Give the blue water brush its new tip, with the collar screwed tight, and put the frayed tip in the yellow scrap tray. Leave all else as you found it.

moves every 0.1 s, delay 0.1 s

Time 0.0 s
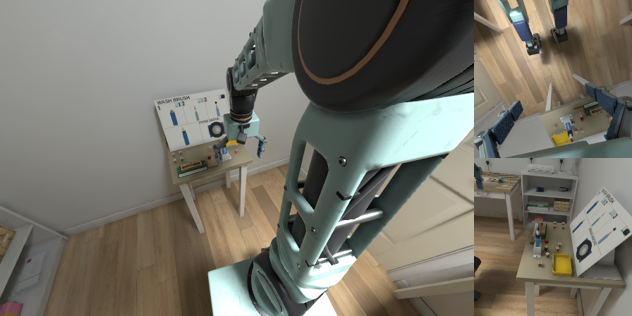C546 R504612351500600501403500474138e522505273

hold
B505500500
B517500500
B532500500
B546500500
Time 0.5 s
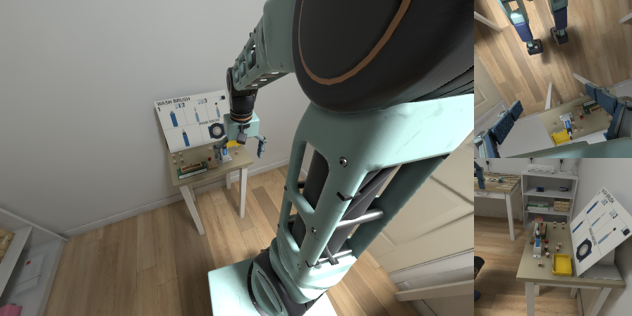C546 R504612351500600501403500474138e522505272

B553500501
B553500501
B548500500
B537500500
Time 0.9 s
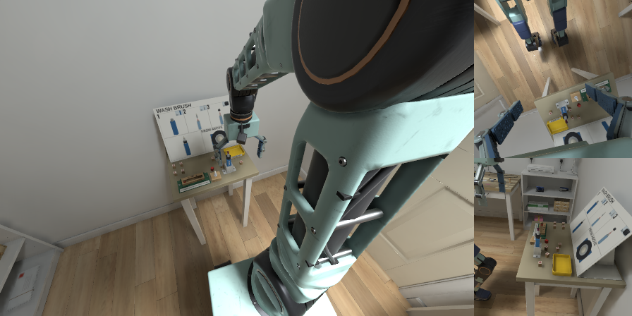C546 R504612351500600501403500474138e523505270

B522500500
hold
hold
hold
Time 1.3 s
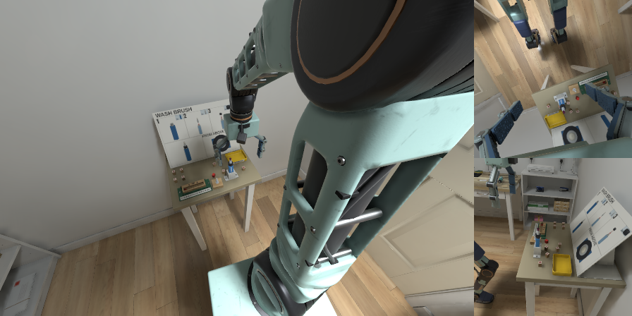C546 R504612351500600500403500474138e522505273

hold
hold
hold
R499502504500509500487
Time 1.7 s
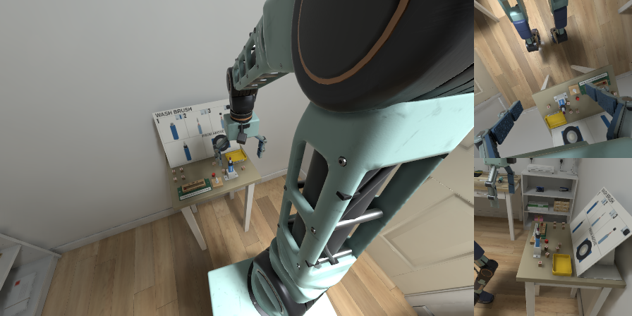C546 R504612351500600501403500474138e522505273

R497505509499520500474
R494508516499534500500
R492510521500545500471
R491512524501552499500
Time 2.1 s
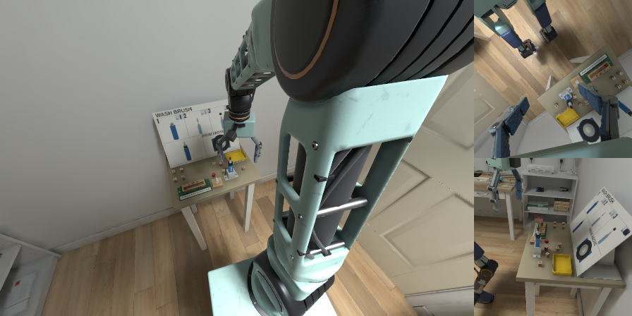C546 R502614356500600499401500512108e519505278

R491513525501554499485
R491513525501555500500
R491513525501556500480
R491514525501555500500
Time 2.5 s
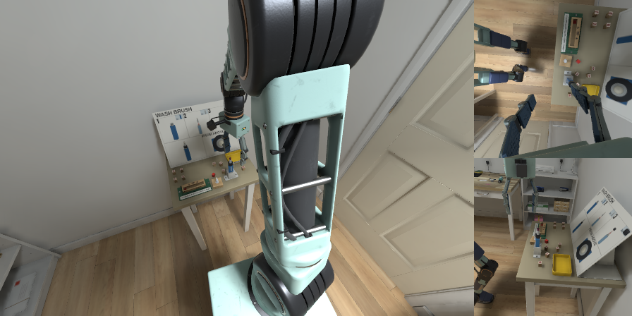C546 R498620367500600500442501581084e512509289

R491515524501555500480
R492515523501555500500
R493515521501552500487
R494514517501545500500e478515514
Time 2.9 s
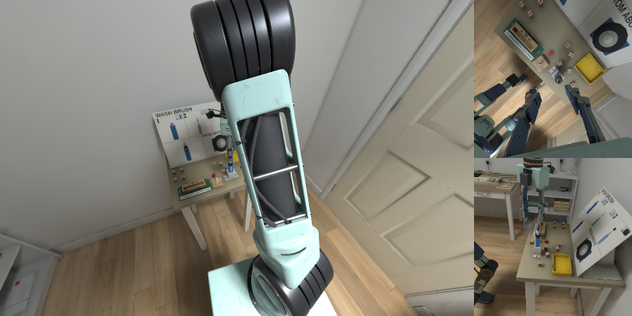C546 R495626377500600499520500598058e502515299

R495513513501536500500
R497512508501529500500
R500511504501524500500
R500507501501514500500
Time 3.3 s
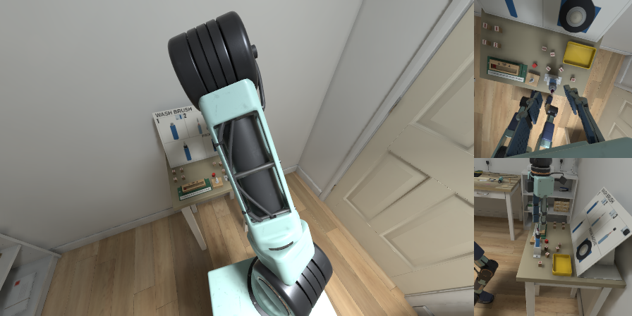C546 R493632382500600500567500574055e494521304

hold
R500500500500500500500
hold
R500500500
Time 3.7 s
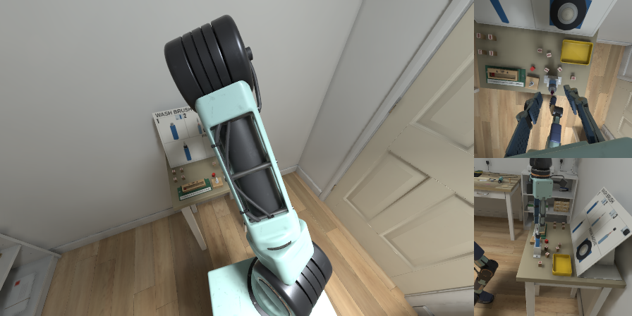C546 R493633382500600500573500569055e493522305

hold
hold
hold
R501500499
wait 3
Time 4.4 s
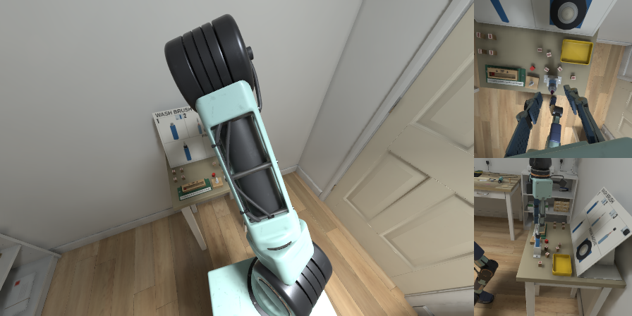C546 R493633382500600500572500569055e493522305

R499507499
R499515498500500500492
R500523498
R501526499500500500485
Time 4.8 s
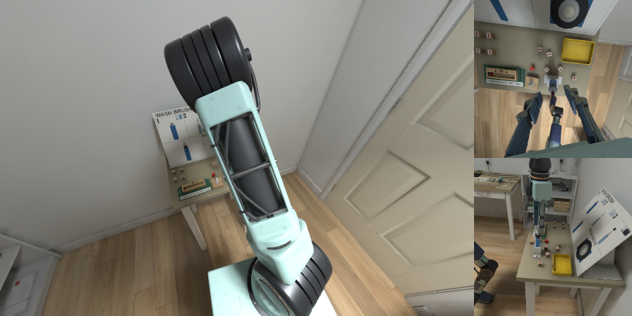C546 R493636382500600500572500569054e492523306

R500521499
R499513499500500500477
R500506500
hold
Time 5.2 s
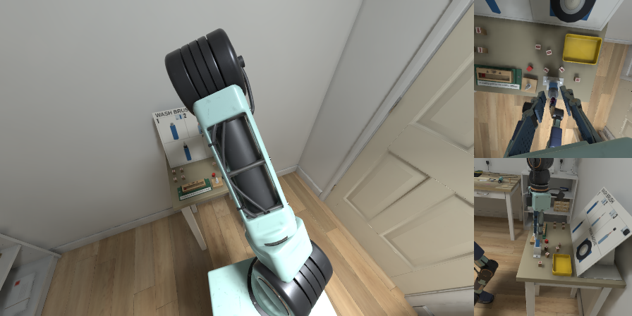C546 R493645381500600500572500569033e491526309

hold
R500500500500496500500
R500500500500476500500
R500500500500454500500
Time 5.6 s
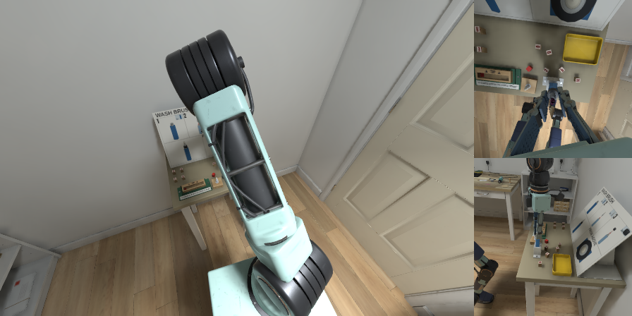C546 R493646381500600500571500571023e491526309

R500500500500444501500
R500500500500441501500
R499500500500442501500
R499500499500442501500
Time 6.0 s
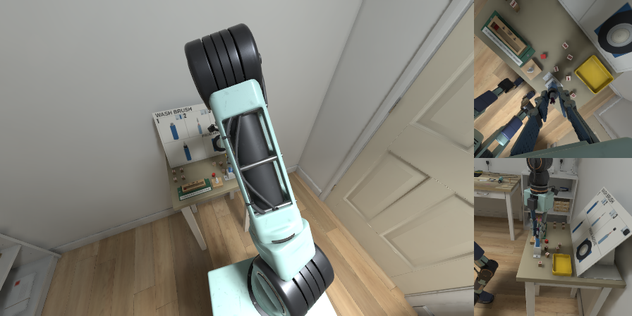C546 R493646381500600500501500600023e498524311

R500500499499442500500
R500500500499442500500
R500500500499443501500
R500500500500442501500
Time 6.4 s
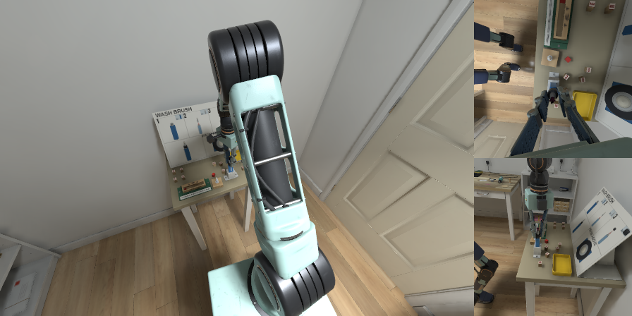C546 R493646381500600500424500565023e505522312

R500500500500442501500
R499500499500442500500
R499500499500442500500
R500500500499442501500
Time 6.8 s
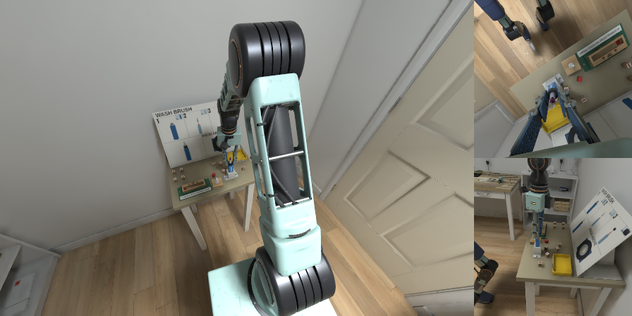C546 R493646381500600500401500483023e511522314

R500500500499442501500
R500500500499442501500
R499500499500442500500
R500500499500442500500
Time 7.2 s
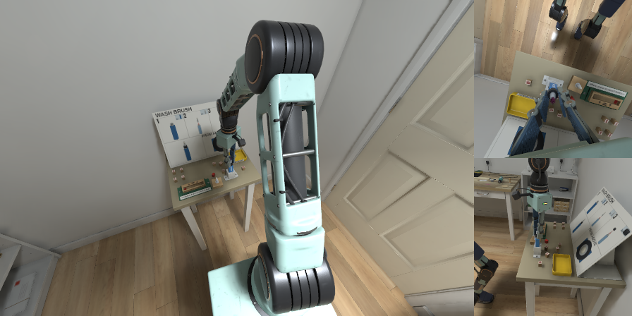C546 R493645382500600500450500413023e518522316

R500500500499442501500
R500500500499442501500
R500500500500442500500
R500500500500442500500
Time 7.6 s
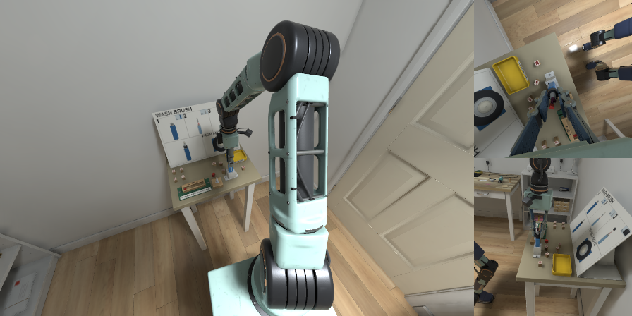C546 R493645381500600500536500407023e525523318

R500500500500442501500
R500500500500446501512
R499500500500466501500
hold
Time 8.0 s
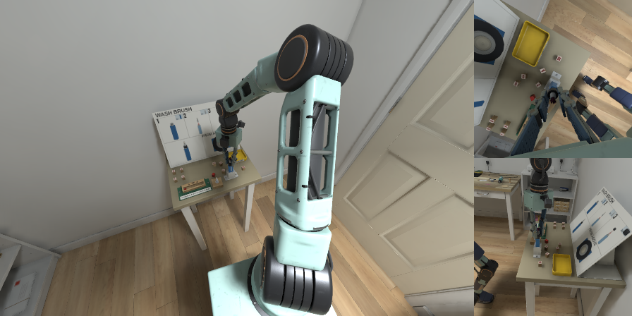C546 R493645381500600500594500466025e532526320

hold
hold
R500500500500500500500
hold
hold
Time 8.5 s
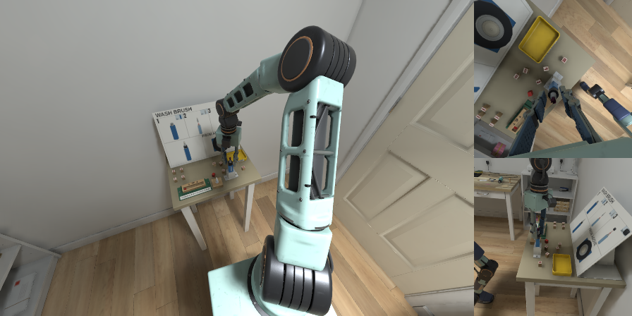C546 R493645381500600500597500475035e533526321

R500500500500525500500
R500500500500550500500
R500500500500559499500
R500500500500560499500
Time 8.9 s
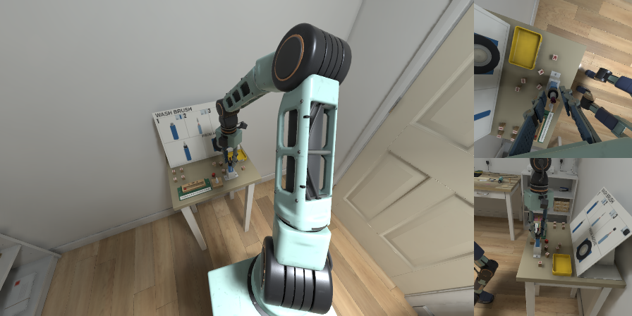C546 R493645381500600500575500434035e530525320

R500500500500559500500
R500500500500559500500
R501500500500559499500
R500500500500559499500
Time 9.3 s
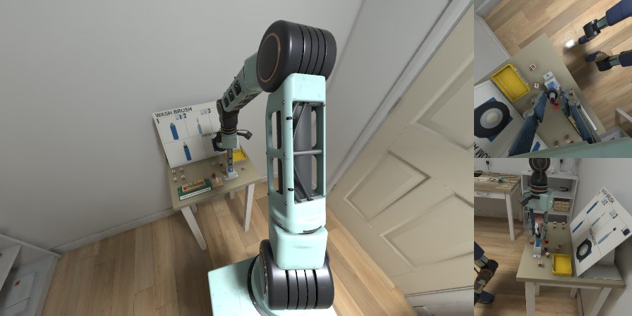C546 R493646381500600500495500400035e522523317

R500499500500559500500
R500500500500559500500
R500500500500558499500
R500500500500559499500
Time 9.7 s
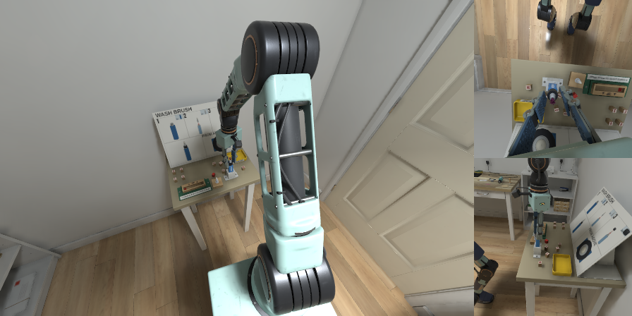C546 R493645381500600500419500442035e516522315

R500500500500559500500
R501500500500560500500
R501500500500559499500
R500500500500559499500
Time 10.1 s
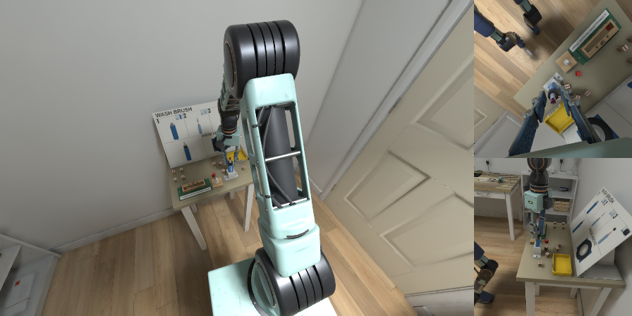C546 R493645381500600500404500527035e509522313

R499500500500559500500
R500500500500558500500
R501500500500560499500
R500500500500560499500
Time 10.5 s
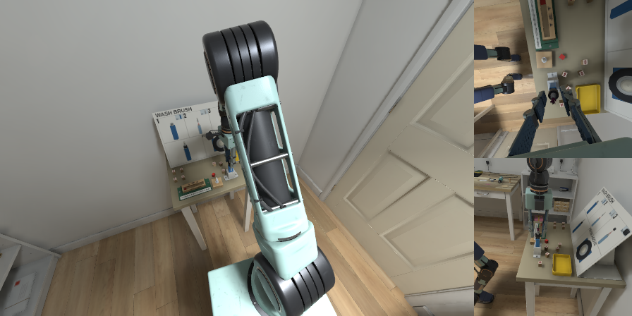C546 R493645381500600500461500592035e502523312

R500500500500558499500
R500501500501555499482
R500500501501535500500
R500500500
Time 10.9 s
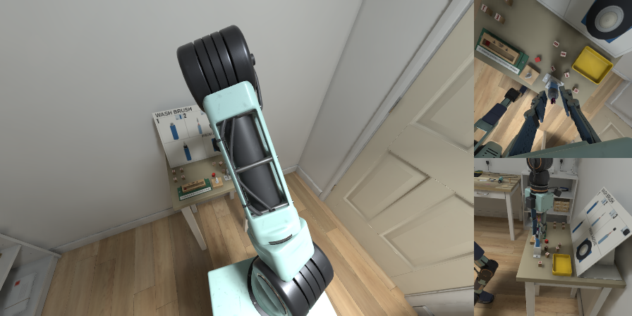C546 R493645381500600500541500591028e494524310

hold
R500500500500495500500
R500500500500475500500
R500500500500453500500
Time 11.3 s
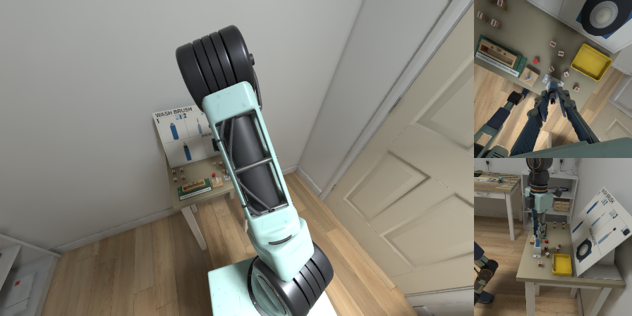C546 R493645381500600500538500593023e494524310

R500500500500443500500
R500500500500441500500
R500500500499440500500
R500500500499441501500
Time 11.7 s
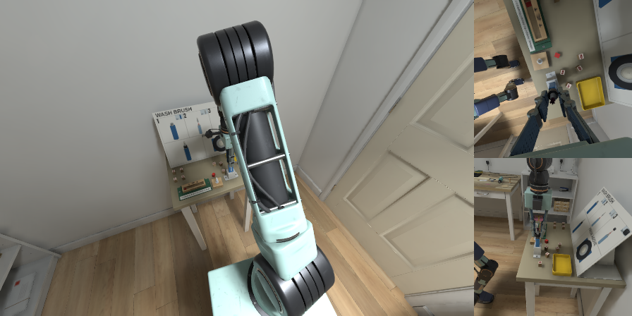C546 R493645381500600500455500590023e500523311

R500500500499441501500
R500500500500441501500
R500500500500441501500
R500500500500441501500
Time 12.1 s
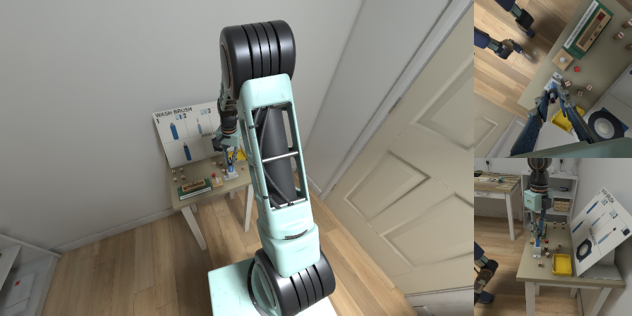C546 R493645382500600500402500521023e507522313

R500500500500441500500
R499500500500441500500
R500500500499442501500
R500500500499441501500
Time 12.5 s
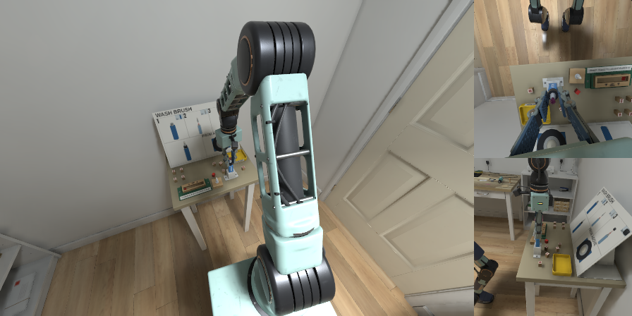C546 R493645382500600500422501437023e514522315

R500500500500441501500
R499500499500441500500
R500500500500442500500
R500500500499442500500
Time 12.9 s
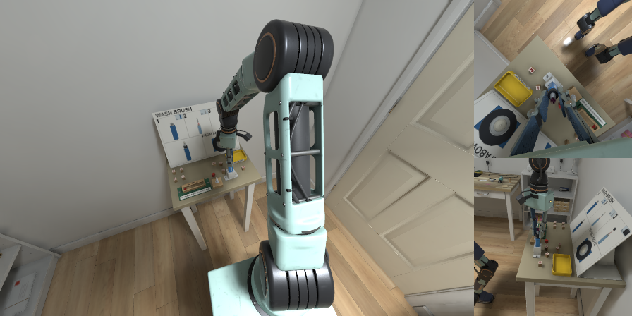C546 R493645382500600501500501400023e521523317

R500500500499440501500
R500500500499441501500
R500500500500441501500
R500500500500444500512
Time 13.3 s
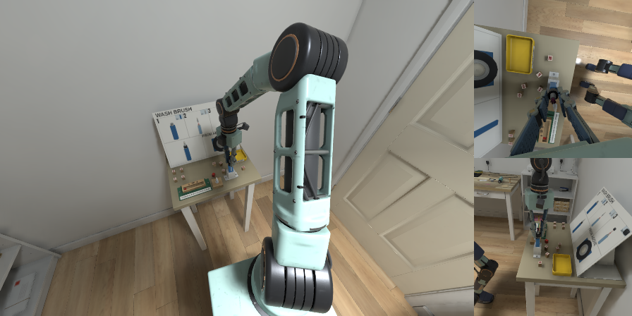C546 R493645382500600500578500438023e528524319

R500500500500466500500
R500500500500488501500
hold
hold
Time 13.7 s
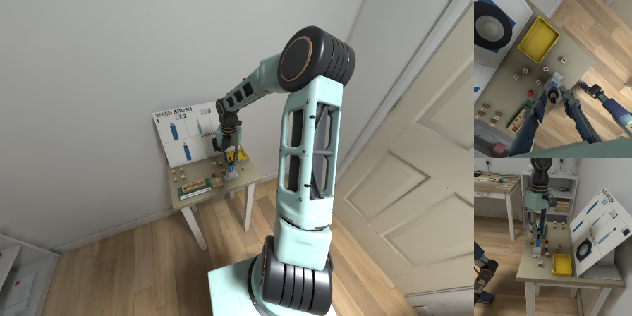C546 R493645382500600500597500475035e533526321

hold
R500500500500525500500
R500500500500550499500
R499500500500559499500
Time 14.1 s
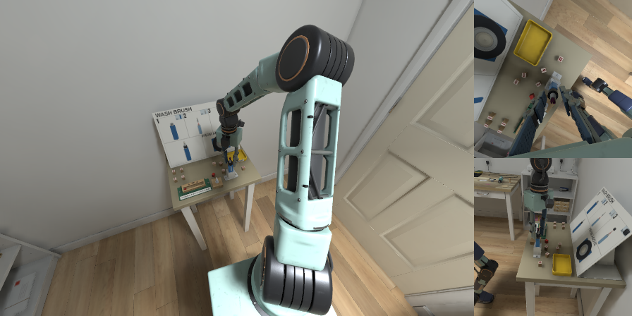C546 R493645382500600500587500452035e532525320

R500500500500559499500
R501500500500559500500
R500500500500559500500
R500500499500559499500
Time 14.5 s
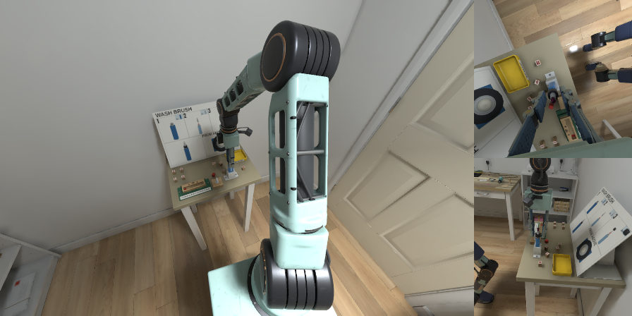C546 R493645382500600500517500401035e524523318

R500500500500558499500
R500500500500559499500
R500500500500560499500
R499500500500559500500
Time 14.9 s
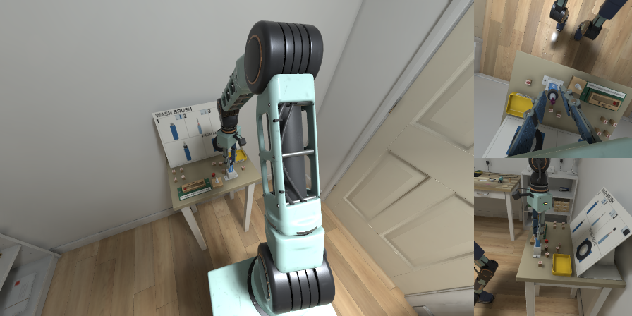C546 R493645381500600500434500425035e517522316

R500500500501559500500
R501500500500559499500
R500500500500559499500
R500500500500559499500
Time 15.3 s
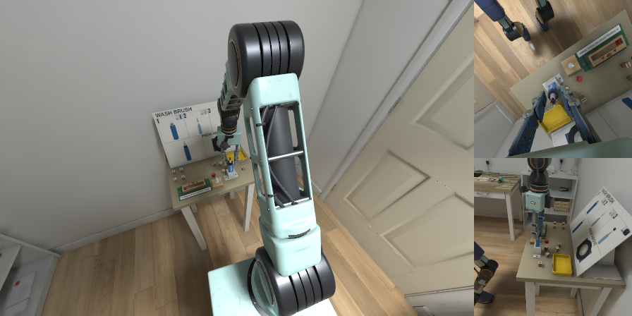C546 R493645382500600500400500505035e510522314

R500500500500559500500
R500500500500558500500
R500500500500559499500
R500500500501559499500
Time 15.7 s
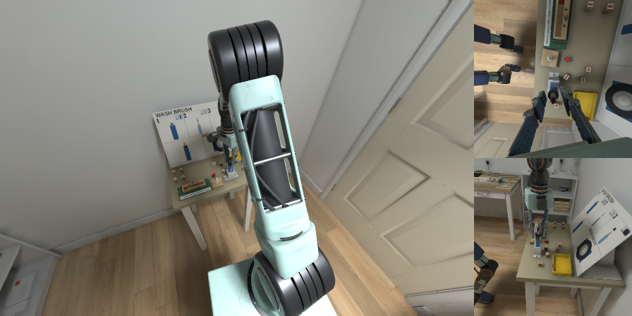C546 R493645381500600500441500581035e503523312

R500500500501559500500
R500500500500559500500
R500500500500554499482
R500500500500535499500
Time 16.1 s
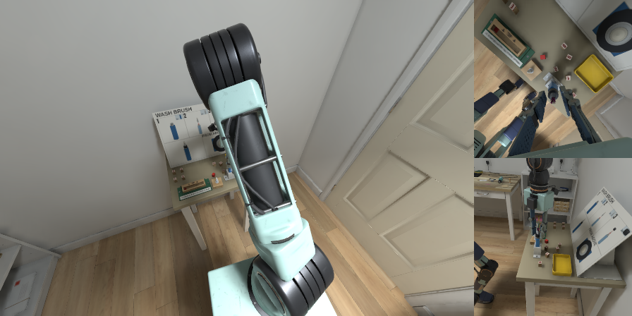C546 R493645381500600500526500597035e496524310

hold
hold
hold
hold
R500500500500496500500
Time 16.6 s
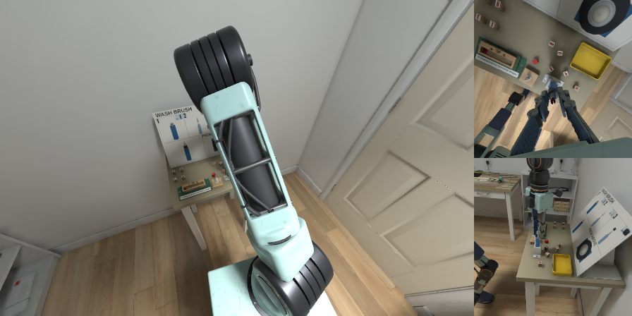C546 R493645381500600500545500590023e494525310

R500500500500475500500
R500500500500453500500
R500500500500443501500
R500500500500441501500
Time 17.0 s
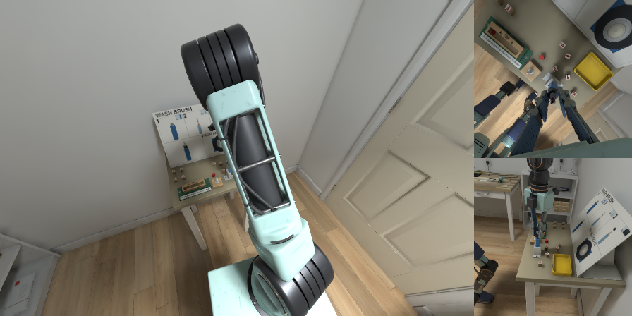C546 R493645381501600500509500600023e496524310

R500500500499440501500
R500500500499441500500
R500500500500441501500
R500500499500441501500
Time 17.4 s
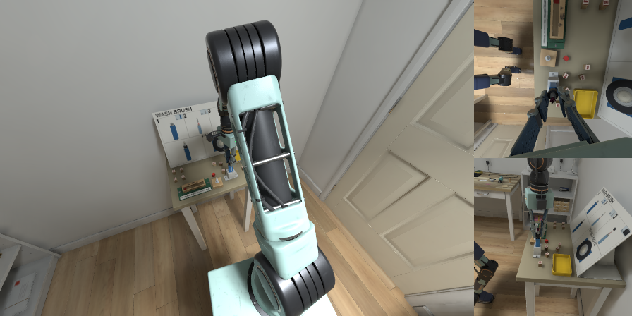C546 R493645382500600500429500570023e504522312

R500500500499441500500
R500500500499440500500
R500500500499441501500
R500500499500441501500
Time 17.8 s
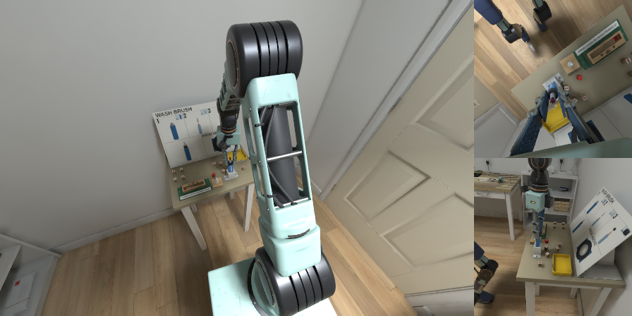C546 R493645382501600500401501488023e511522314

R500500499500440501500
R500500500499441500500
R500500500499440500500
R499501500499441501500
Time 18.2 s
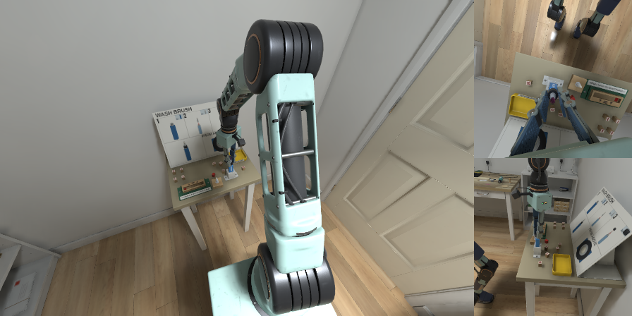C546 R493645382500600500448500415023e517522316

R500500499500440501500
R500500500500442501500
R500500500499441500500
R500500500499441500500
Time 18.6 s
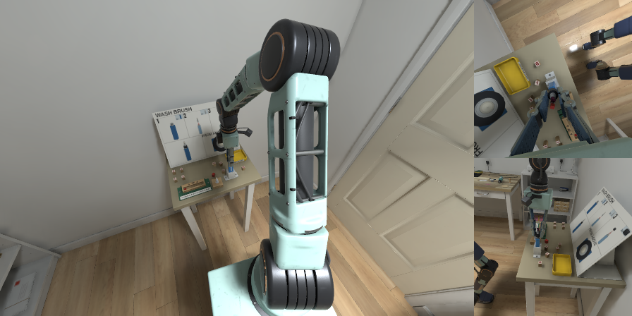C546 R493645382500600501534501406023e525523317

R500500500500441501500
R500500500500445501512
R500500500500466500500
R499500500499488500500
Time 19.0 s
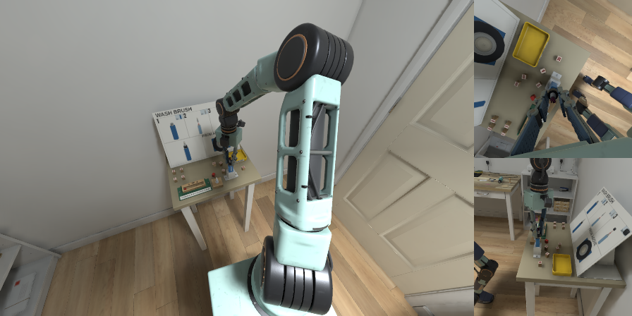C546 R493645382500600500594500465023e532525320

hold
hold
hold
hold
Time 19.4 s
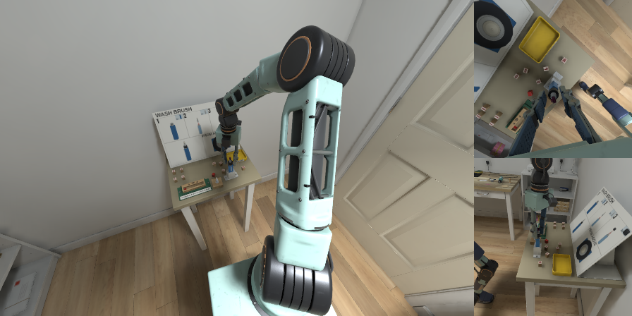C546 R493645382500600500597500476035e533526321

R501501500501525500500
R501501500501550500500
R499499500500559500500
R499500500500559500500
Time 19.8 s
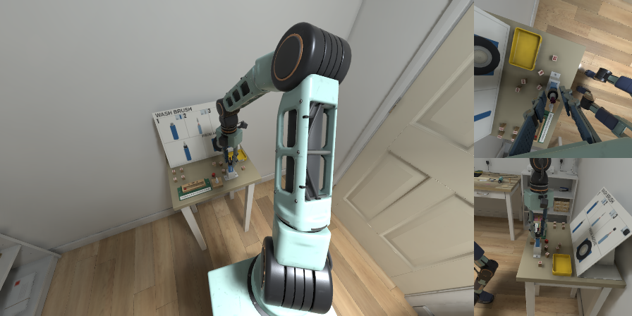C546 R493645382500600500575500434035e530524319

R500500500500560499500
R500500499500559499500
R500500500500560500500
R500500500500559500500
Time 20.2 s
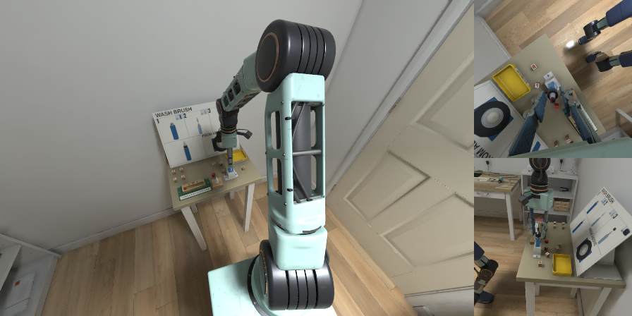C546 R493645381500600500495500400035e522523317

R500499500500559500500
R500500500500560499500
R500500500500559499500
R500500500500559500500
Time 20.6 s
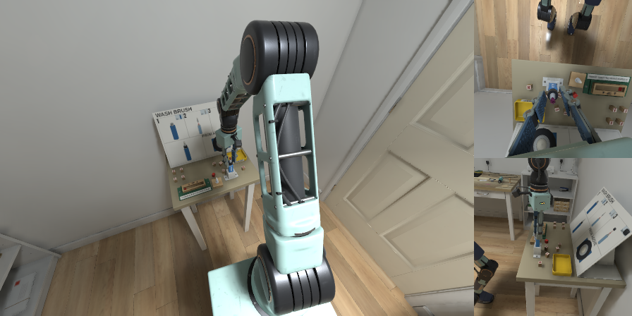C546 R493645381500600500419500441035e515522315

R500500500500559500500
R501500500500559500500
R500500500500560499500
R500500500500559499500
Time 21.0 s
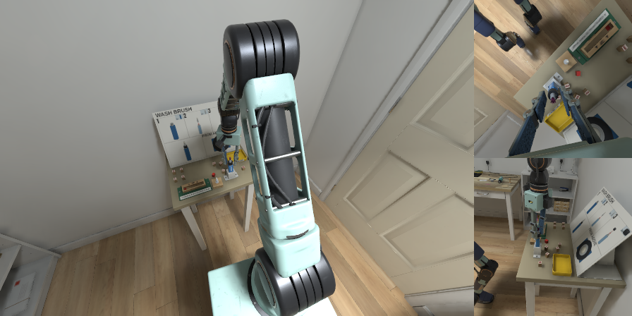C546 R493645382500600500404500527035e509522313

R500500500500559500500
R500500500500558500500
R500500500500559499500
R500500500500560499500
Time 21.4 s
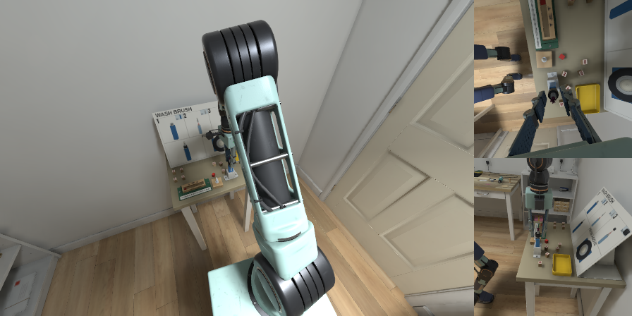C546 R493645381500600500460500592035e502523312

R500500499501560500500
R500500499501555500483
R500500500500533499500
R500501501500512499500
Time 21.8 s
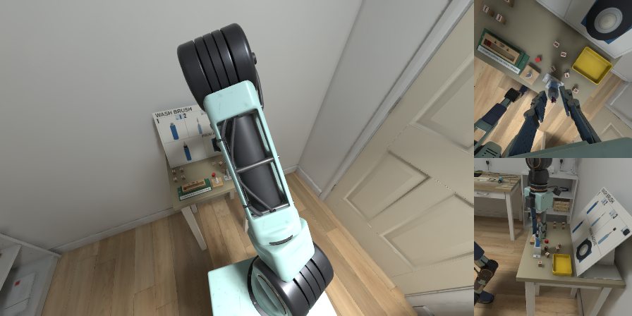C546 R493645381500600500540500591029e495524309

R500500500500502500500
R500500500500496500500
R500500500500475500494
R500500500500452500500
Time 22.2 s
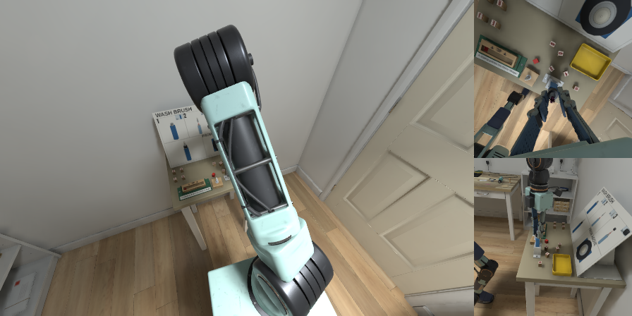C546 R493645381500600500538500592023e494524309

R500500500499442501500
R500500500499442501500
R500500500500441501500
R500500499500440500500
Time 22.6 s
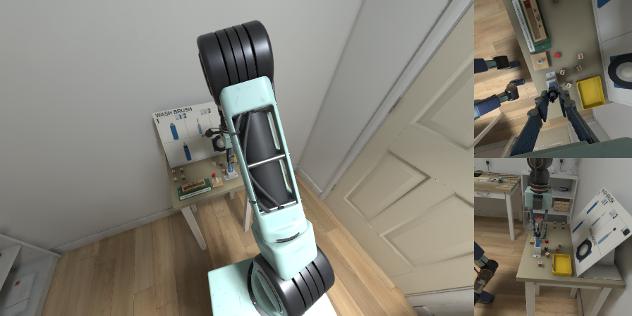C546 R493645381500600500456500590023e500523311

R500500500500440500500
R500500500499441500500
R500501500499442500500
R500501500499441501500
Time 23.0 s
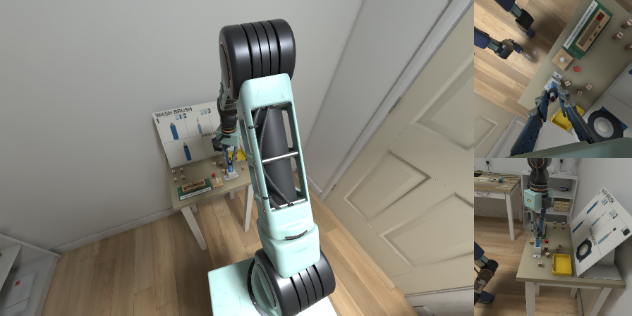C546 R493645382500600500402500521023e507522313

R500500499499441501500
R500500499500441501500
R500500500500441500500
R500500500500441500500
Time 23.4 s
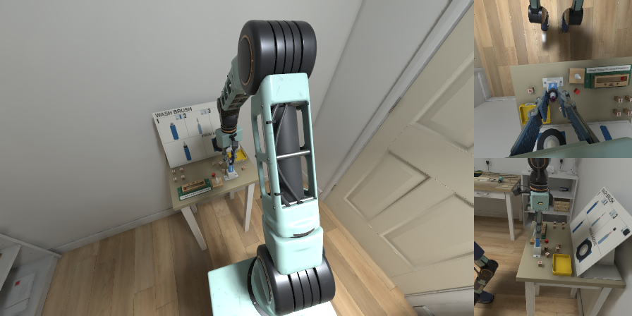C546 R493645381500600501422500437023e514522314

R500501500499441501500
R500500500499440501500
R499500500500441501500
R499501499500441500500
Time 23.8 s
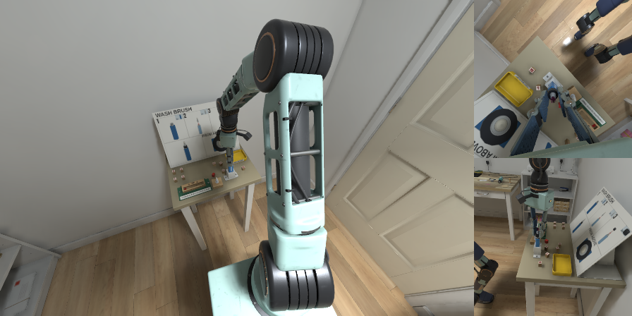C546 R493645382500600500501500400023e521522316

R500500500500442500500
R500500500499441500500
R500500500499441501500
R500499500500445501500
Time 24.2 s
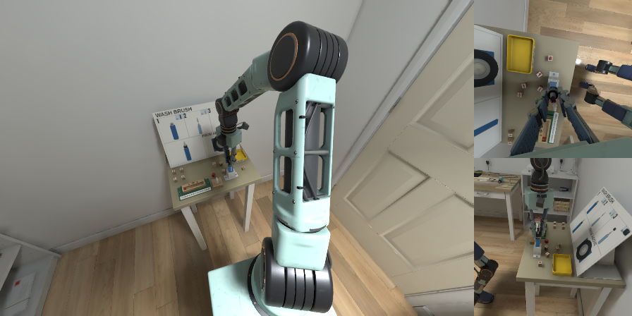C546 R493644381500600500578500438023e528524319

R500493500500465500500
R500487500
R500489501
hold
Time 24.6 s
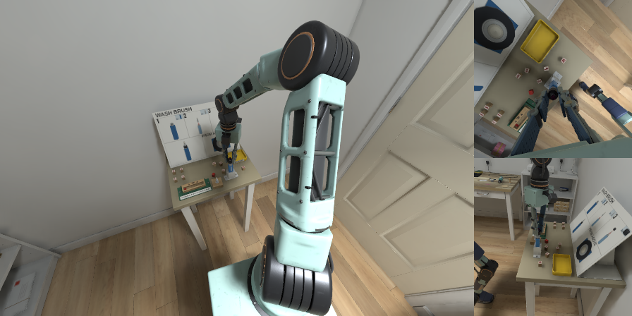C546 R493641382500600500597500475023e533524319

hold
hold
R500491500
R500481500
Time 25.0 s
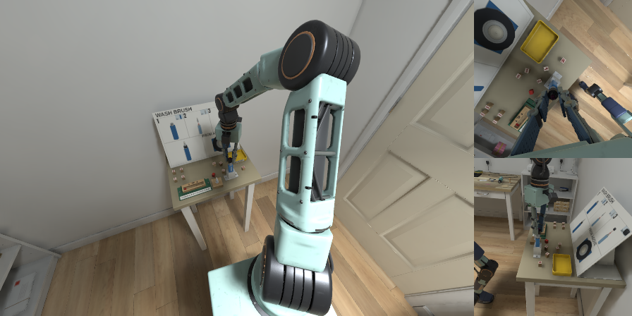C546 R493640382500600500597500475023e533524318

R500475500
R502477500
R512487500
R524501500
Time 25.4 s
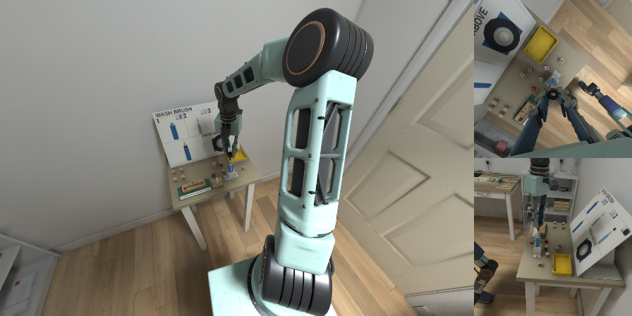C546 R494630382500600500597500475023e533521314

R535516500
R542527500
R540540500
R532548500
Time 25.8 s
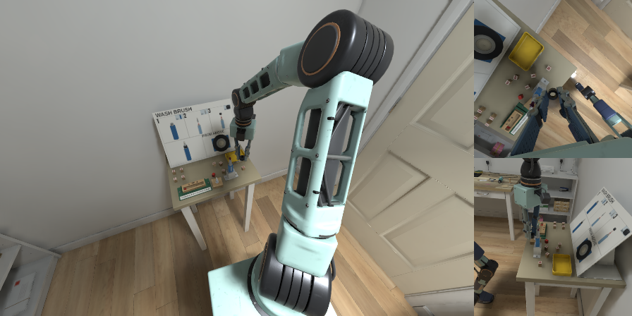C546 R510639382500600500597500475023e539521313

R521553500
R511553499
R503545500
R500534500
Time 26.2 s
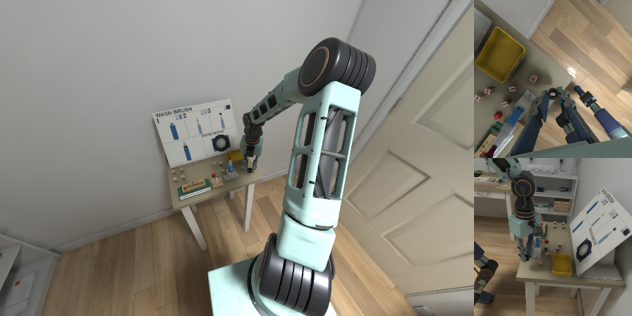C546 R518662381500600499597500475023e543530323

R500522499
R500512499
R500505500
R499501500500500501500
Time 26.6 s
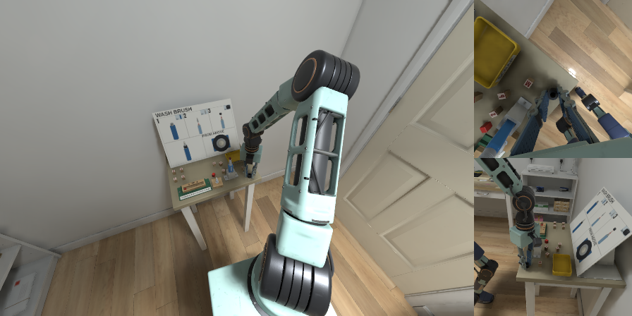C546 R518670381501600500597499475023e543535328

R499500500
hold
R500500500500500500512
hold
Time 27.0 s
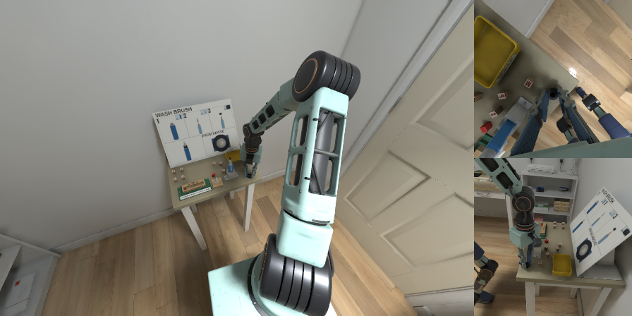C546 R518670381500600500597500475023e543535328

hold
hold
R500498500
R500490500
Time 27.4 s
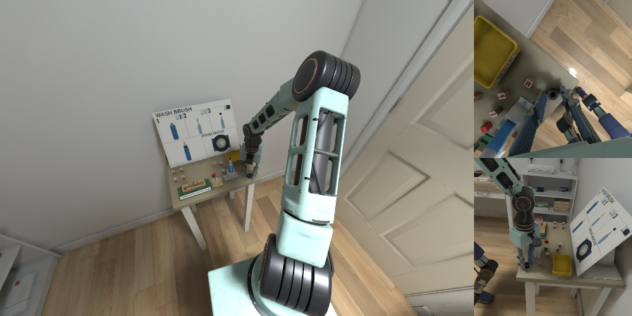C546 R518670381500600500597500475035e543535328

R500480500
R500470500
R498463501
R492453501
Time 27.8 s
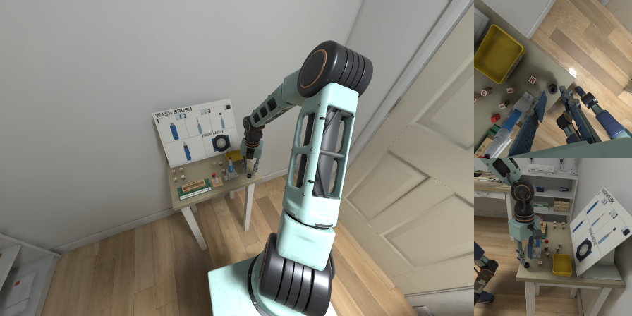C546 R518660381500600500597500475035e544531324

R484445501500500500497
R471447500
R462456500
R459469500
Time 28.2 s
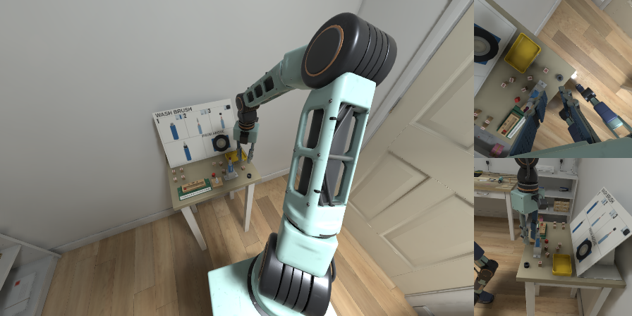C546 R508638382500600501597501475032e540522314

R462483500
R472499501
R483513500
R493521500
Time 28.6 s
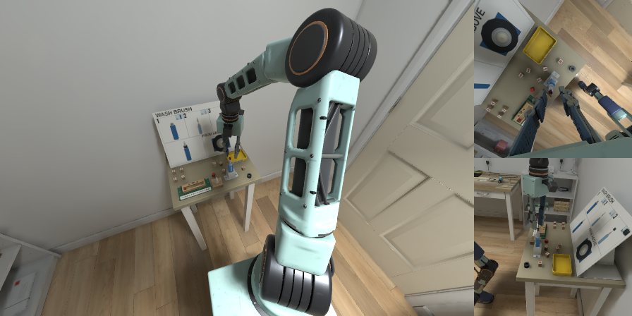C546 R495633382500600500597500475032e534521314

R498522500
R500514500500500500500
hold
hold
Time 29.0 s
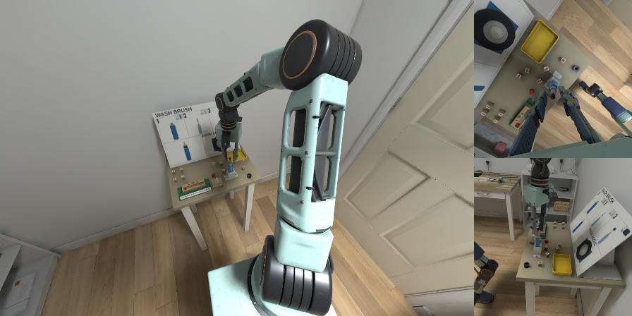C546 R493640382500600500597500475032e533524318

hold
R499505500500500500495
R499510499500500500490
R499509499
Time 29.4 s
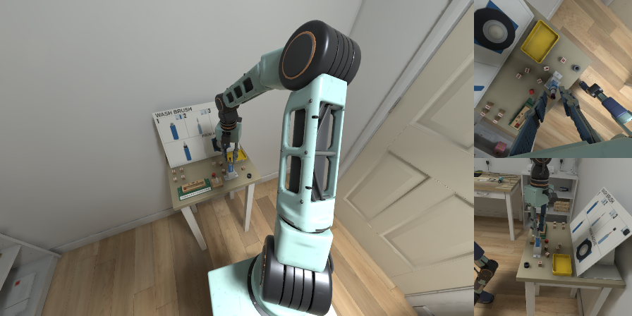C546 R493641382500600500597500475030e533524319

hold
hold
R501500500500500500487
hold
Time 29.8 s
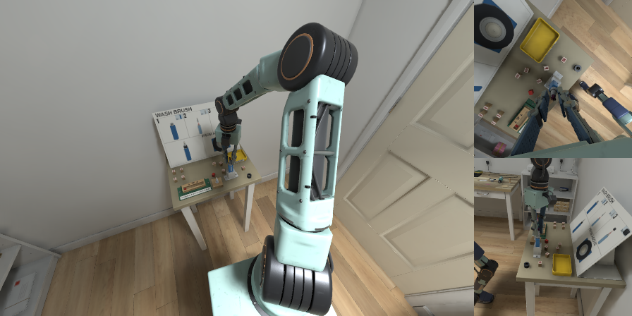C546 R493643381500600500597500475020e533525319

hold
hold
hold
R500500501500500500497
hold
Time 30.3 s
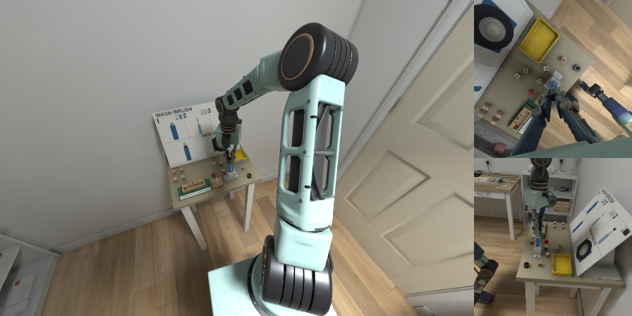C546 R493643381500600500597500475011e533525319

hold
hold
R500492499
R500485500
R501485505
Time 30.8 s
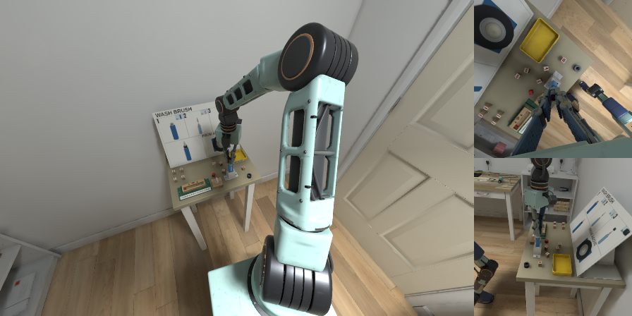C546 R493642381500600500597500475011e533524319

R502491512
R504502522
R506512532
R507521541
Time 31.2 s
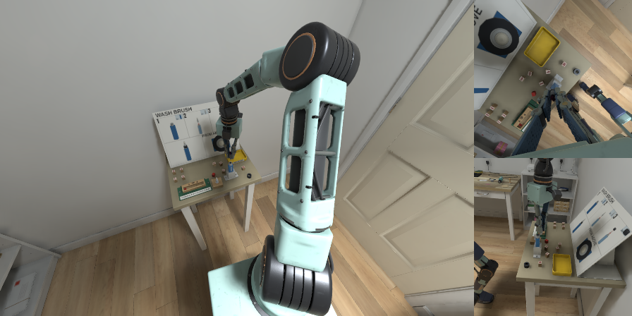C546 R494638387500600500597500475011e533526321

R508525547
R509526547
R509526543
R506521531
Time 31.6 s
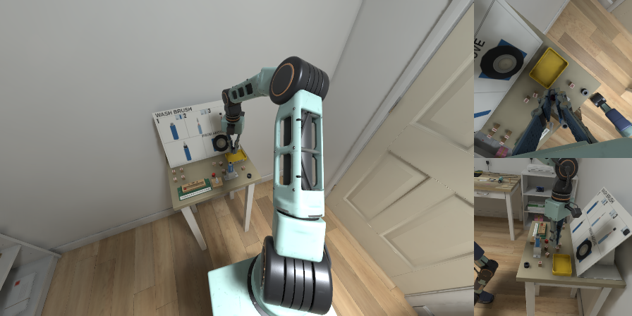C546 R498648406500600499597500475011e533541335

R503516519
R501508509
R501502503
hold
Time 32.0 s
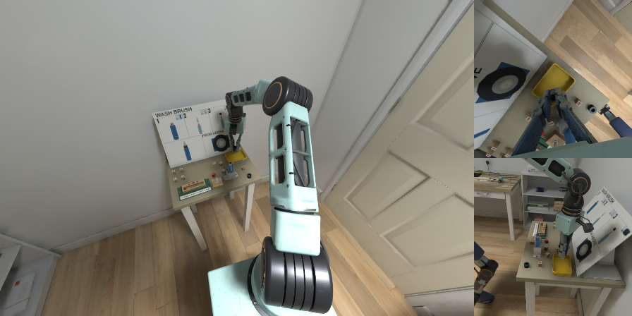C546 R500655415500600499597500475011e532551341

hold
R500508501
R500517501
R500523500
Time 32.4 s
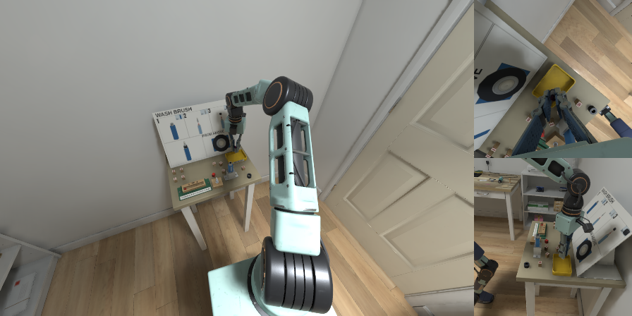C546 R500656415500600500597500475011e532551341

R500522500
R500517500
R500510500
R500504499
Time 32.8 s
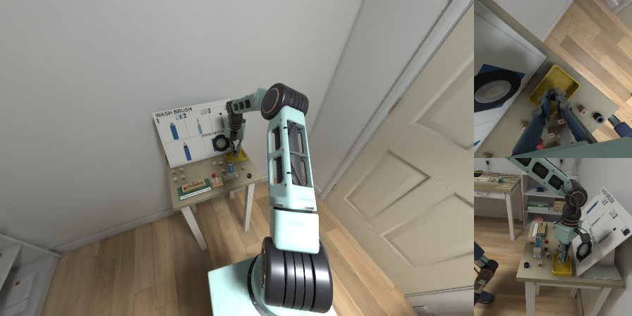C546 R500665415500600500597500475011e531556343

hold
R500500500
hold
R499500500500500500515
hold
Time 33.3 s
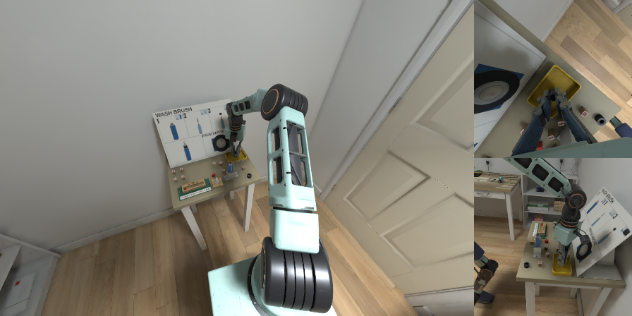C546 R500666415500600500597500475011e531556344

R500500500
hold
R500499500
R500492500
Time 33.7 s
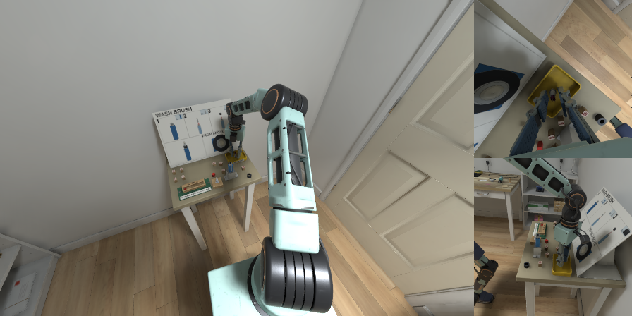C546 R500666415500600500597500475026e531556344

R500483500
R500476500
R499475499500500500503
R492481494
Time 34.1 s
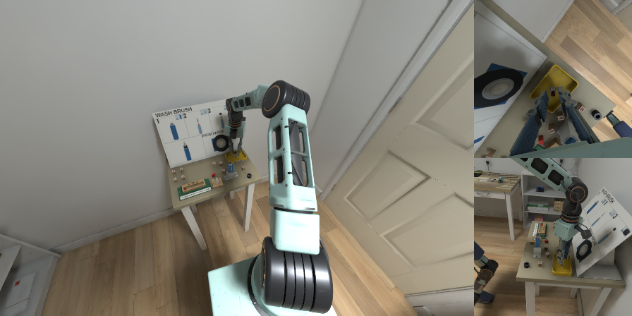C546 R500660415500600500597500475026e531553342

R484487486500500500504
R474490474
R469491464
R468491456
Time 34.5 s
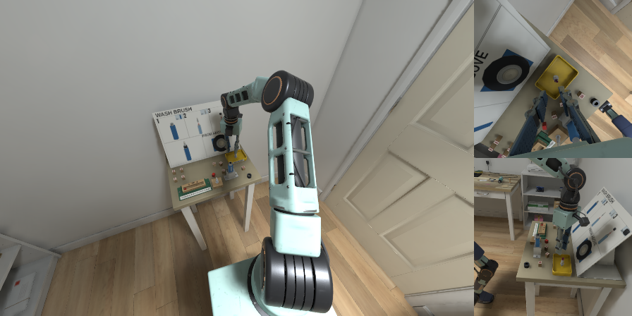C546 R493653409500600500597500475030e529546338

R472493452499500500503
R476495449
R481498448
R487503452
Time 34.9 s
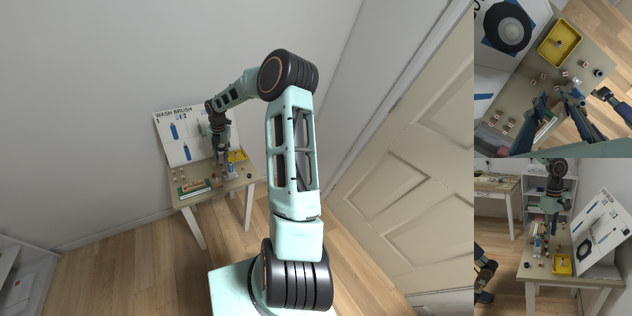C546 R481650389500600501597500475033e525533329

R492507459
R497511473
R499512485
R500509493
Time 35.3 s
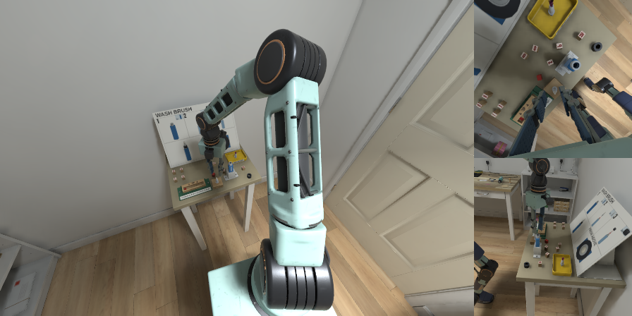C546 R476653372500600501597500475033e523527322

hold
hold
hold
R499510500500500500496
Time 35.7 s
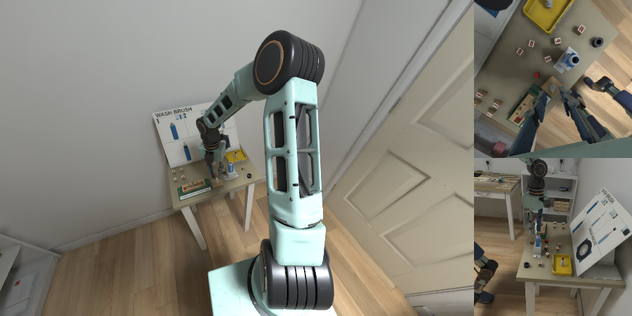C546 R476655370500600500597500475033e522527322

R499520499500500500491
R500524499
R501521500
R500513500
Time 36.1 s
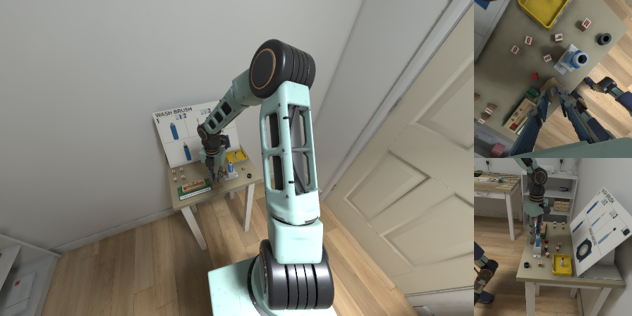C546 R476663370500600500597500475024e521530326

hold
R500500500
R500500500500500500484
R500500500
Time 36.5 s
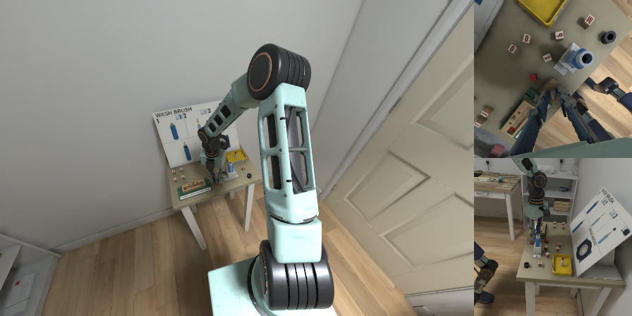C546 R476665370500600500597500475024e520532327

hold
hold
hold
hold
R500490500
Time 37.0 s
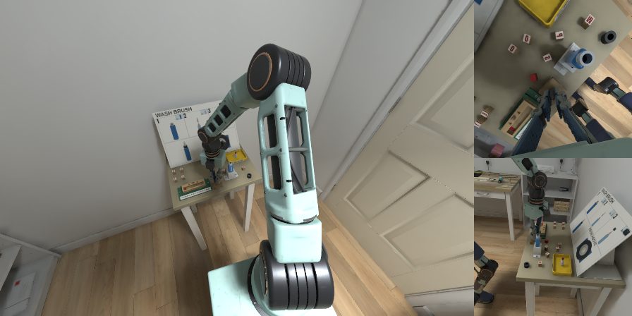C546 R476665370500600500597500475011e520532327

R501479500
R503469502
R507464505
R518458514
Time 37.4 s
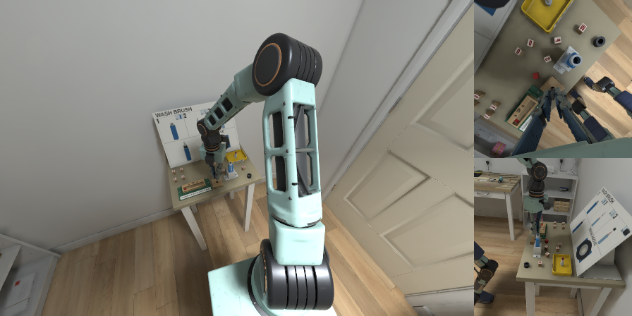C546 R477655370500600500597500475011e522528324

R527455520500500500500
R530460522
R527472520
R521486516
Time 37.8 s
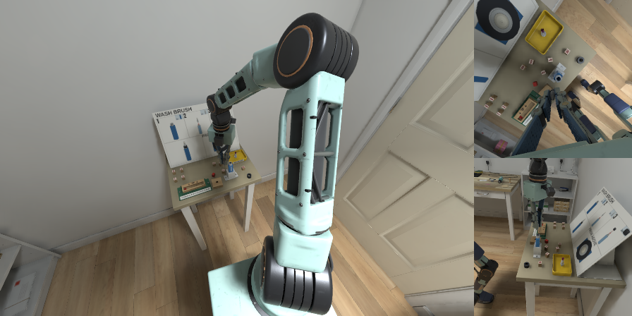C546 R488637378500600500597500475011e530522316

R514497510
R507502505
hold
hold
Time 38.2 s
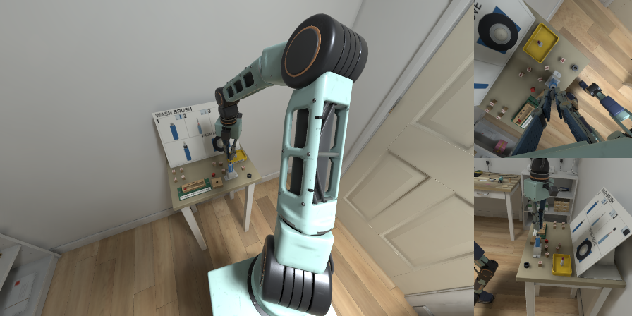C546 R493636382500600500597500475011e533522316

hold
R500501500
R500503500
R500505500
R500506500
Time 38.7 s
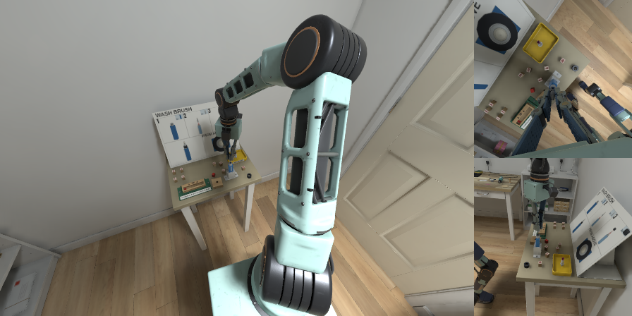C546 R493637382500600500597500475011e533522316

R500506500
R500506500
R500506500
R500505500
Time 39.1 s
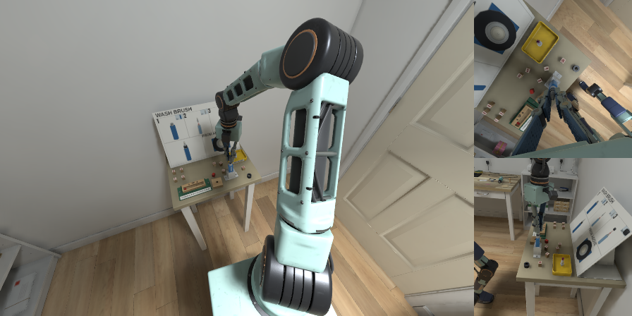C546 R493639382500600500597500475011e533523318

R500505500
R500505500
R500506500
R500506500
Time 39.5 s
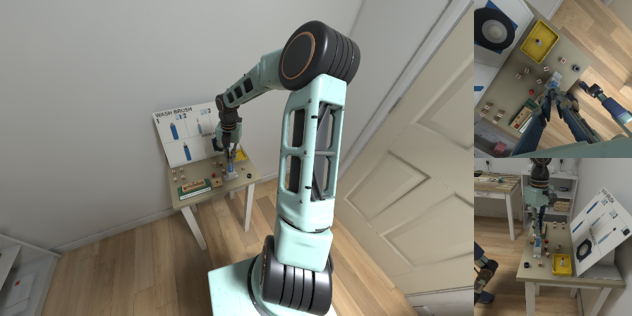C546 R493641382500600500597500475011e533524319

R500506500
R500505500
R500500500
hold
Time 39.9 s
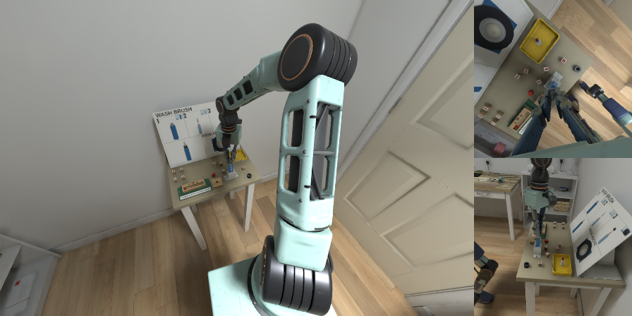C546 R493643382500600500597500475011e532525320

hold
hold
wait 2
R500500500500500500515
R500500499
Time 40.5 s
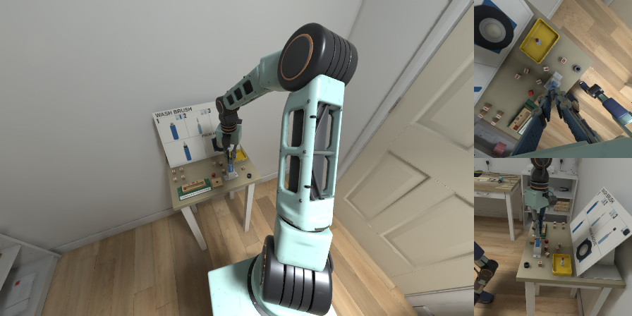C546 R493643382500600500597500475012e533525319

hold
hold
hold
R500494500
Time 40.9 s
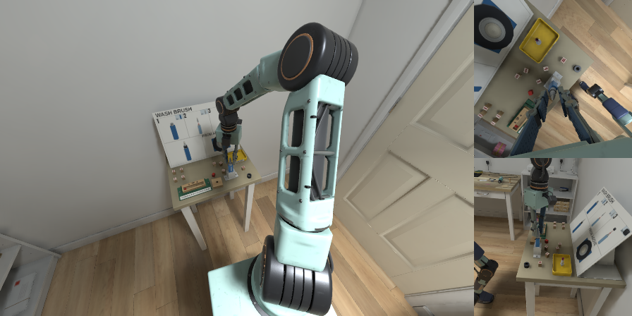C546 R493643381500600500597500475026e533525319

R500486500
R500478500
R500474501500500500505
R506478500
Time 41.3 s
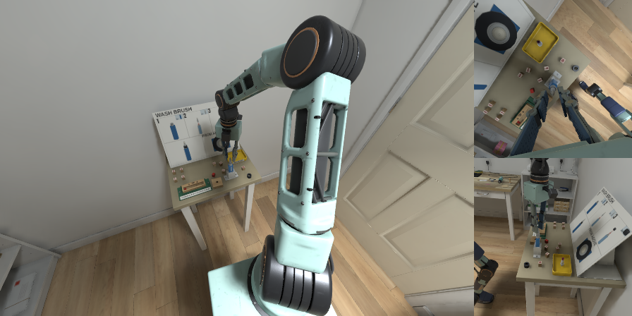C546 R493636382500600500597500475026e533523317

R516488500500500500507
R528502501
R538515501500500500503
R540529500
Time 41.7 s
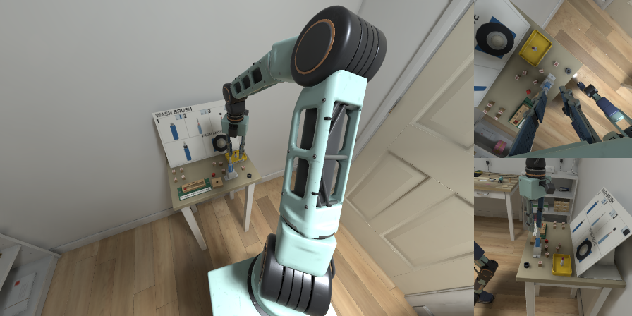C546 R502633382500600501597500475036e536520313

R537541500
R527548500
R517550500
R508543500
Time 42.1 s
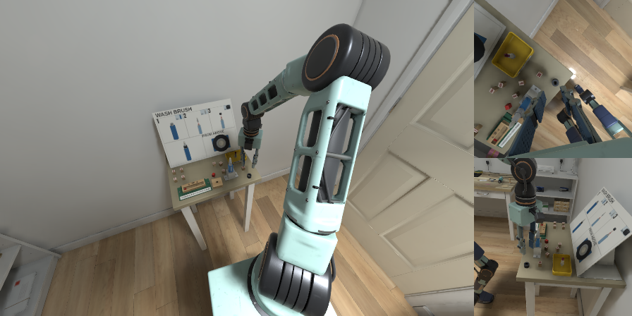C546 R516651382500600500597500475038e542525317

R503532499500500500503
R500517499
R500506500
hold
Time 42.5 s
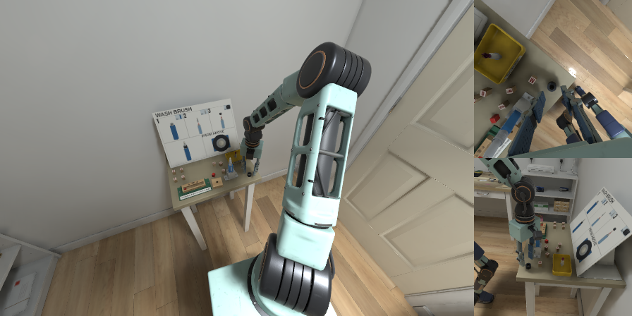C546 R518663381500600500597500475041e544532324

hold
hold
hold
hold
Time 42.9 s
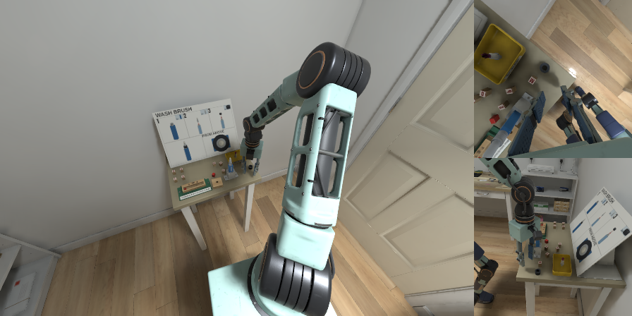C546 R518663382500600500597500475041e544532324

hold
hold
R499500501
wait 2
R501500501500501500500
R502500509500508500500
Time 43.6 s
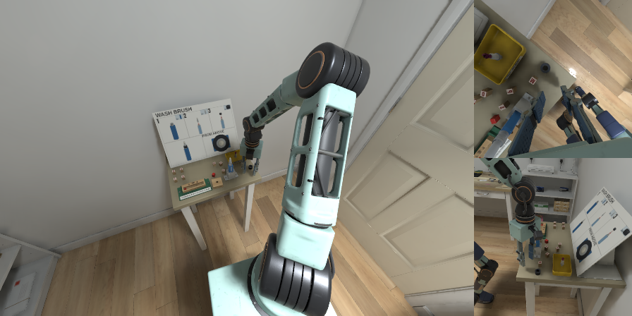C546 R518663382500600500597500475041e543532325

R503499518500515500497
R504499527500519500500
R505501531500520500497
R504506526500519499500
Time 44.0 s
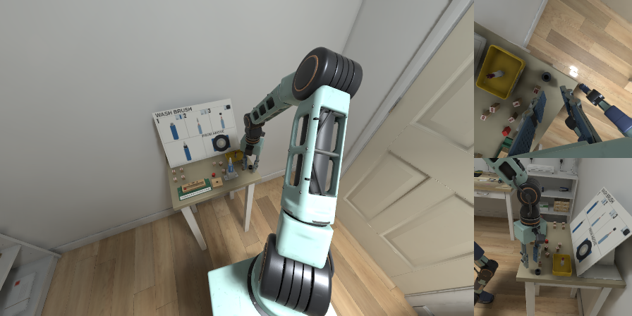C546 R519663389500600500590500457038e543535328

R503512517500518499500
R501517508501514500500
R501518503501509500500
R500512500501505500500
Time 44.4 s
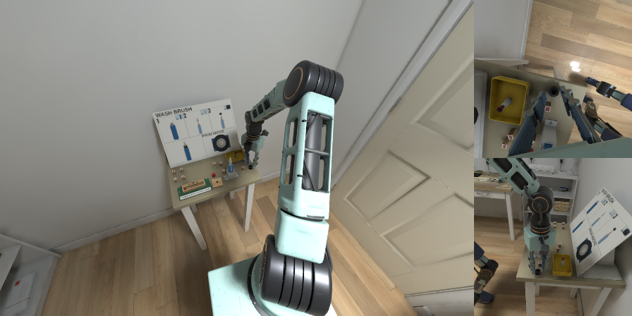C546 R520668397500600500576500435036e540541333

hold
R500500499500500500500
R500500500500499500482
hold
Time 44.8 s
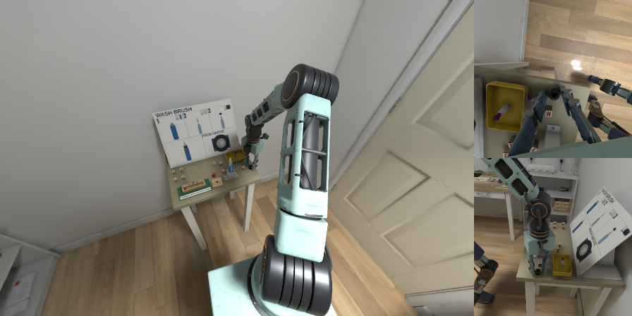C546 R520671397500600500573500432036e540542334

R500499500500500500500
hold
R500500500
hold
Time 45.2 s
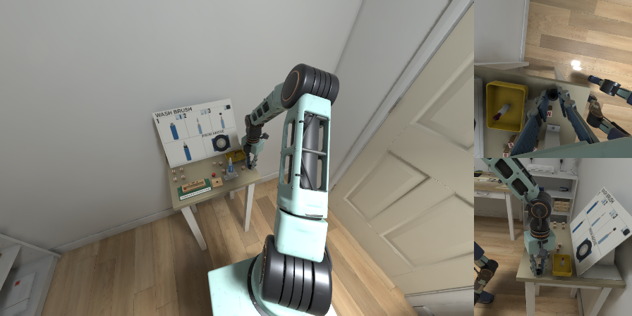C546 R520671397500600500573500432023e540542334

R500500500500500500494
R500500500
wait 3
R500491500500498500500
R500480500500495500500
R498470499500493500500
R495464497500492500500
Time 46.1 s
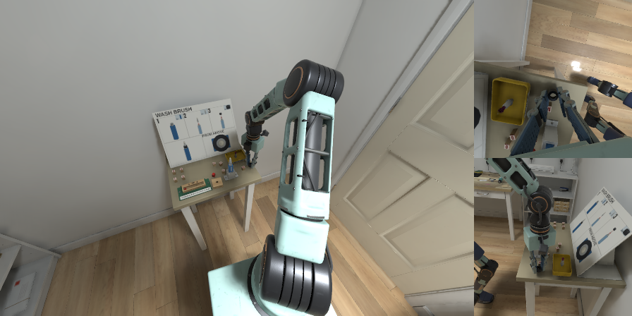C546 R520665397500600501577501436023e540540333

R485457492499489500500
R476453485499486500500
R467454481499485500500
R462456479499486500500
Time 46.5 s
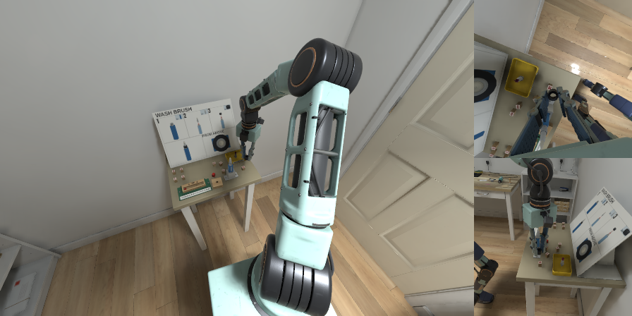C546 R512646392500600501587500450023e539530324

R463464479499487500500
R466472481500488500500
R474485484499491500500
R482497490499494500500
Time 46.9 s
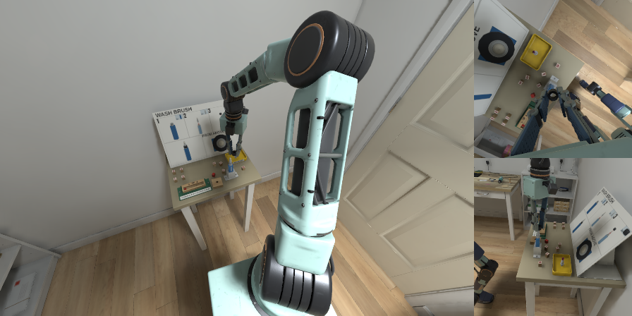C546 R497631384500600501595500468023e534521315

R491510496499495501500
R497516498500495501500
R500512500
R500504500
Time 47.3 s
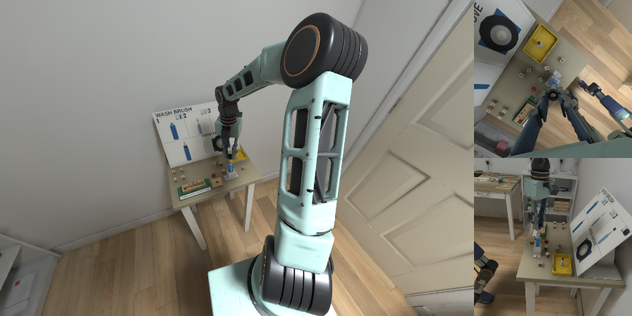C546 R493635382500600500597500475023e532522316

hold
hold
hold
R500502501
R500505500
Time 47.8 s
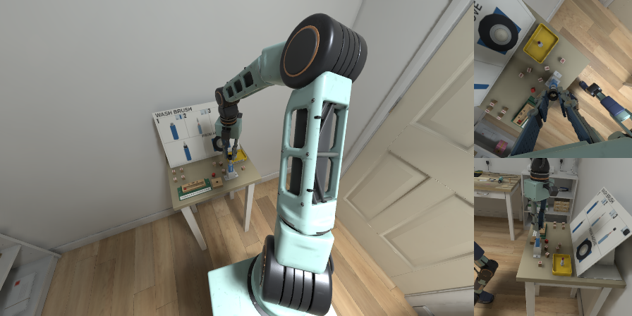C546 R493636382500600500597500475023e532522316

R500506500
R500506500
R500506500
R500506500
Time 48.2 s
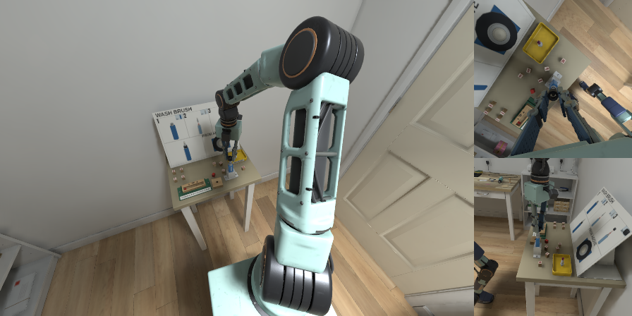C546 R493638382500600500597500475023e532523317

R500506500
R500506500
R500505500
R501505500
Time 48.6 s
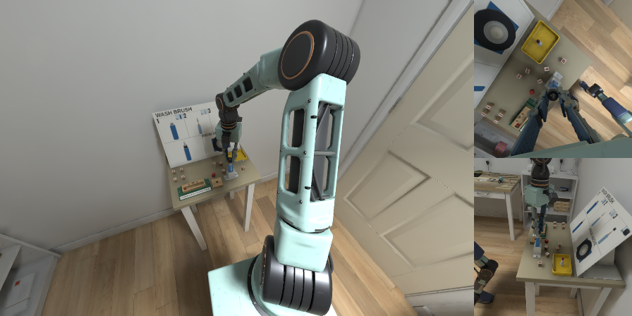C546 R493641382500600500597500475023e532524318

R501506500
R500506500
R499506499
R500506499
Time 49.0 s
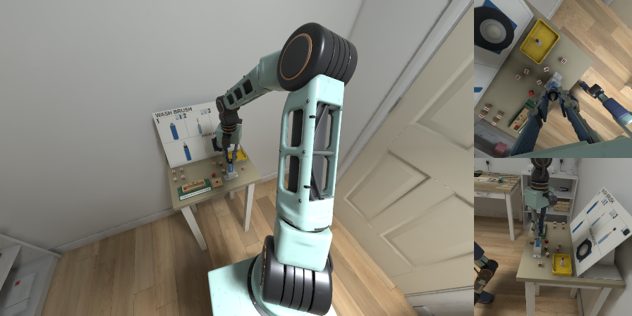C546 R493643382500600500597500475023e532525319

R500506500
R500505501
R500500500
hold
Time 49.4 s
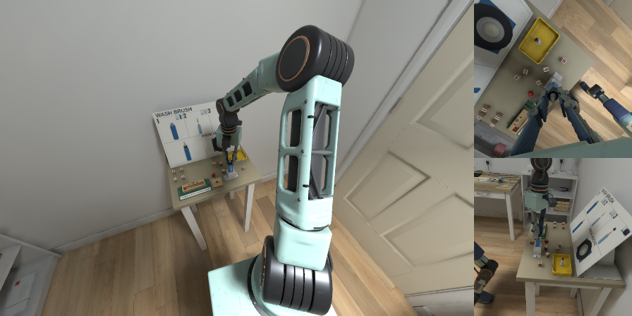C546 R493645382500600500597500475023e532526321

hold
hold
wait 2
R500501500500524500500
R500501500500549500500
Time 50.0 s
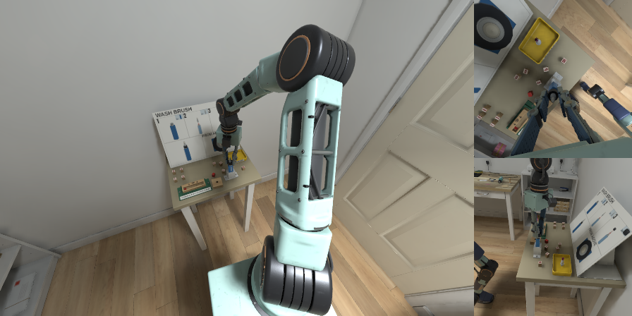C546 R493645382500600500596500470023e532525320

R499501500500558499500
R499501500500560499500
R500501500500560500500
R500501500500559500500
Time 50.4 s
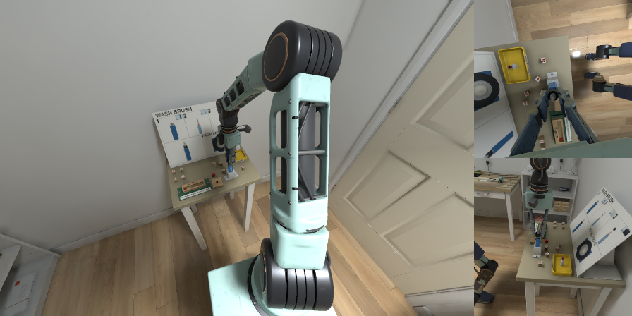C546 R493645382500600500538500408023e525523318

R499501500500559500500
R499501501500560500500
R499501501500559500500
R499501501500559500500
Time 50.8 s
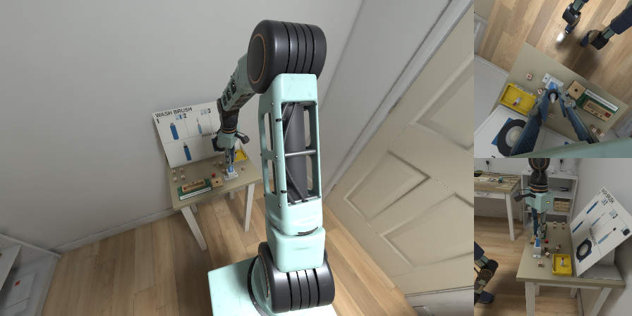C546 R493645382500600500452500412023e518522316

R500501500500559499500
R500501500500559499500
R500501501500559500500
R500501501500559500500
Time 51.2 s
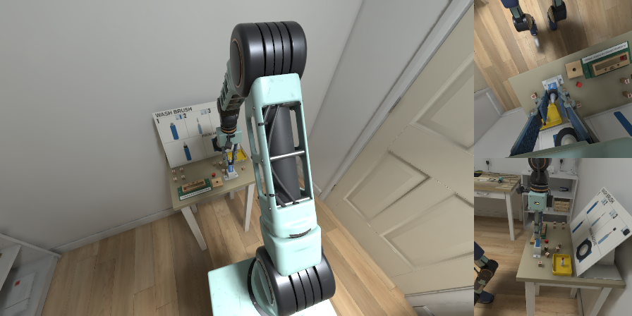C546 R493645382500600500402500482023e511522314

R500501500500560499500
R500501500501559499500
R500501500501559499500
R500501500500559500500
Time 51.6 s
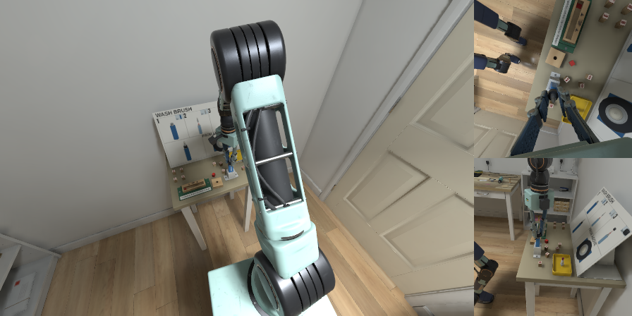C546 R493645382500600500425500566023e504522313

R500501500500559500500
R500501500500559499500
R500501500500559499500
R500501500500555499512
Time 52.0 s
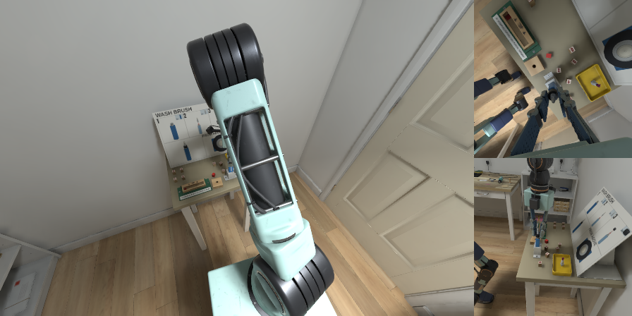C546 R493645382500600500505500600023e497524311

R500501500500533500500
R500501500500511500500
hold
R500500500500496499500
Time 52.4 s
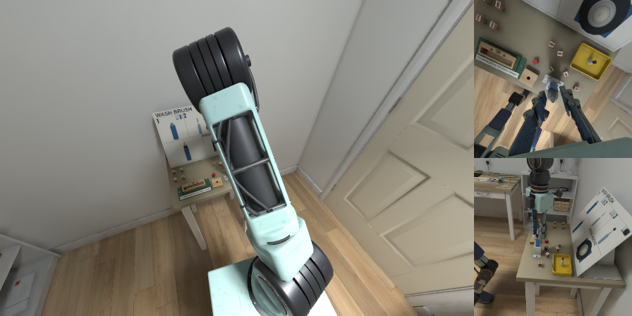C546 R493645382500600500545500590035e493525310

R499500500500475500500
R500500500500453500500
R501500500500443500500
R500500500500441501500
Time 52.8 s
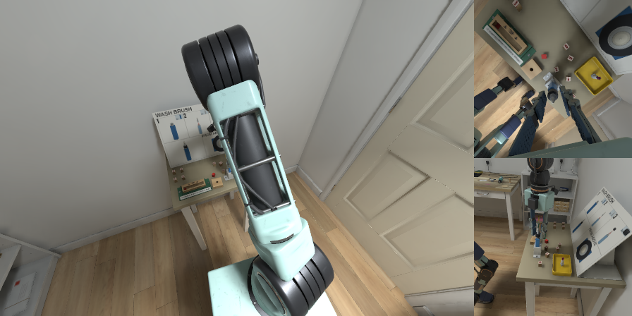C546 R493645382500600500498500600035e496524311

R500499500500441501500
R500499500500441500500
R500500500500441500500
R500500500499442501500
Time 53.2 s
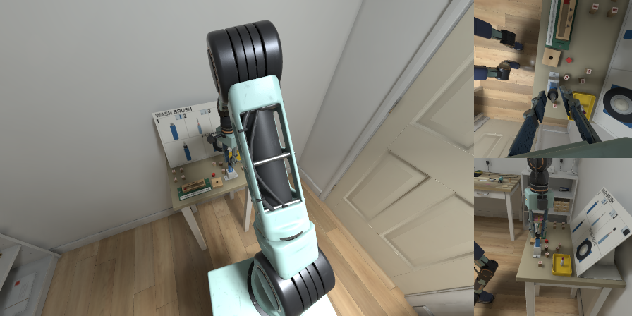C546 R493645382500600500421500561035e503522312

R500500500499441501500
R500500501500441500500
R500500500500440500500
R500500500500440500500
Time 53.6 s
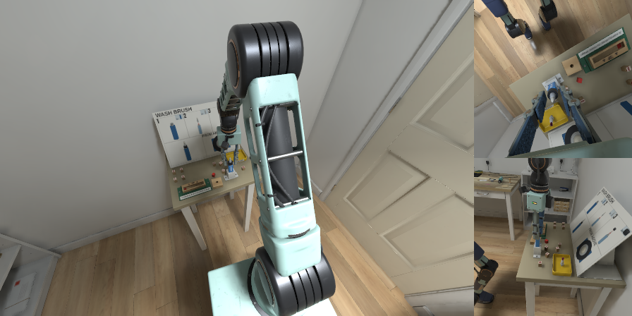C546 R493645382500600500403500477035e510522314

R500500500500441501500
R500500500499441501500
R500500500499441500500
R500500500500442500500
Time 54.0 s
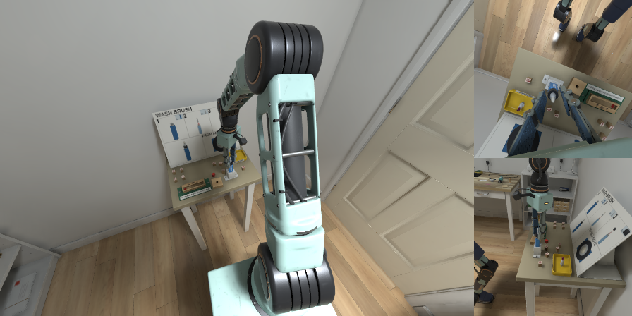C546 R493645382500600500458500409035e517522316

R500500499500441501500
R500500499500441501500
R500500500500441500500
R500500500500441500500
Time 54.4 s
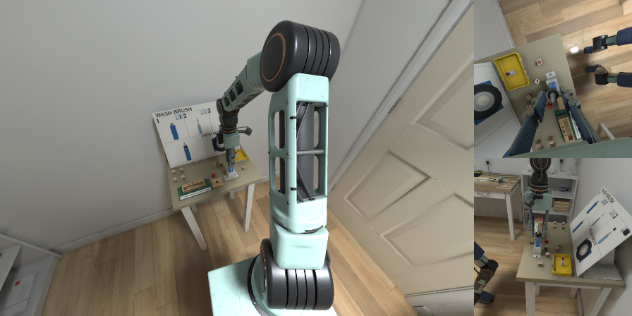C546 R493645382500600500544500410035e524523318

R500500501500441501500
R500500501500445501500
R500500500500466500500
hold
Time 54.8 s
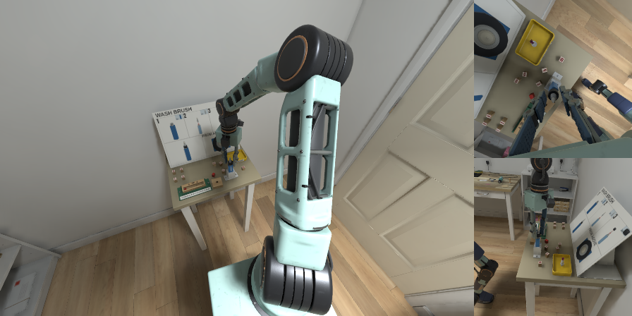C546 R493645382500600500596500471035e531525320

hold
hold
R500500500500500500483
hold
hold
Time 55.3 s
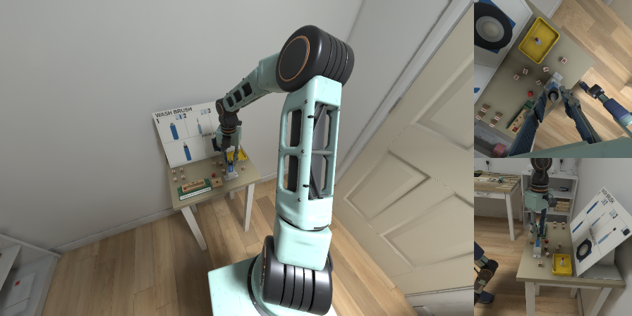C546 R493645382500600500597500475034e532526320

hold
R500500500500504500500
R500500500500525500500
R500500500500547500494
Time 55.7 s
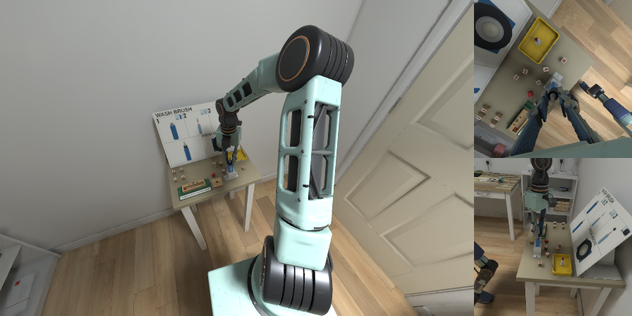C546 R493645382500600500596500473023e532526320

R500500500500557500500
R500500500500559500500
R500500500500559499500
R500500500500560499500
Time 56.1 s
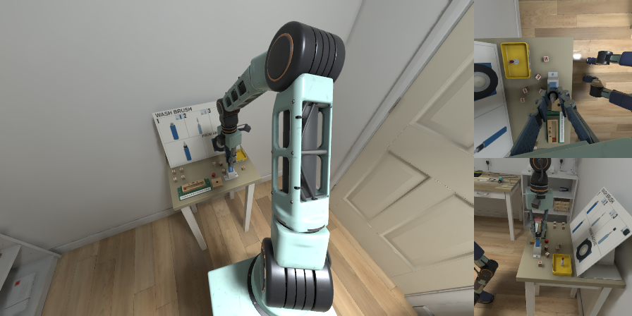C546 R493645382499600500549500413023e526524318

R500500500500560499500
R500500500500559500500
R500500500500559500500
R500500500500559499500
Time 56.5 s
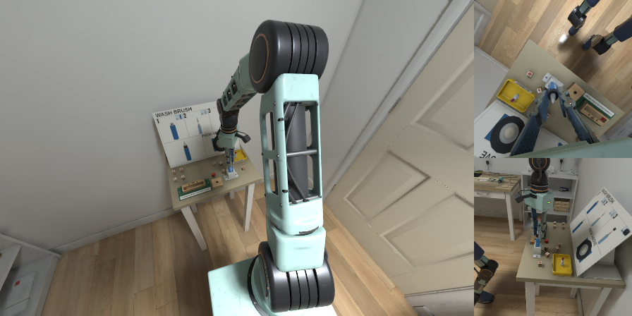C546 R493645382500600500462500408023e518522316

R500500500500560499500
R500500500500559500500
R500500500500559500500
R500500500500559500500
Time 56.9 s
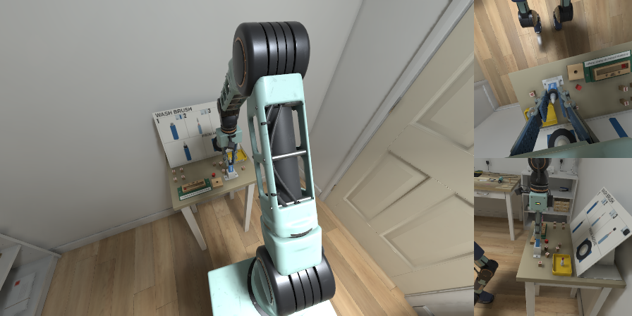C546 R493645382500600500404500472023e511522314

R500500500500559499500
R500500500500558499500
R500500500500560500500
R500500500500560500500
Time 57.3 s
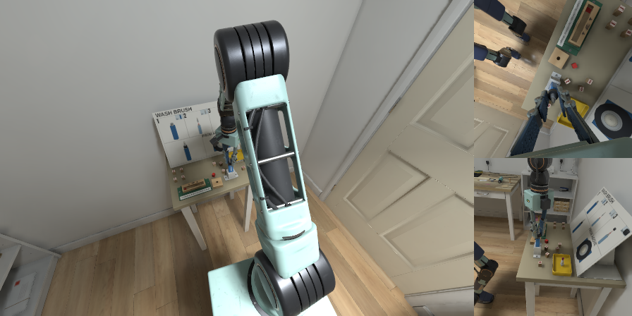C546 R493645382500600500417500556023e505522313

R500500500500559499500
R500500500500559499500
R500500500500559499500
R501500499500555499512
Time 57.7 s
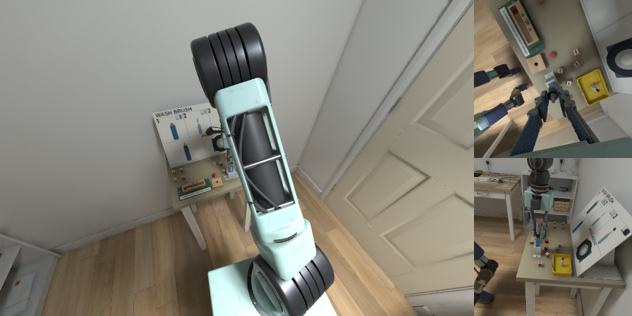C546 R493645382500600500493500600023e498524311

R500500500500534499500
R500500500501512500500
hold
R500500500500495500500
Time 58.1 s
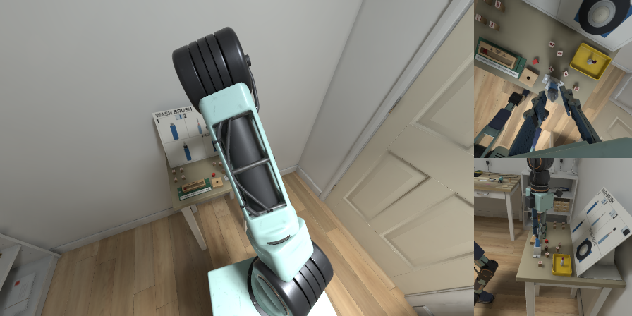C546 R493645382500600500545500589035e493525310

R500501500499474500500
R500501500500453500500
R500500500500443500500
R500499500500440500500
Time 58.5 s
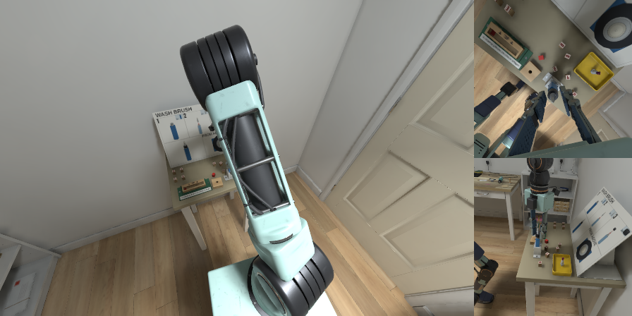C546 R493646382500600500510500599035e496524310

R500500500500441500500
R500500500500441501500
R500500500499441501500
R500500500499441500500
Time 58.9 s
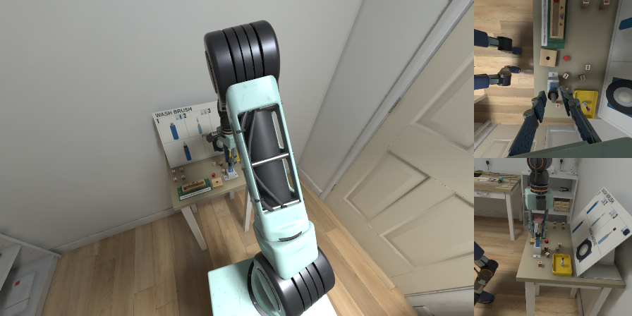C546 R493645382500600501428500570035e503522312

R500500500500441500500
R500500500500441501500
R500500500500441501500
R500500500500442500500
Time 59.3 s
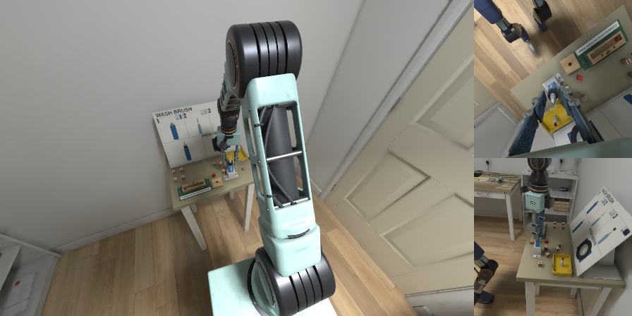C546 R493645382500600500401500487035e511522314

R500500500500442500500
R500500500499440500500
R500500500499441500500
R500500500500441501500
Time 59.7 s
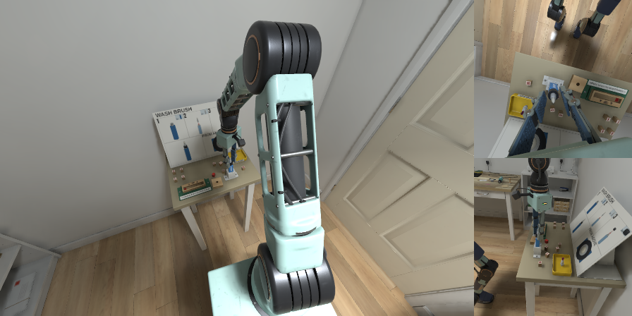C546 R493645382500600500448500415035e517522316

R500500500500441501500
R500500500500441500500
R499500500500441500500
R500500500500441501500
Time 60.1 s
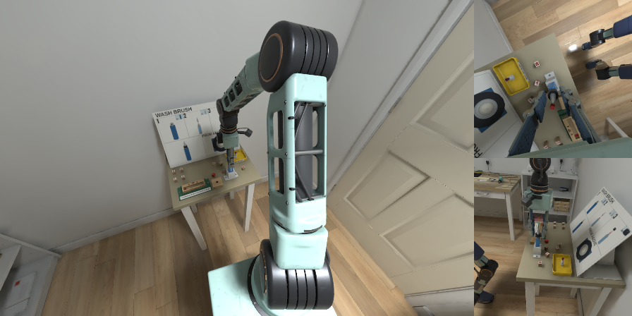C546 R493645382500600500534500406035e524523318

R500500500500441501500
R500500500500445500500
R500501500500465500500
hold
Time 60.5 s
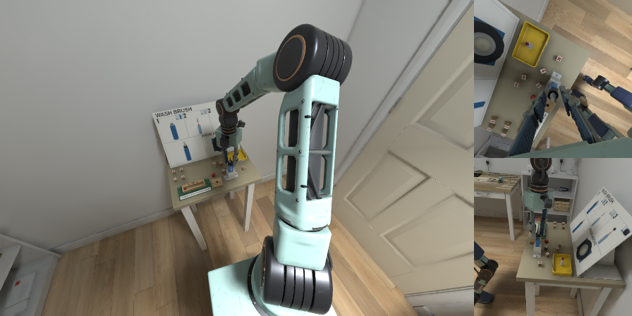C546 R493645382500600500594500465035e531525320

R500500500
R500499500500500500500
hold
R500500500
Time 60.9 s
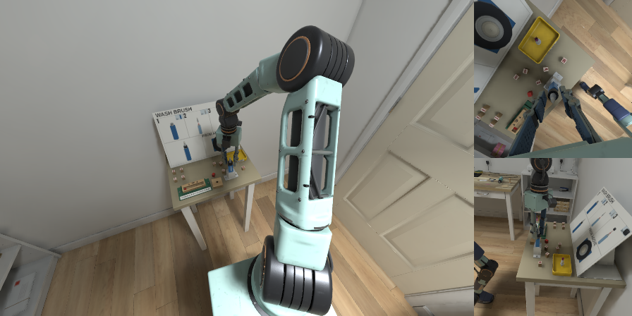C546 R493645382500600500597500475035e532526320

R500500500500501500482
hold
R500500500500500500500
hold
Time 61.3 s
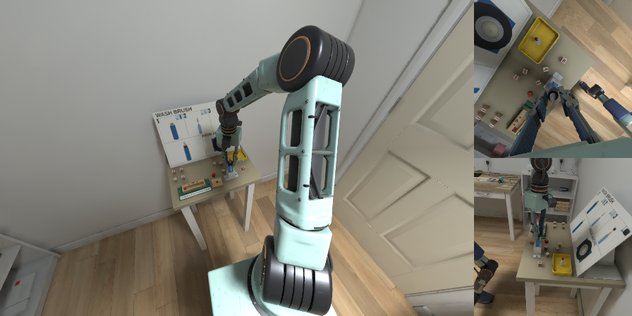C546 R493645382500600500597500475023e532526320

R500500500500504500500
R500500500500525500500
R500500500500547500500
R500500500500557500500
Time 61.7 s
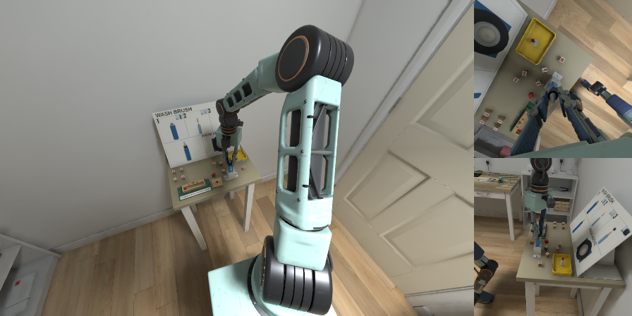C546 R493645382500600500592500460023e531525320

R499501500500559499500
R499500500500558499500
R500500500500559499500
R500501500500560500500
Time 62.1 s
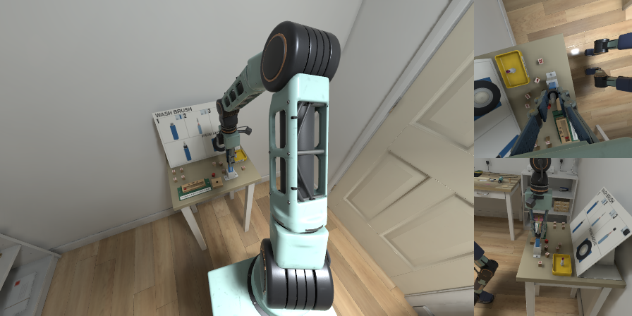C546 R493645382500600500529500404023e524523318

R500501500500559500500
R500500500500558499500
R500500500500559499500
R500501500500560500500
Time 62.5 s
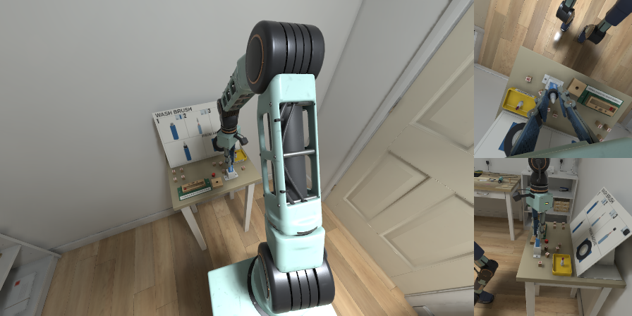C546 R493645382500600500443500418023e517522316

R500501500500559500500
R500500500500558499500
R500500500500558499500
R500500500500559500500
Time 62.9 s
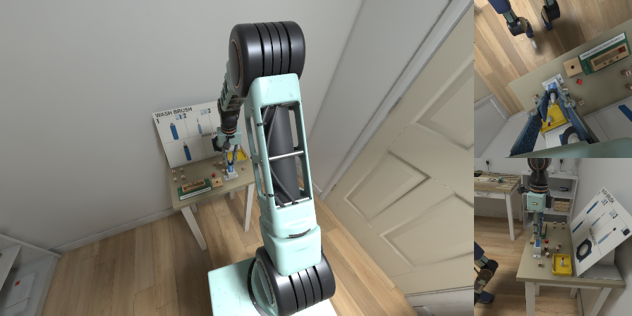C546 R493645382500600500400500493023e510522314

R500500500500560500500
R500500500500559499500
R500500500500560499500
R501500500500560499500
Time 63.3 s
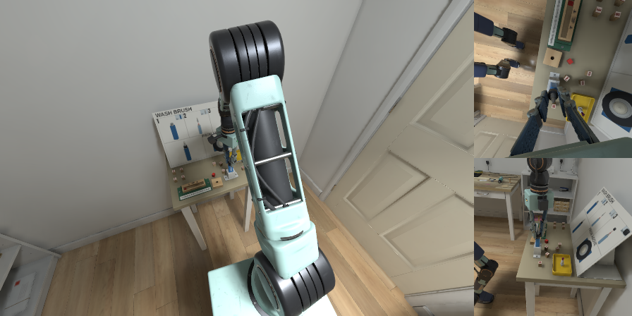C546 R493646382500600500432500574023e503523312

R501500500500559499500
R500500500500558499500
R500501500500554499512
R500500500500535500500
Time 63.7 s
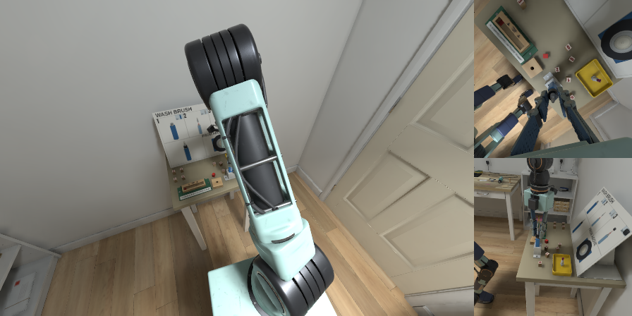C546 R493646382500600500515500599023e496524311

R500500500
hold
R500500500500496499500
R500500500500475500500
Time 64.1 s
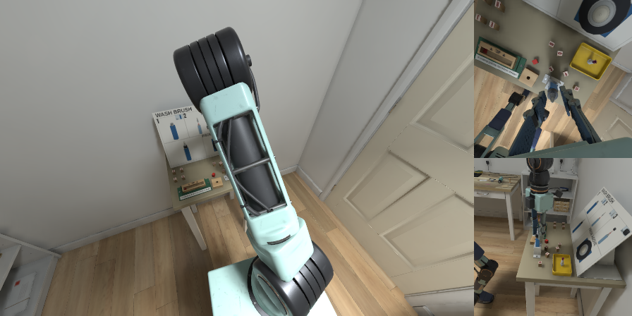C546 R493646382500600500544500590035e493525310

R500501500500453500500
R500500500500442500500
R499500500500441501500
R500500500500441501500
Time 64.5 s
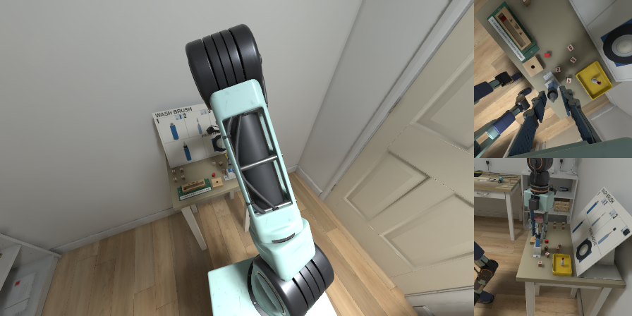C546 R493646382500600500487500599035e498524311

R501500500500440500500
R500500500500440500500
R500500500499442501500
R500500500499441501500
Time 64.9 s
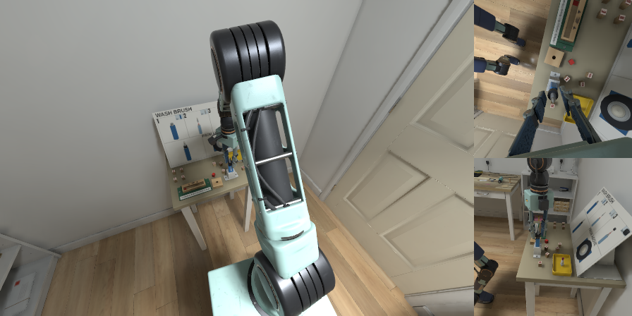C546 R493646382500600500415500552035e505522313

R500500500500441500500
R500500500500441500500
R500500500500441500500
R500500500500441501500
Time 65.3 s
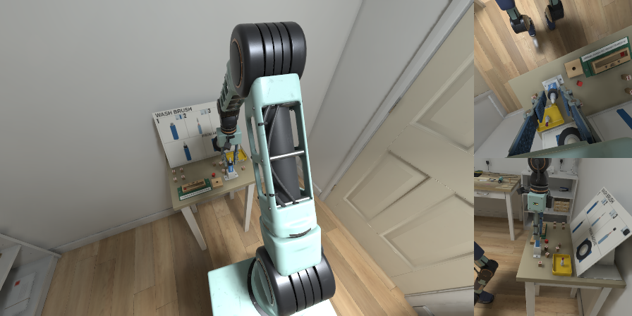C546 R493646382500600500406500466035e512522315

R500500500500441501500
R500500500500441500500
R500500500499441500500
R500500500499440500500
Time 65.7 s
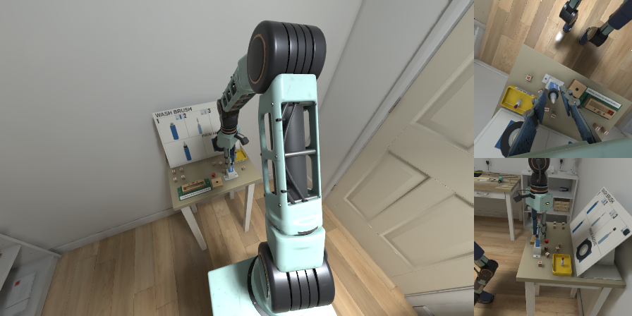C546 R493646382500600500467500406035e519522316

R500500501500441501500
R500500500500441501500
R500500499500442500500
R500500500500441500500
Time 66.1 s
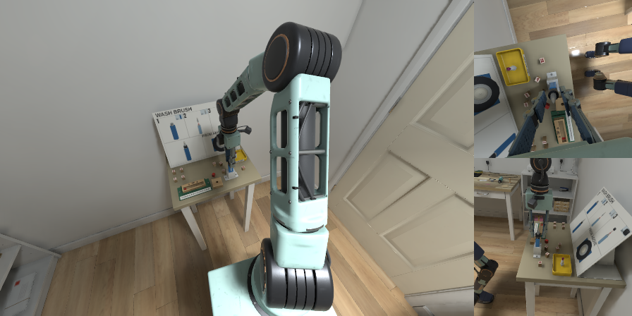C546 R493646382500600500554500416035e526524319

R500500500500445501500
R500500500500466501500
R500500500
R499500500500498500500
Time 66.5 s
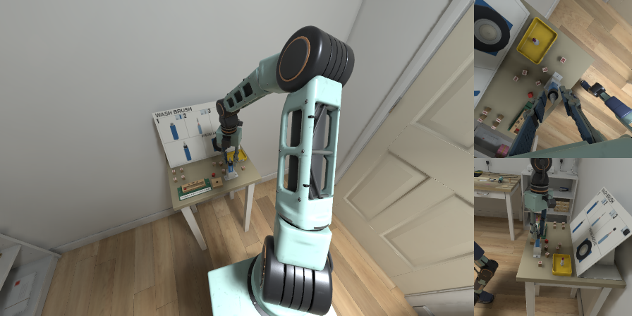C546 R493646382500600500596500474035e532526321

hold
hold
R500500500500501500481
hold
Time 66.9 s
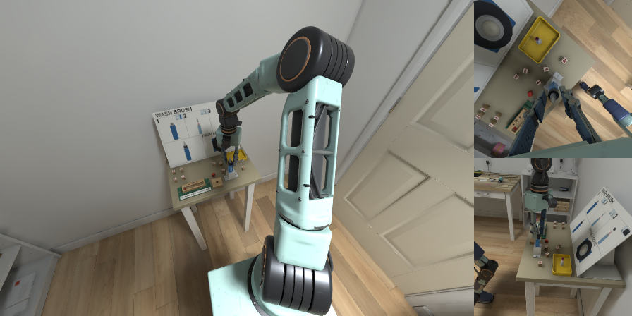C546 R493646382500600500597500476035e533526321

hold
hold
hold
hold
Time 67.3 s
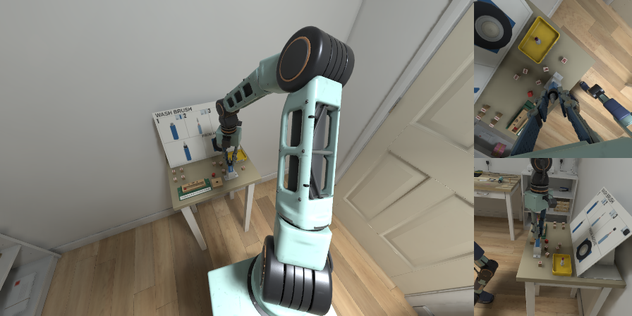C546 R493646382500600500597500475023e533526321

R500500500500504500500
R500500500500524500500
R500500500500545500500
R500500500500556499500
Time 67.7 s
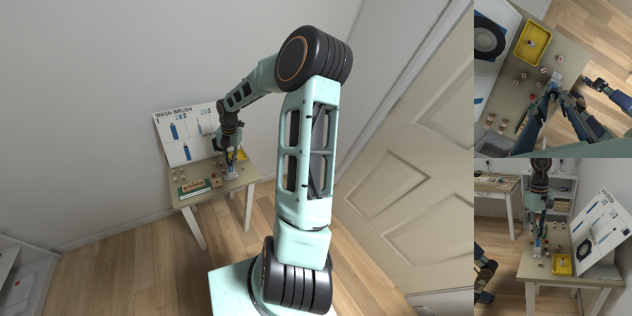C546 R493646382499600500588500452023e531526320

R500500500500558499500
R500500500500558499500
R500500500500558499500
R500500500500558499500
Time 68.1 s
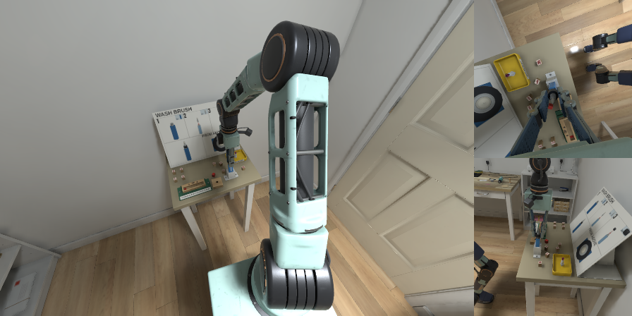C546 R493646382500600500520500402023e524523318

R500500500500557500500
R500500500500557500500
R500500500500557500500
R500500500500557499500
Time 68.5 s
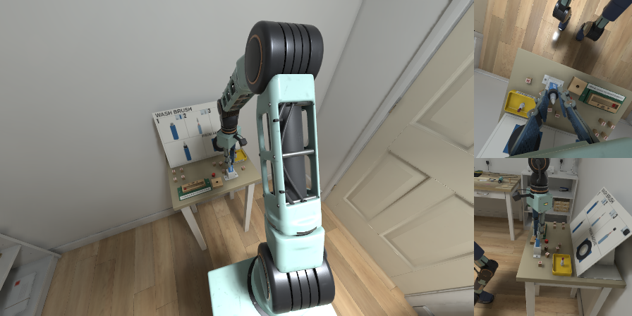C546 R493646382500600500438500422023e517522316

R500500500500557499500
R500500500500556500500
R500500500500557500500
R500500500500558500500
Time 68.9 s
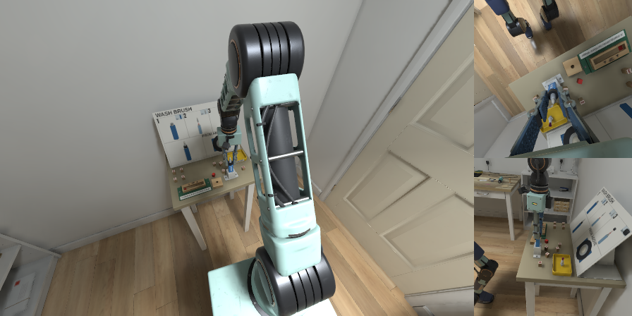C546 R493646382500600500400500496023e510522314

R500500499500557500500
R500500499500557500500
R500500500500557499500
R500501500500558499500
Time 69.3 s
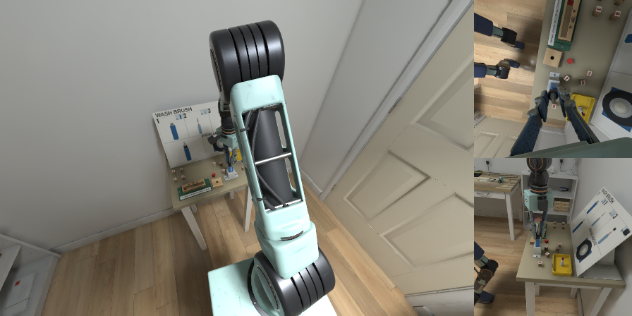C546 R493646382500600500433500574023e504523312

R500500500500555499500
R500500500500542500500
R500500500500528500500
R500500500500522499500
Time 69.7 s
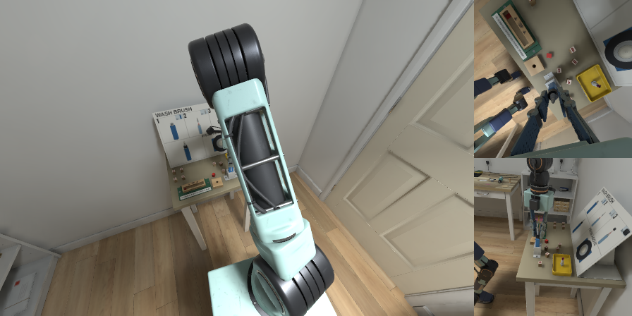C546 R493646382500600500497500600023e498524311

R500500500500521499500
R500500500500521500500
R501500500500520500500
R500500500500520500500
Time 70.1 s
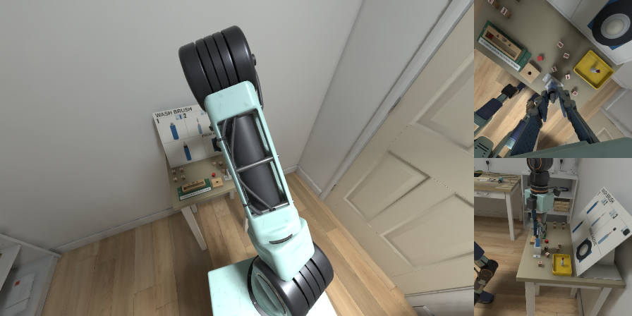C546 R493646382500600500529500596023e495525310

R500500500500520500500
R500500500500515500500
R500500500500510500500
R500500500500507499500
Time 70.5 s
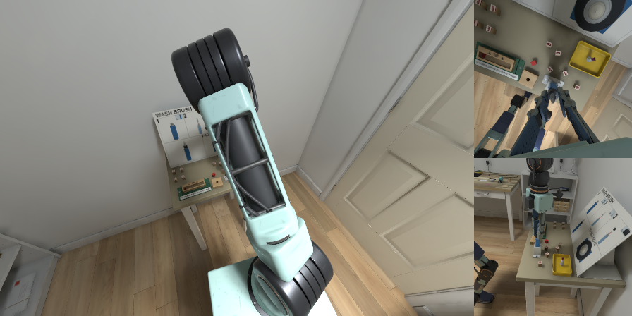C546 R493646382500600500551500586023e493525310

R500500500500498500500
hold
hold
hold
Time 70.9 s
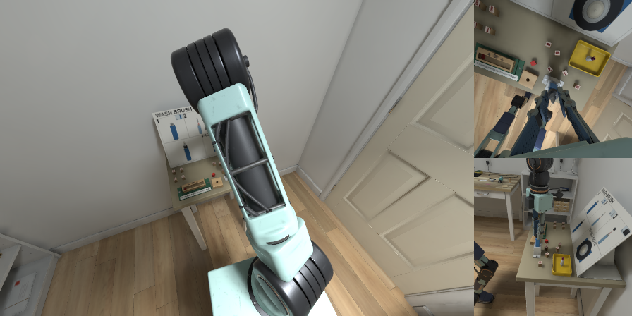C546 R493646382500600500551500586023e492525310

hold
R500500500500500500512
hold
hold
hold
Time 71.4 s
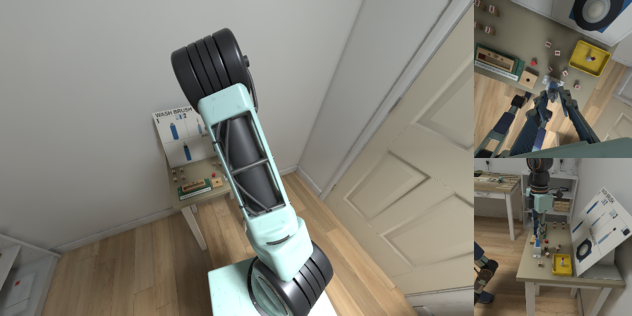C546 R493646382500600500551500586033e492525310

R500497500500500500516
R500488500
R500476500500500500527
R500463500
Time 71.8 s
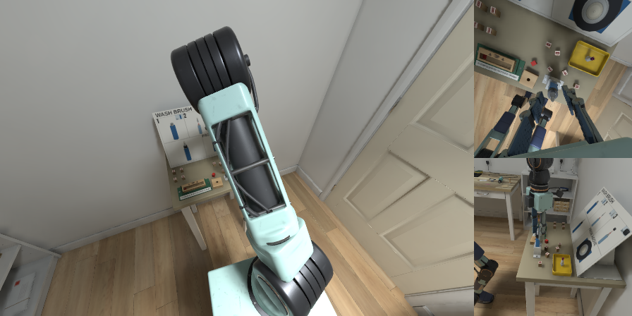C546 R493644382500600500551500586051e493524309

R500453500500500499526
R499450500
R500453500500500500526
R500464500
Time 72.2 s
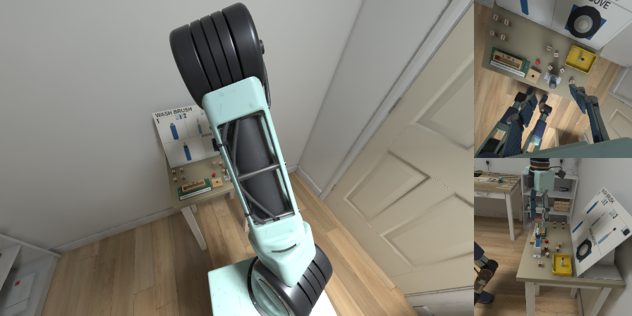C546 R493625382500600501551499586083e496518301

R500476501
R500490501
hold
R500500500
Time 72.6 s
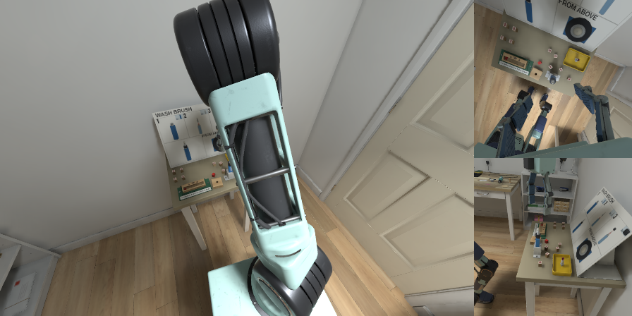C546 R493613382500600501551499586100e499516298

hold
hold
hold
hold
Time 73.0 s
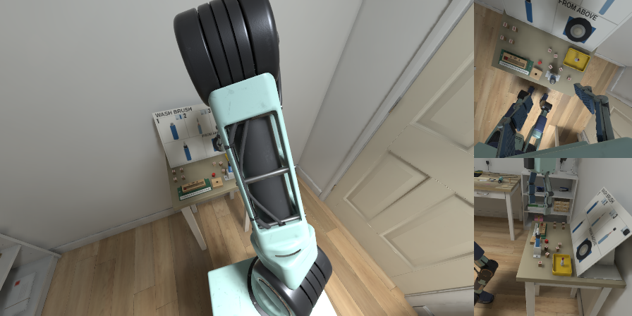C546 R493613382500600500551500586100e499516298

hold
hold
hold
hold
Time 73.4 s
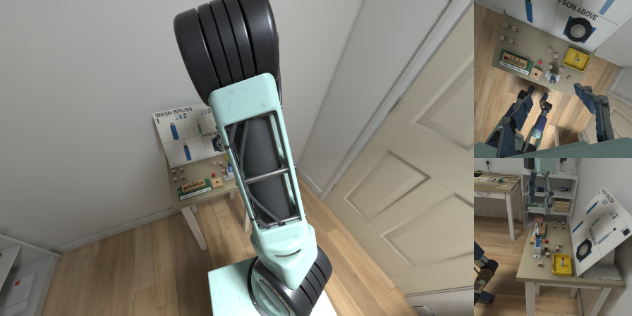C546 R493613382500600500551500586100e499516298

done
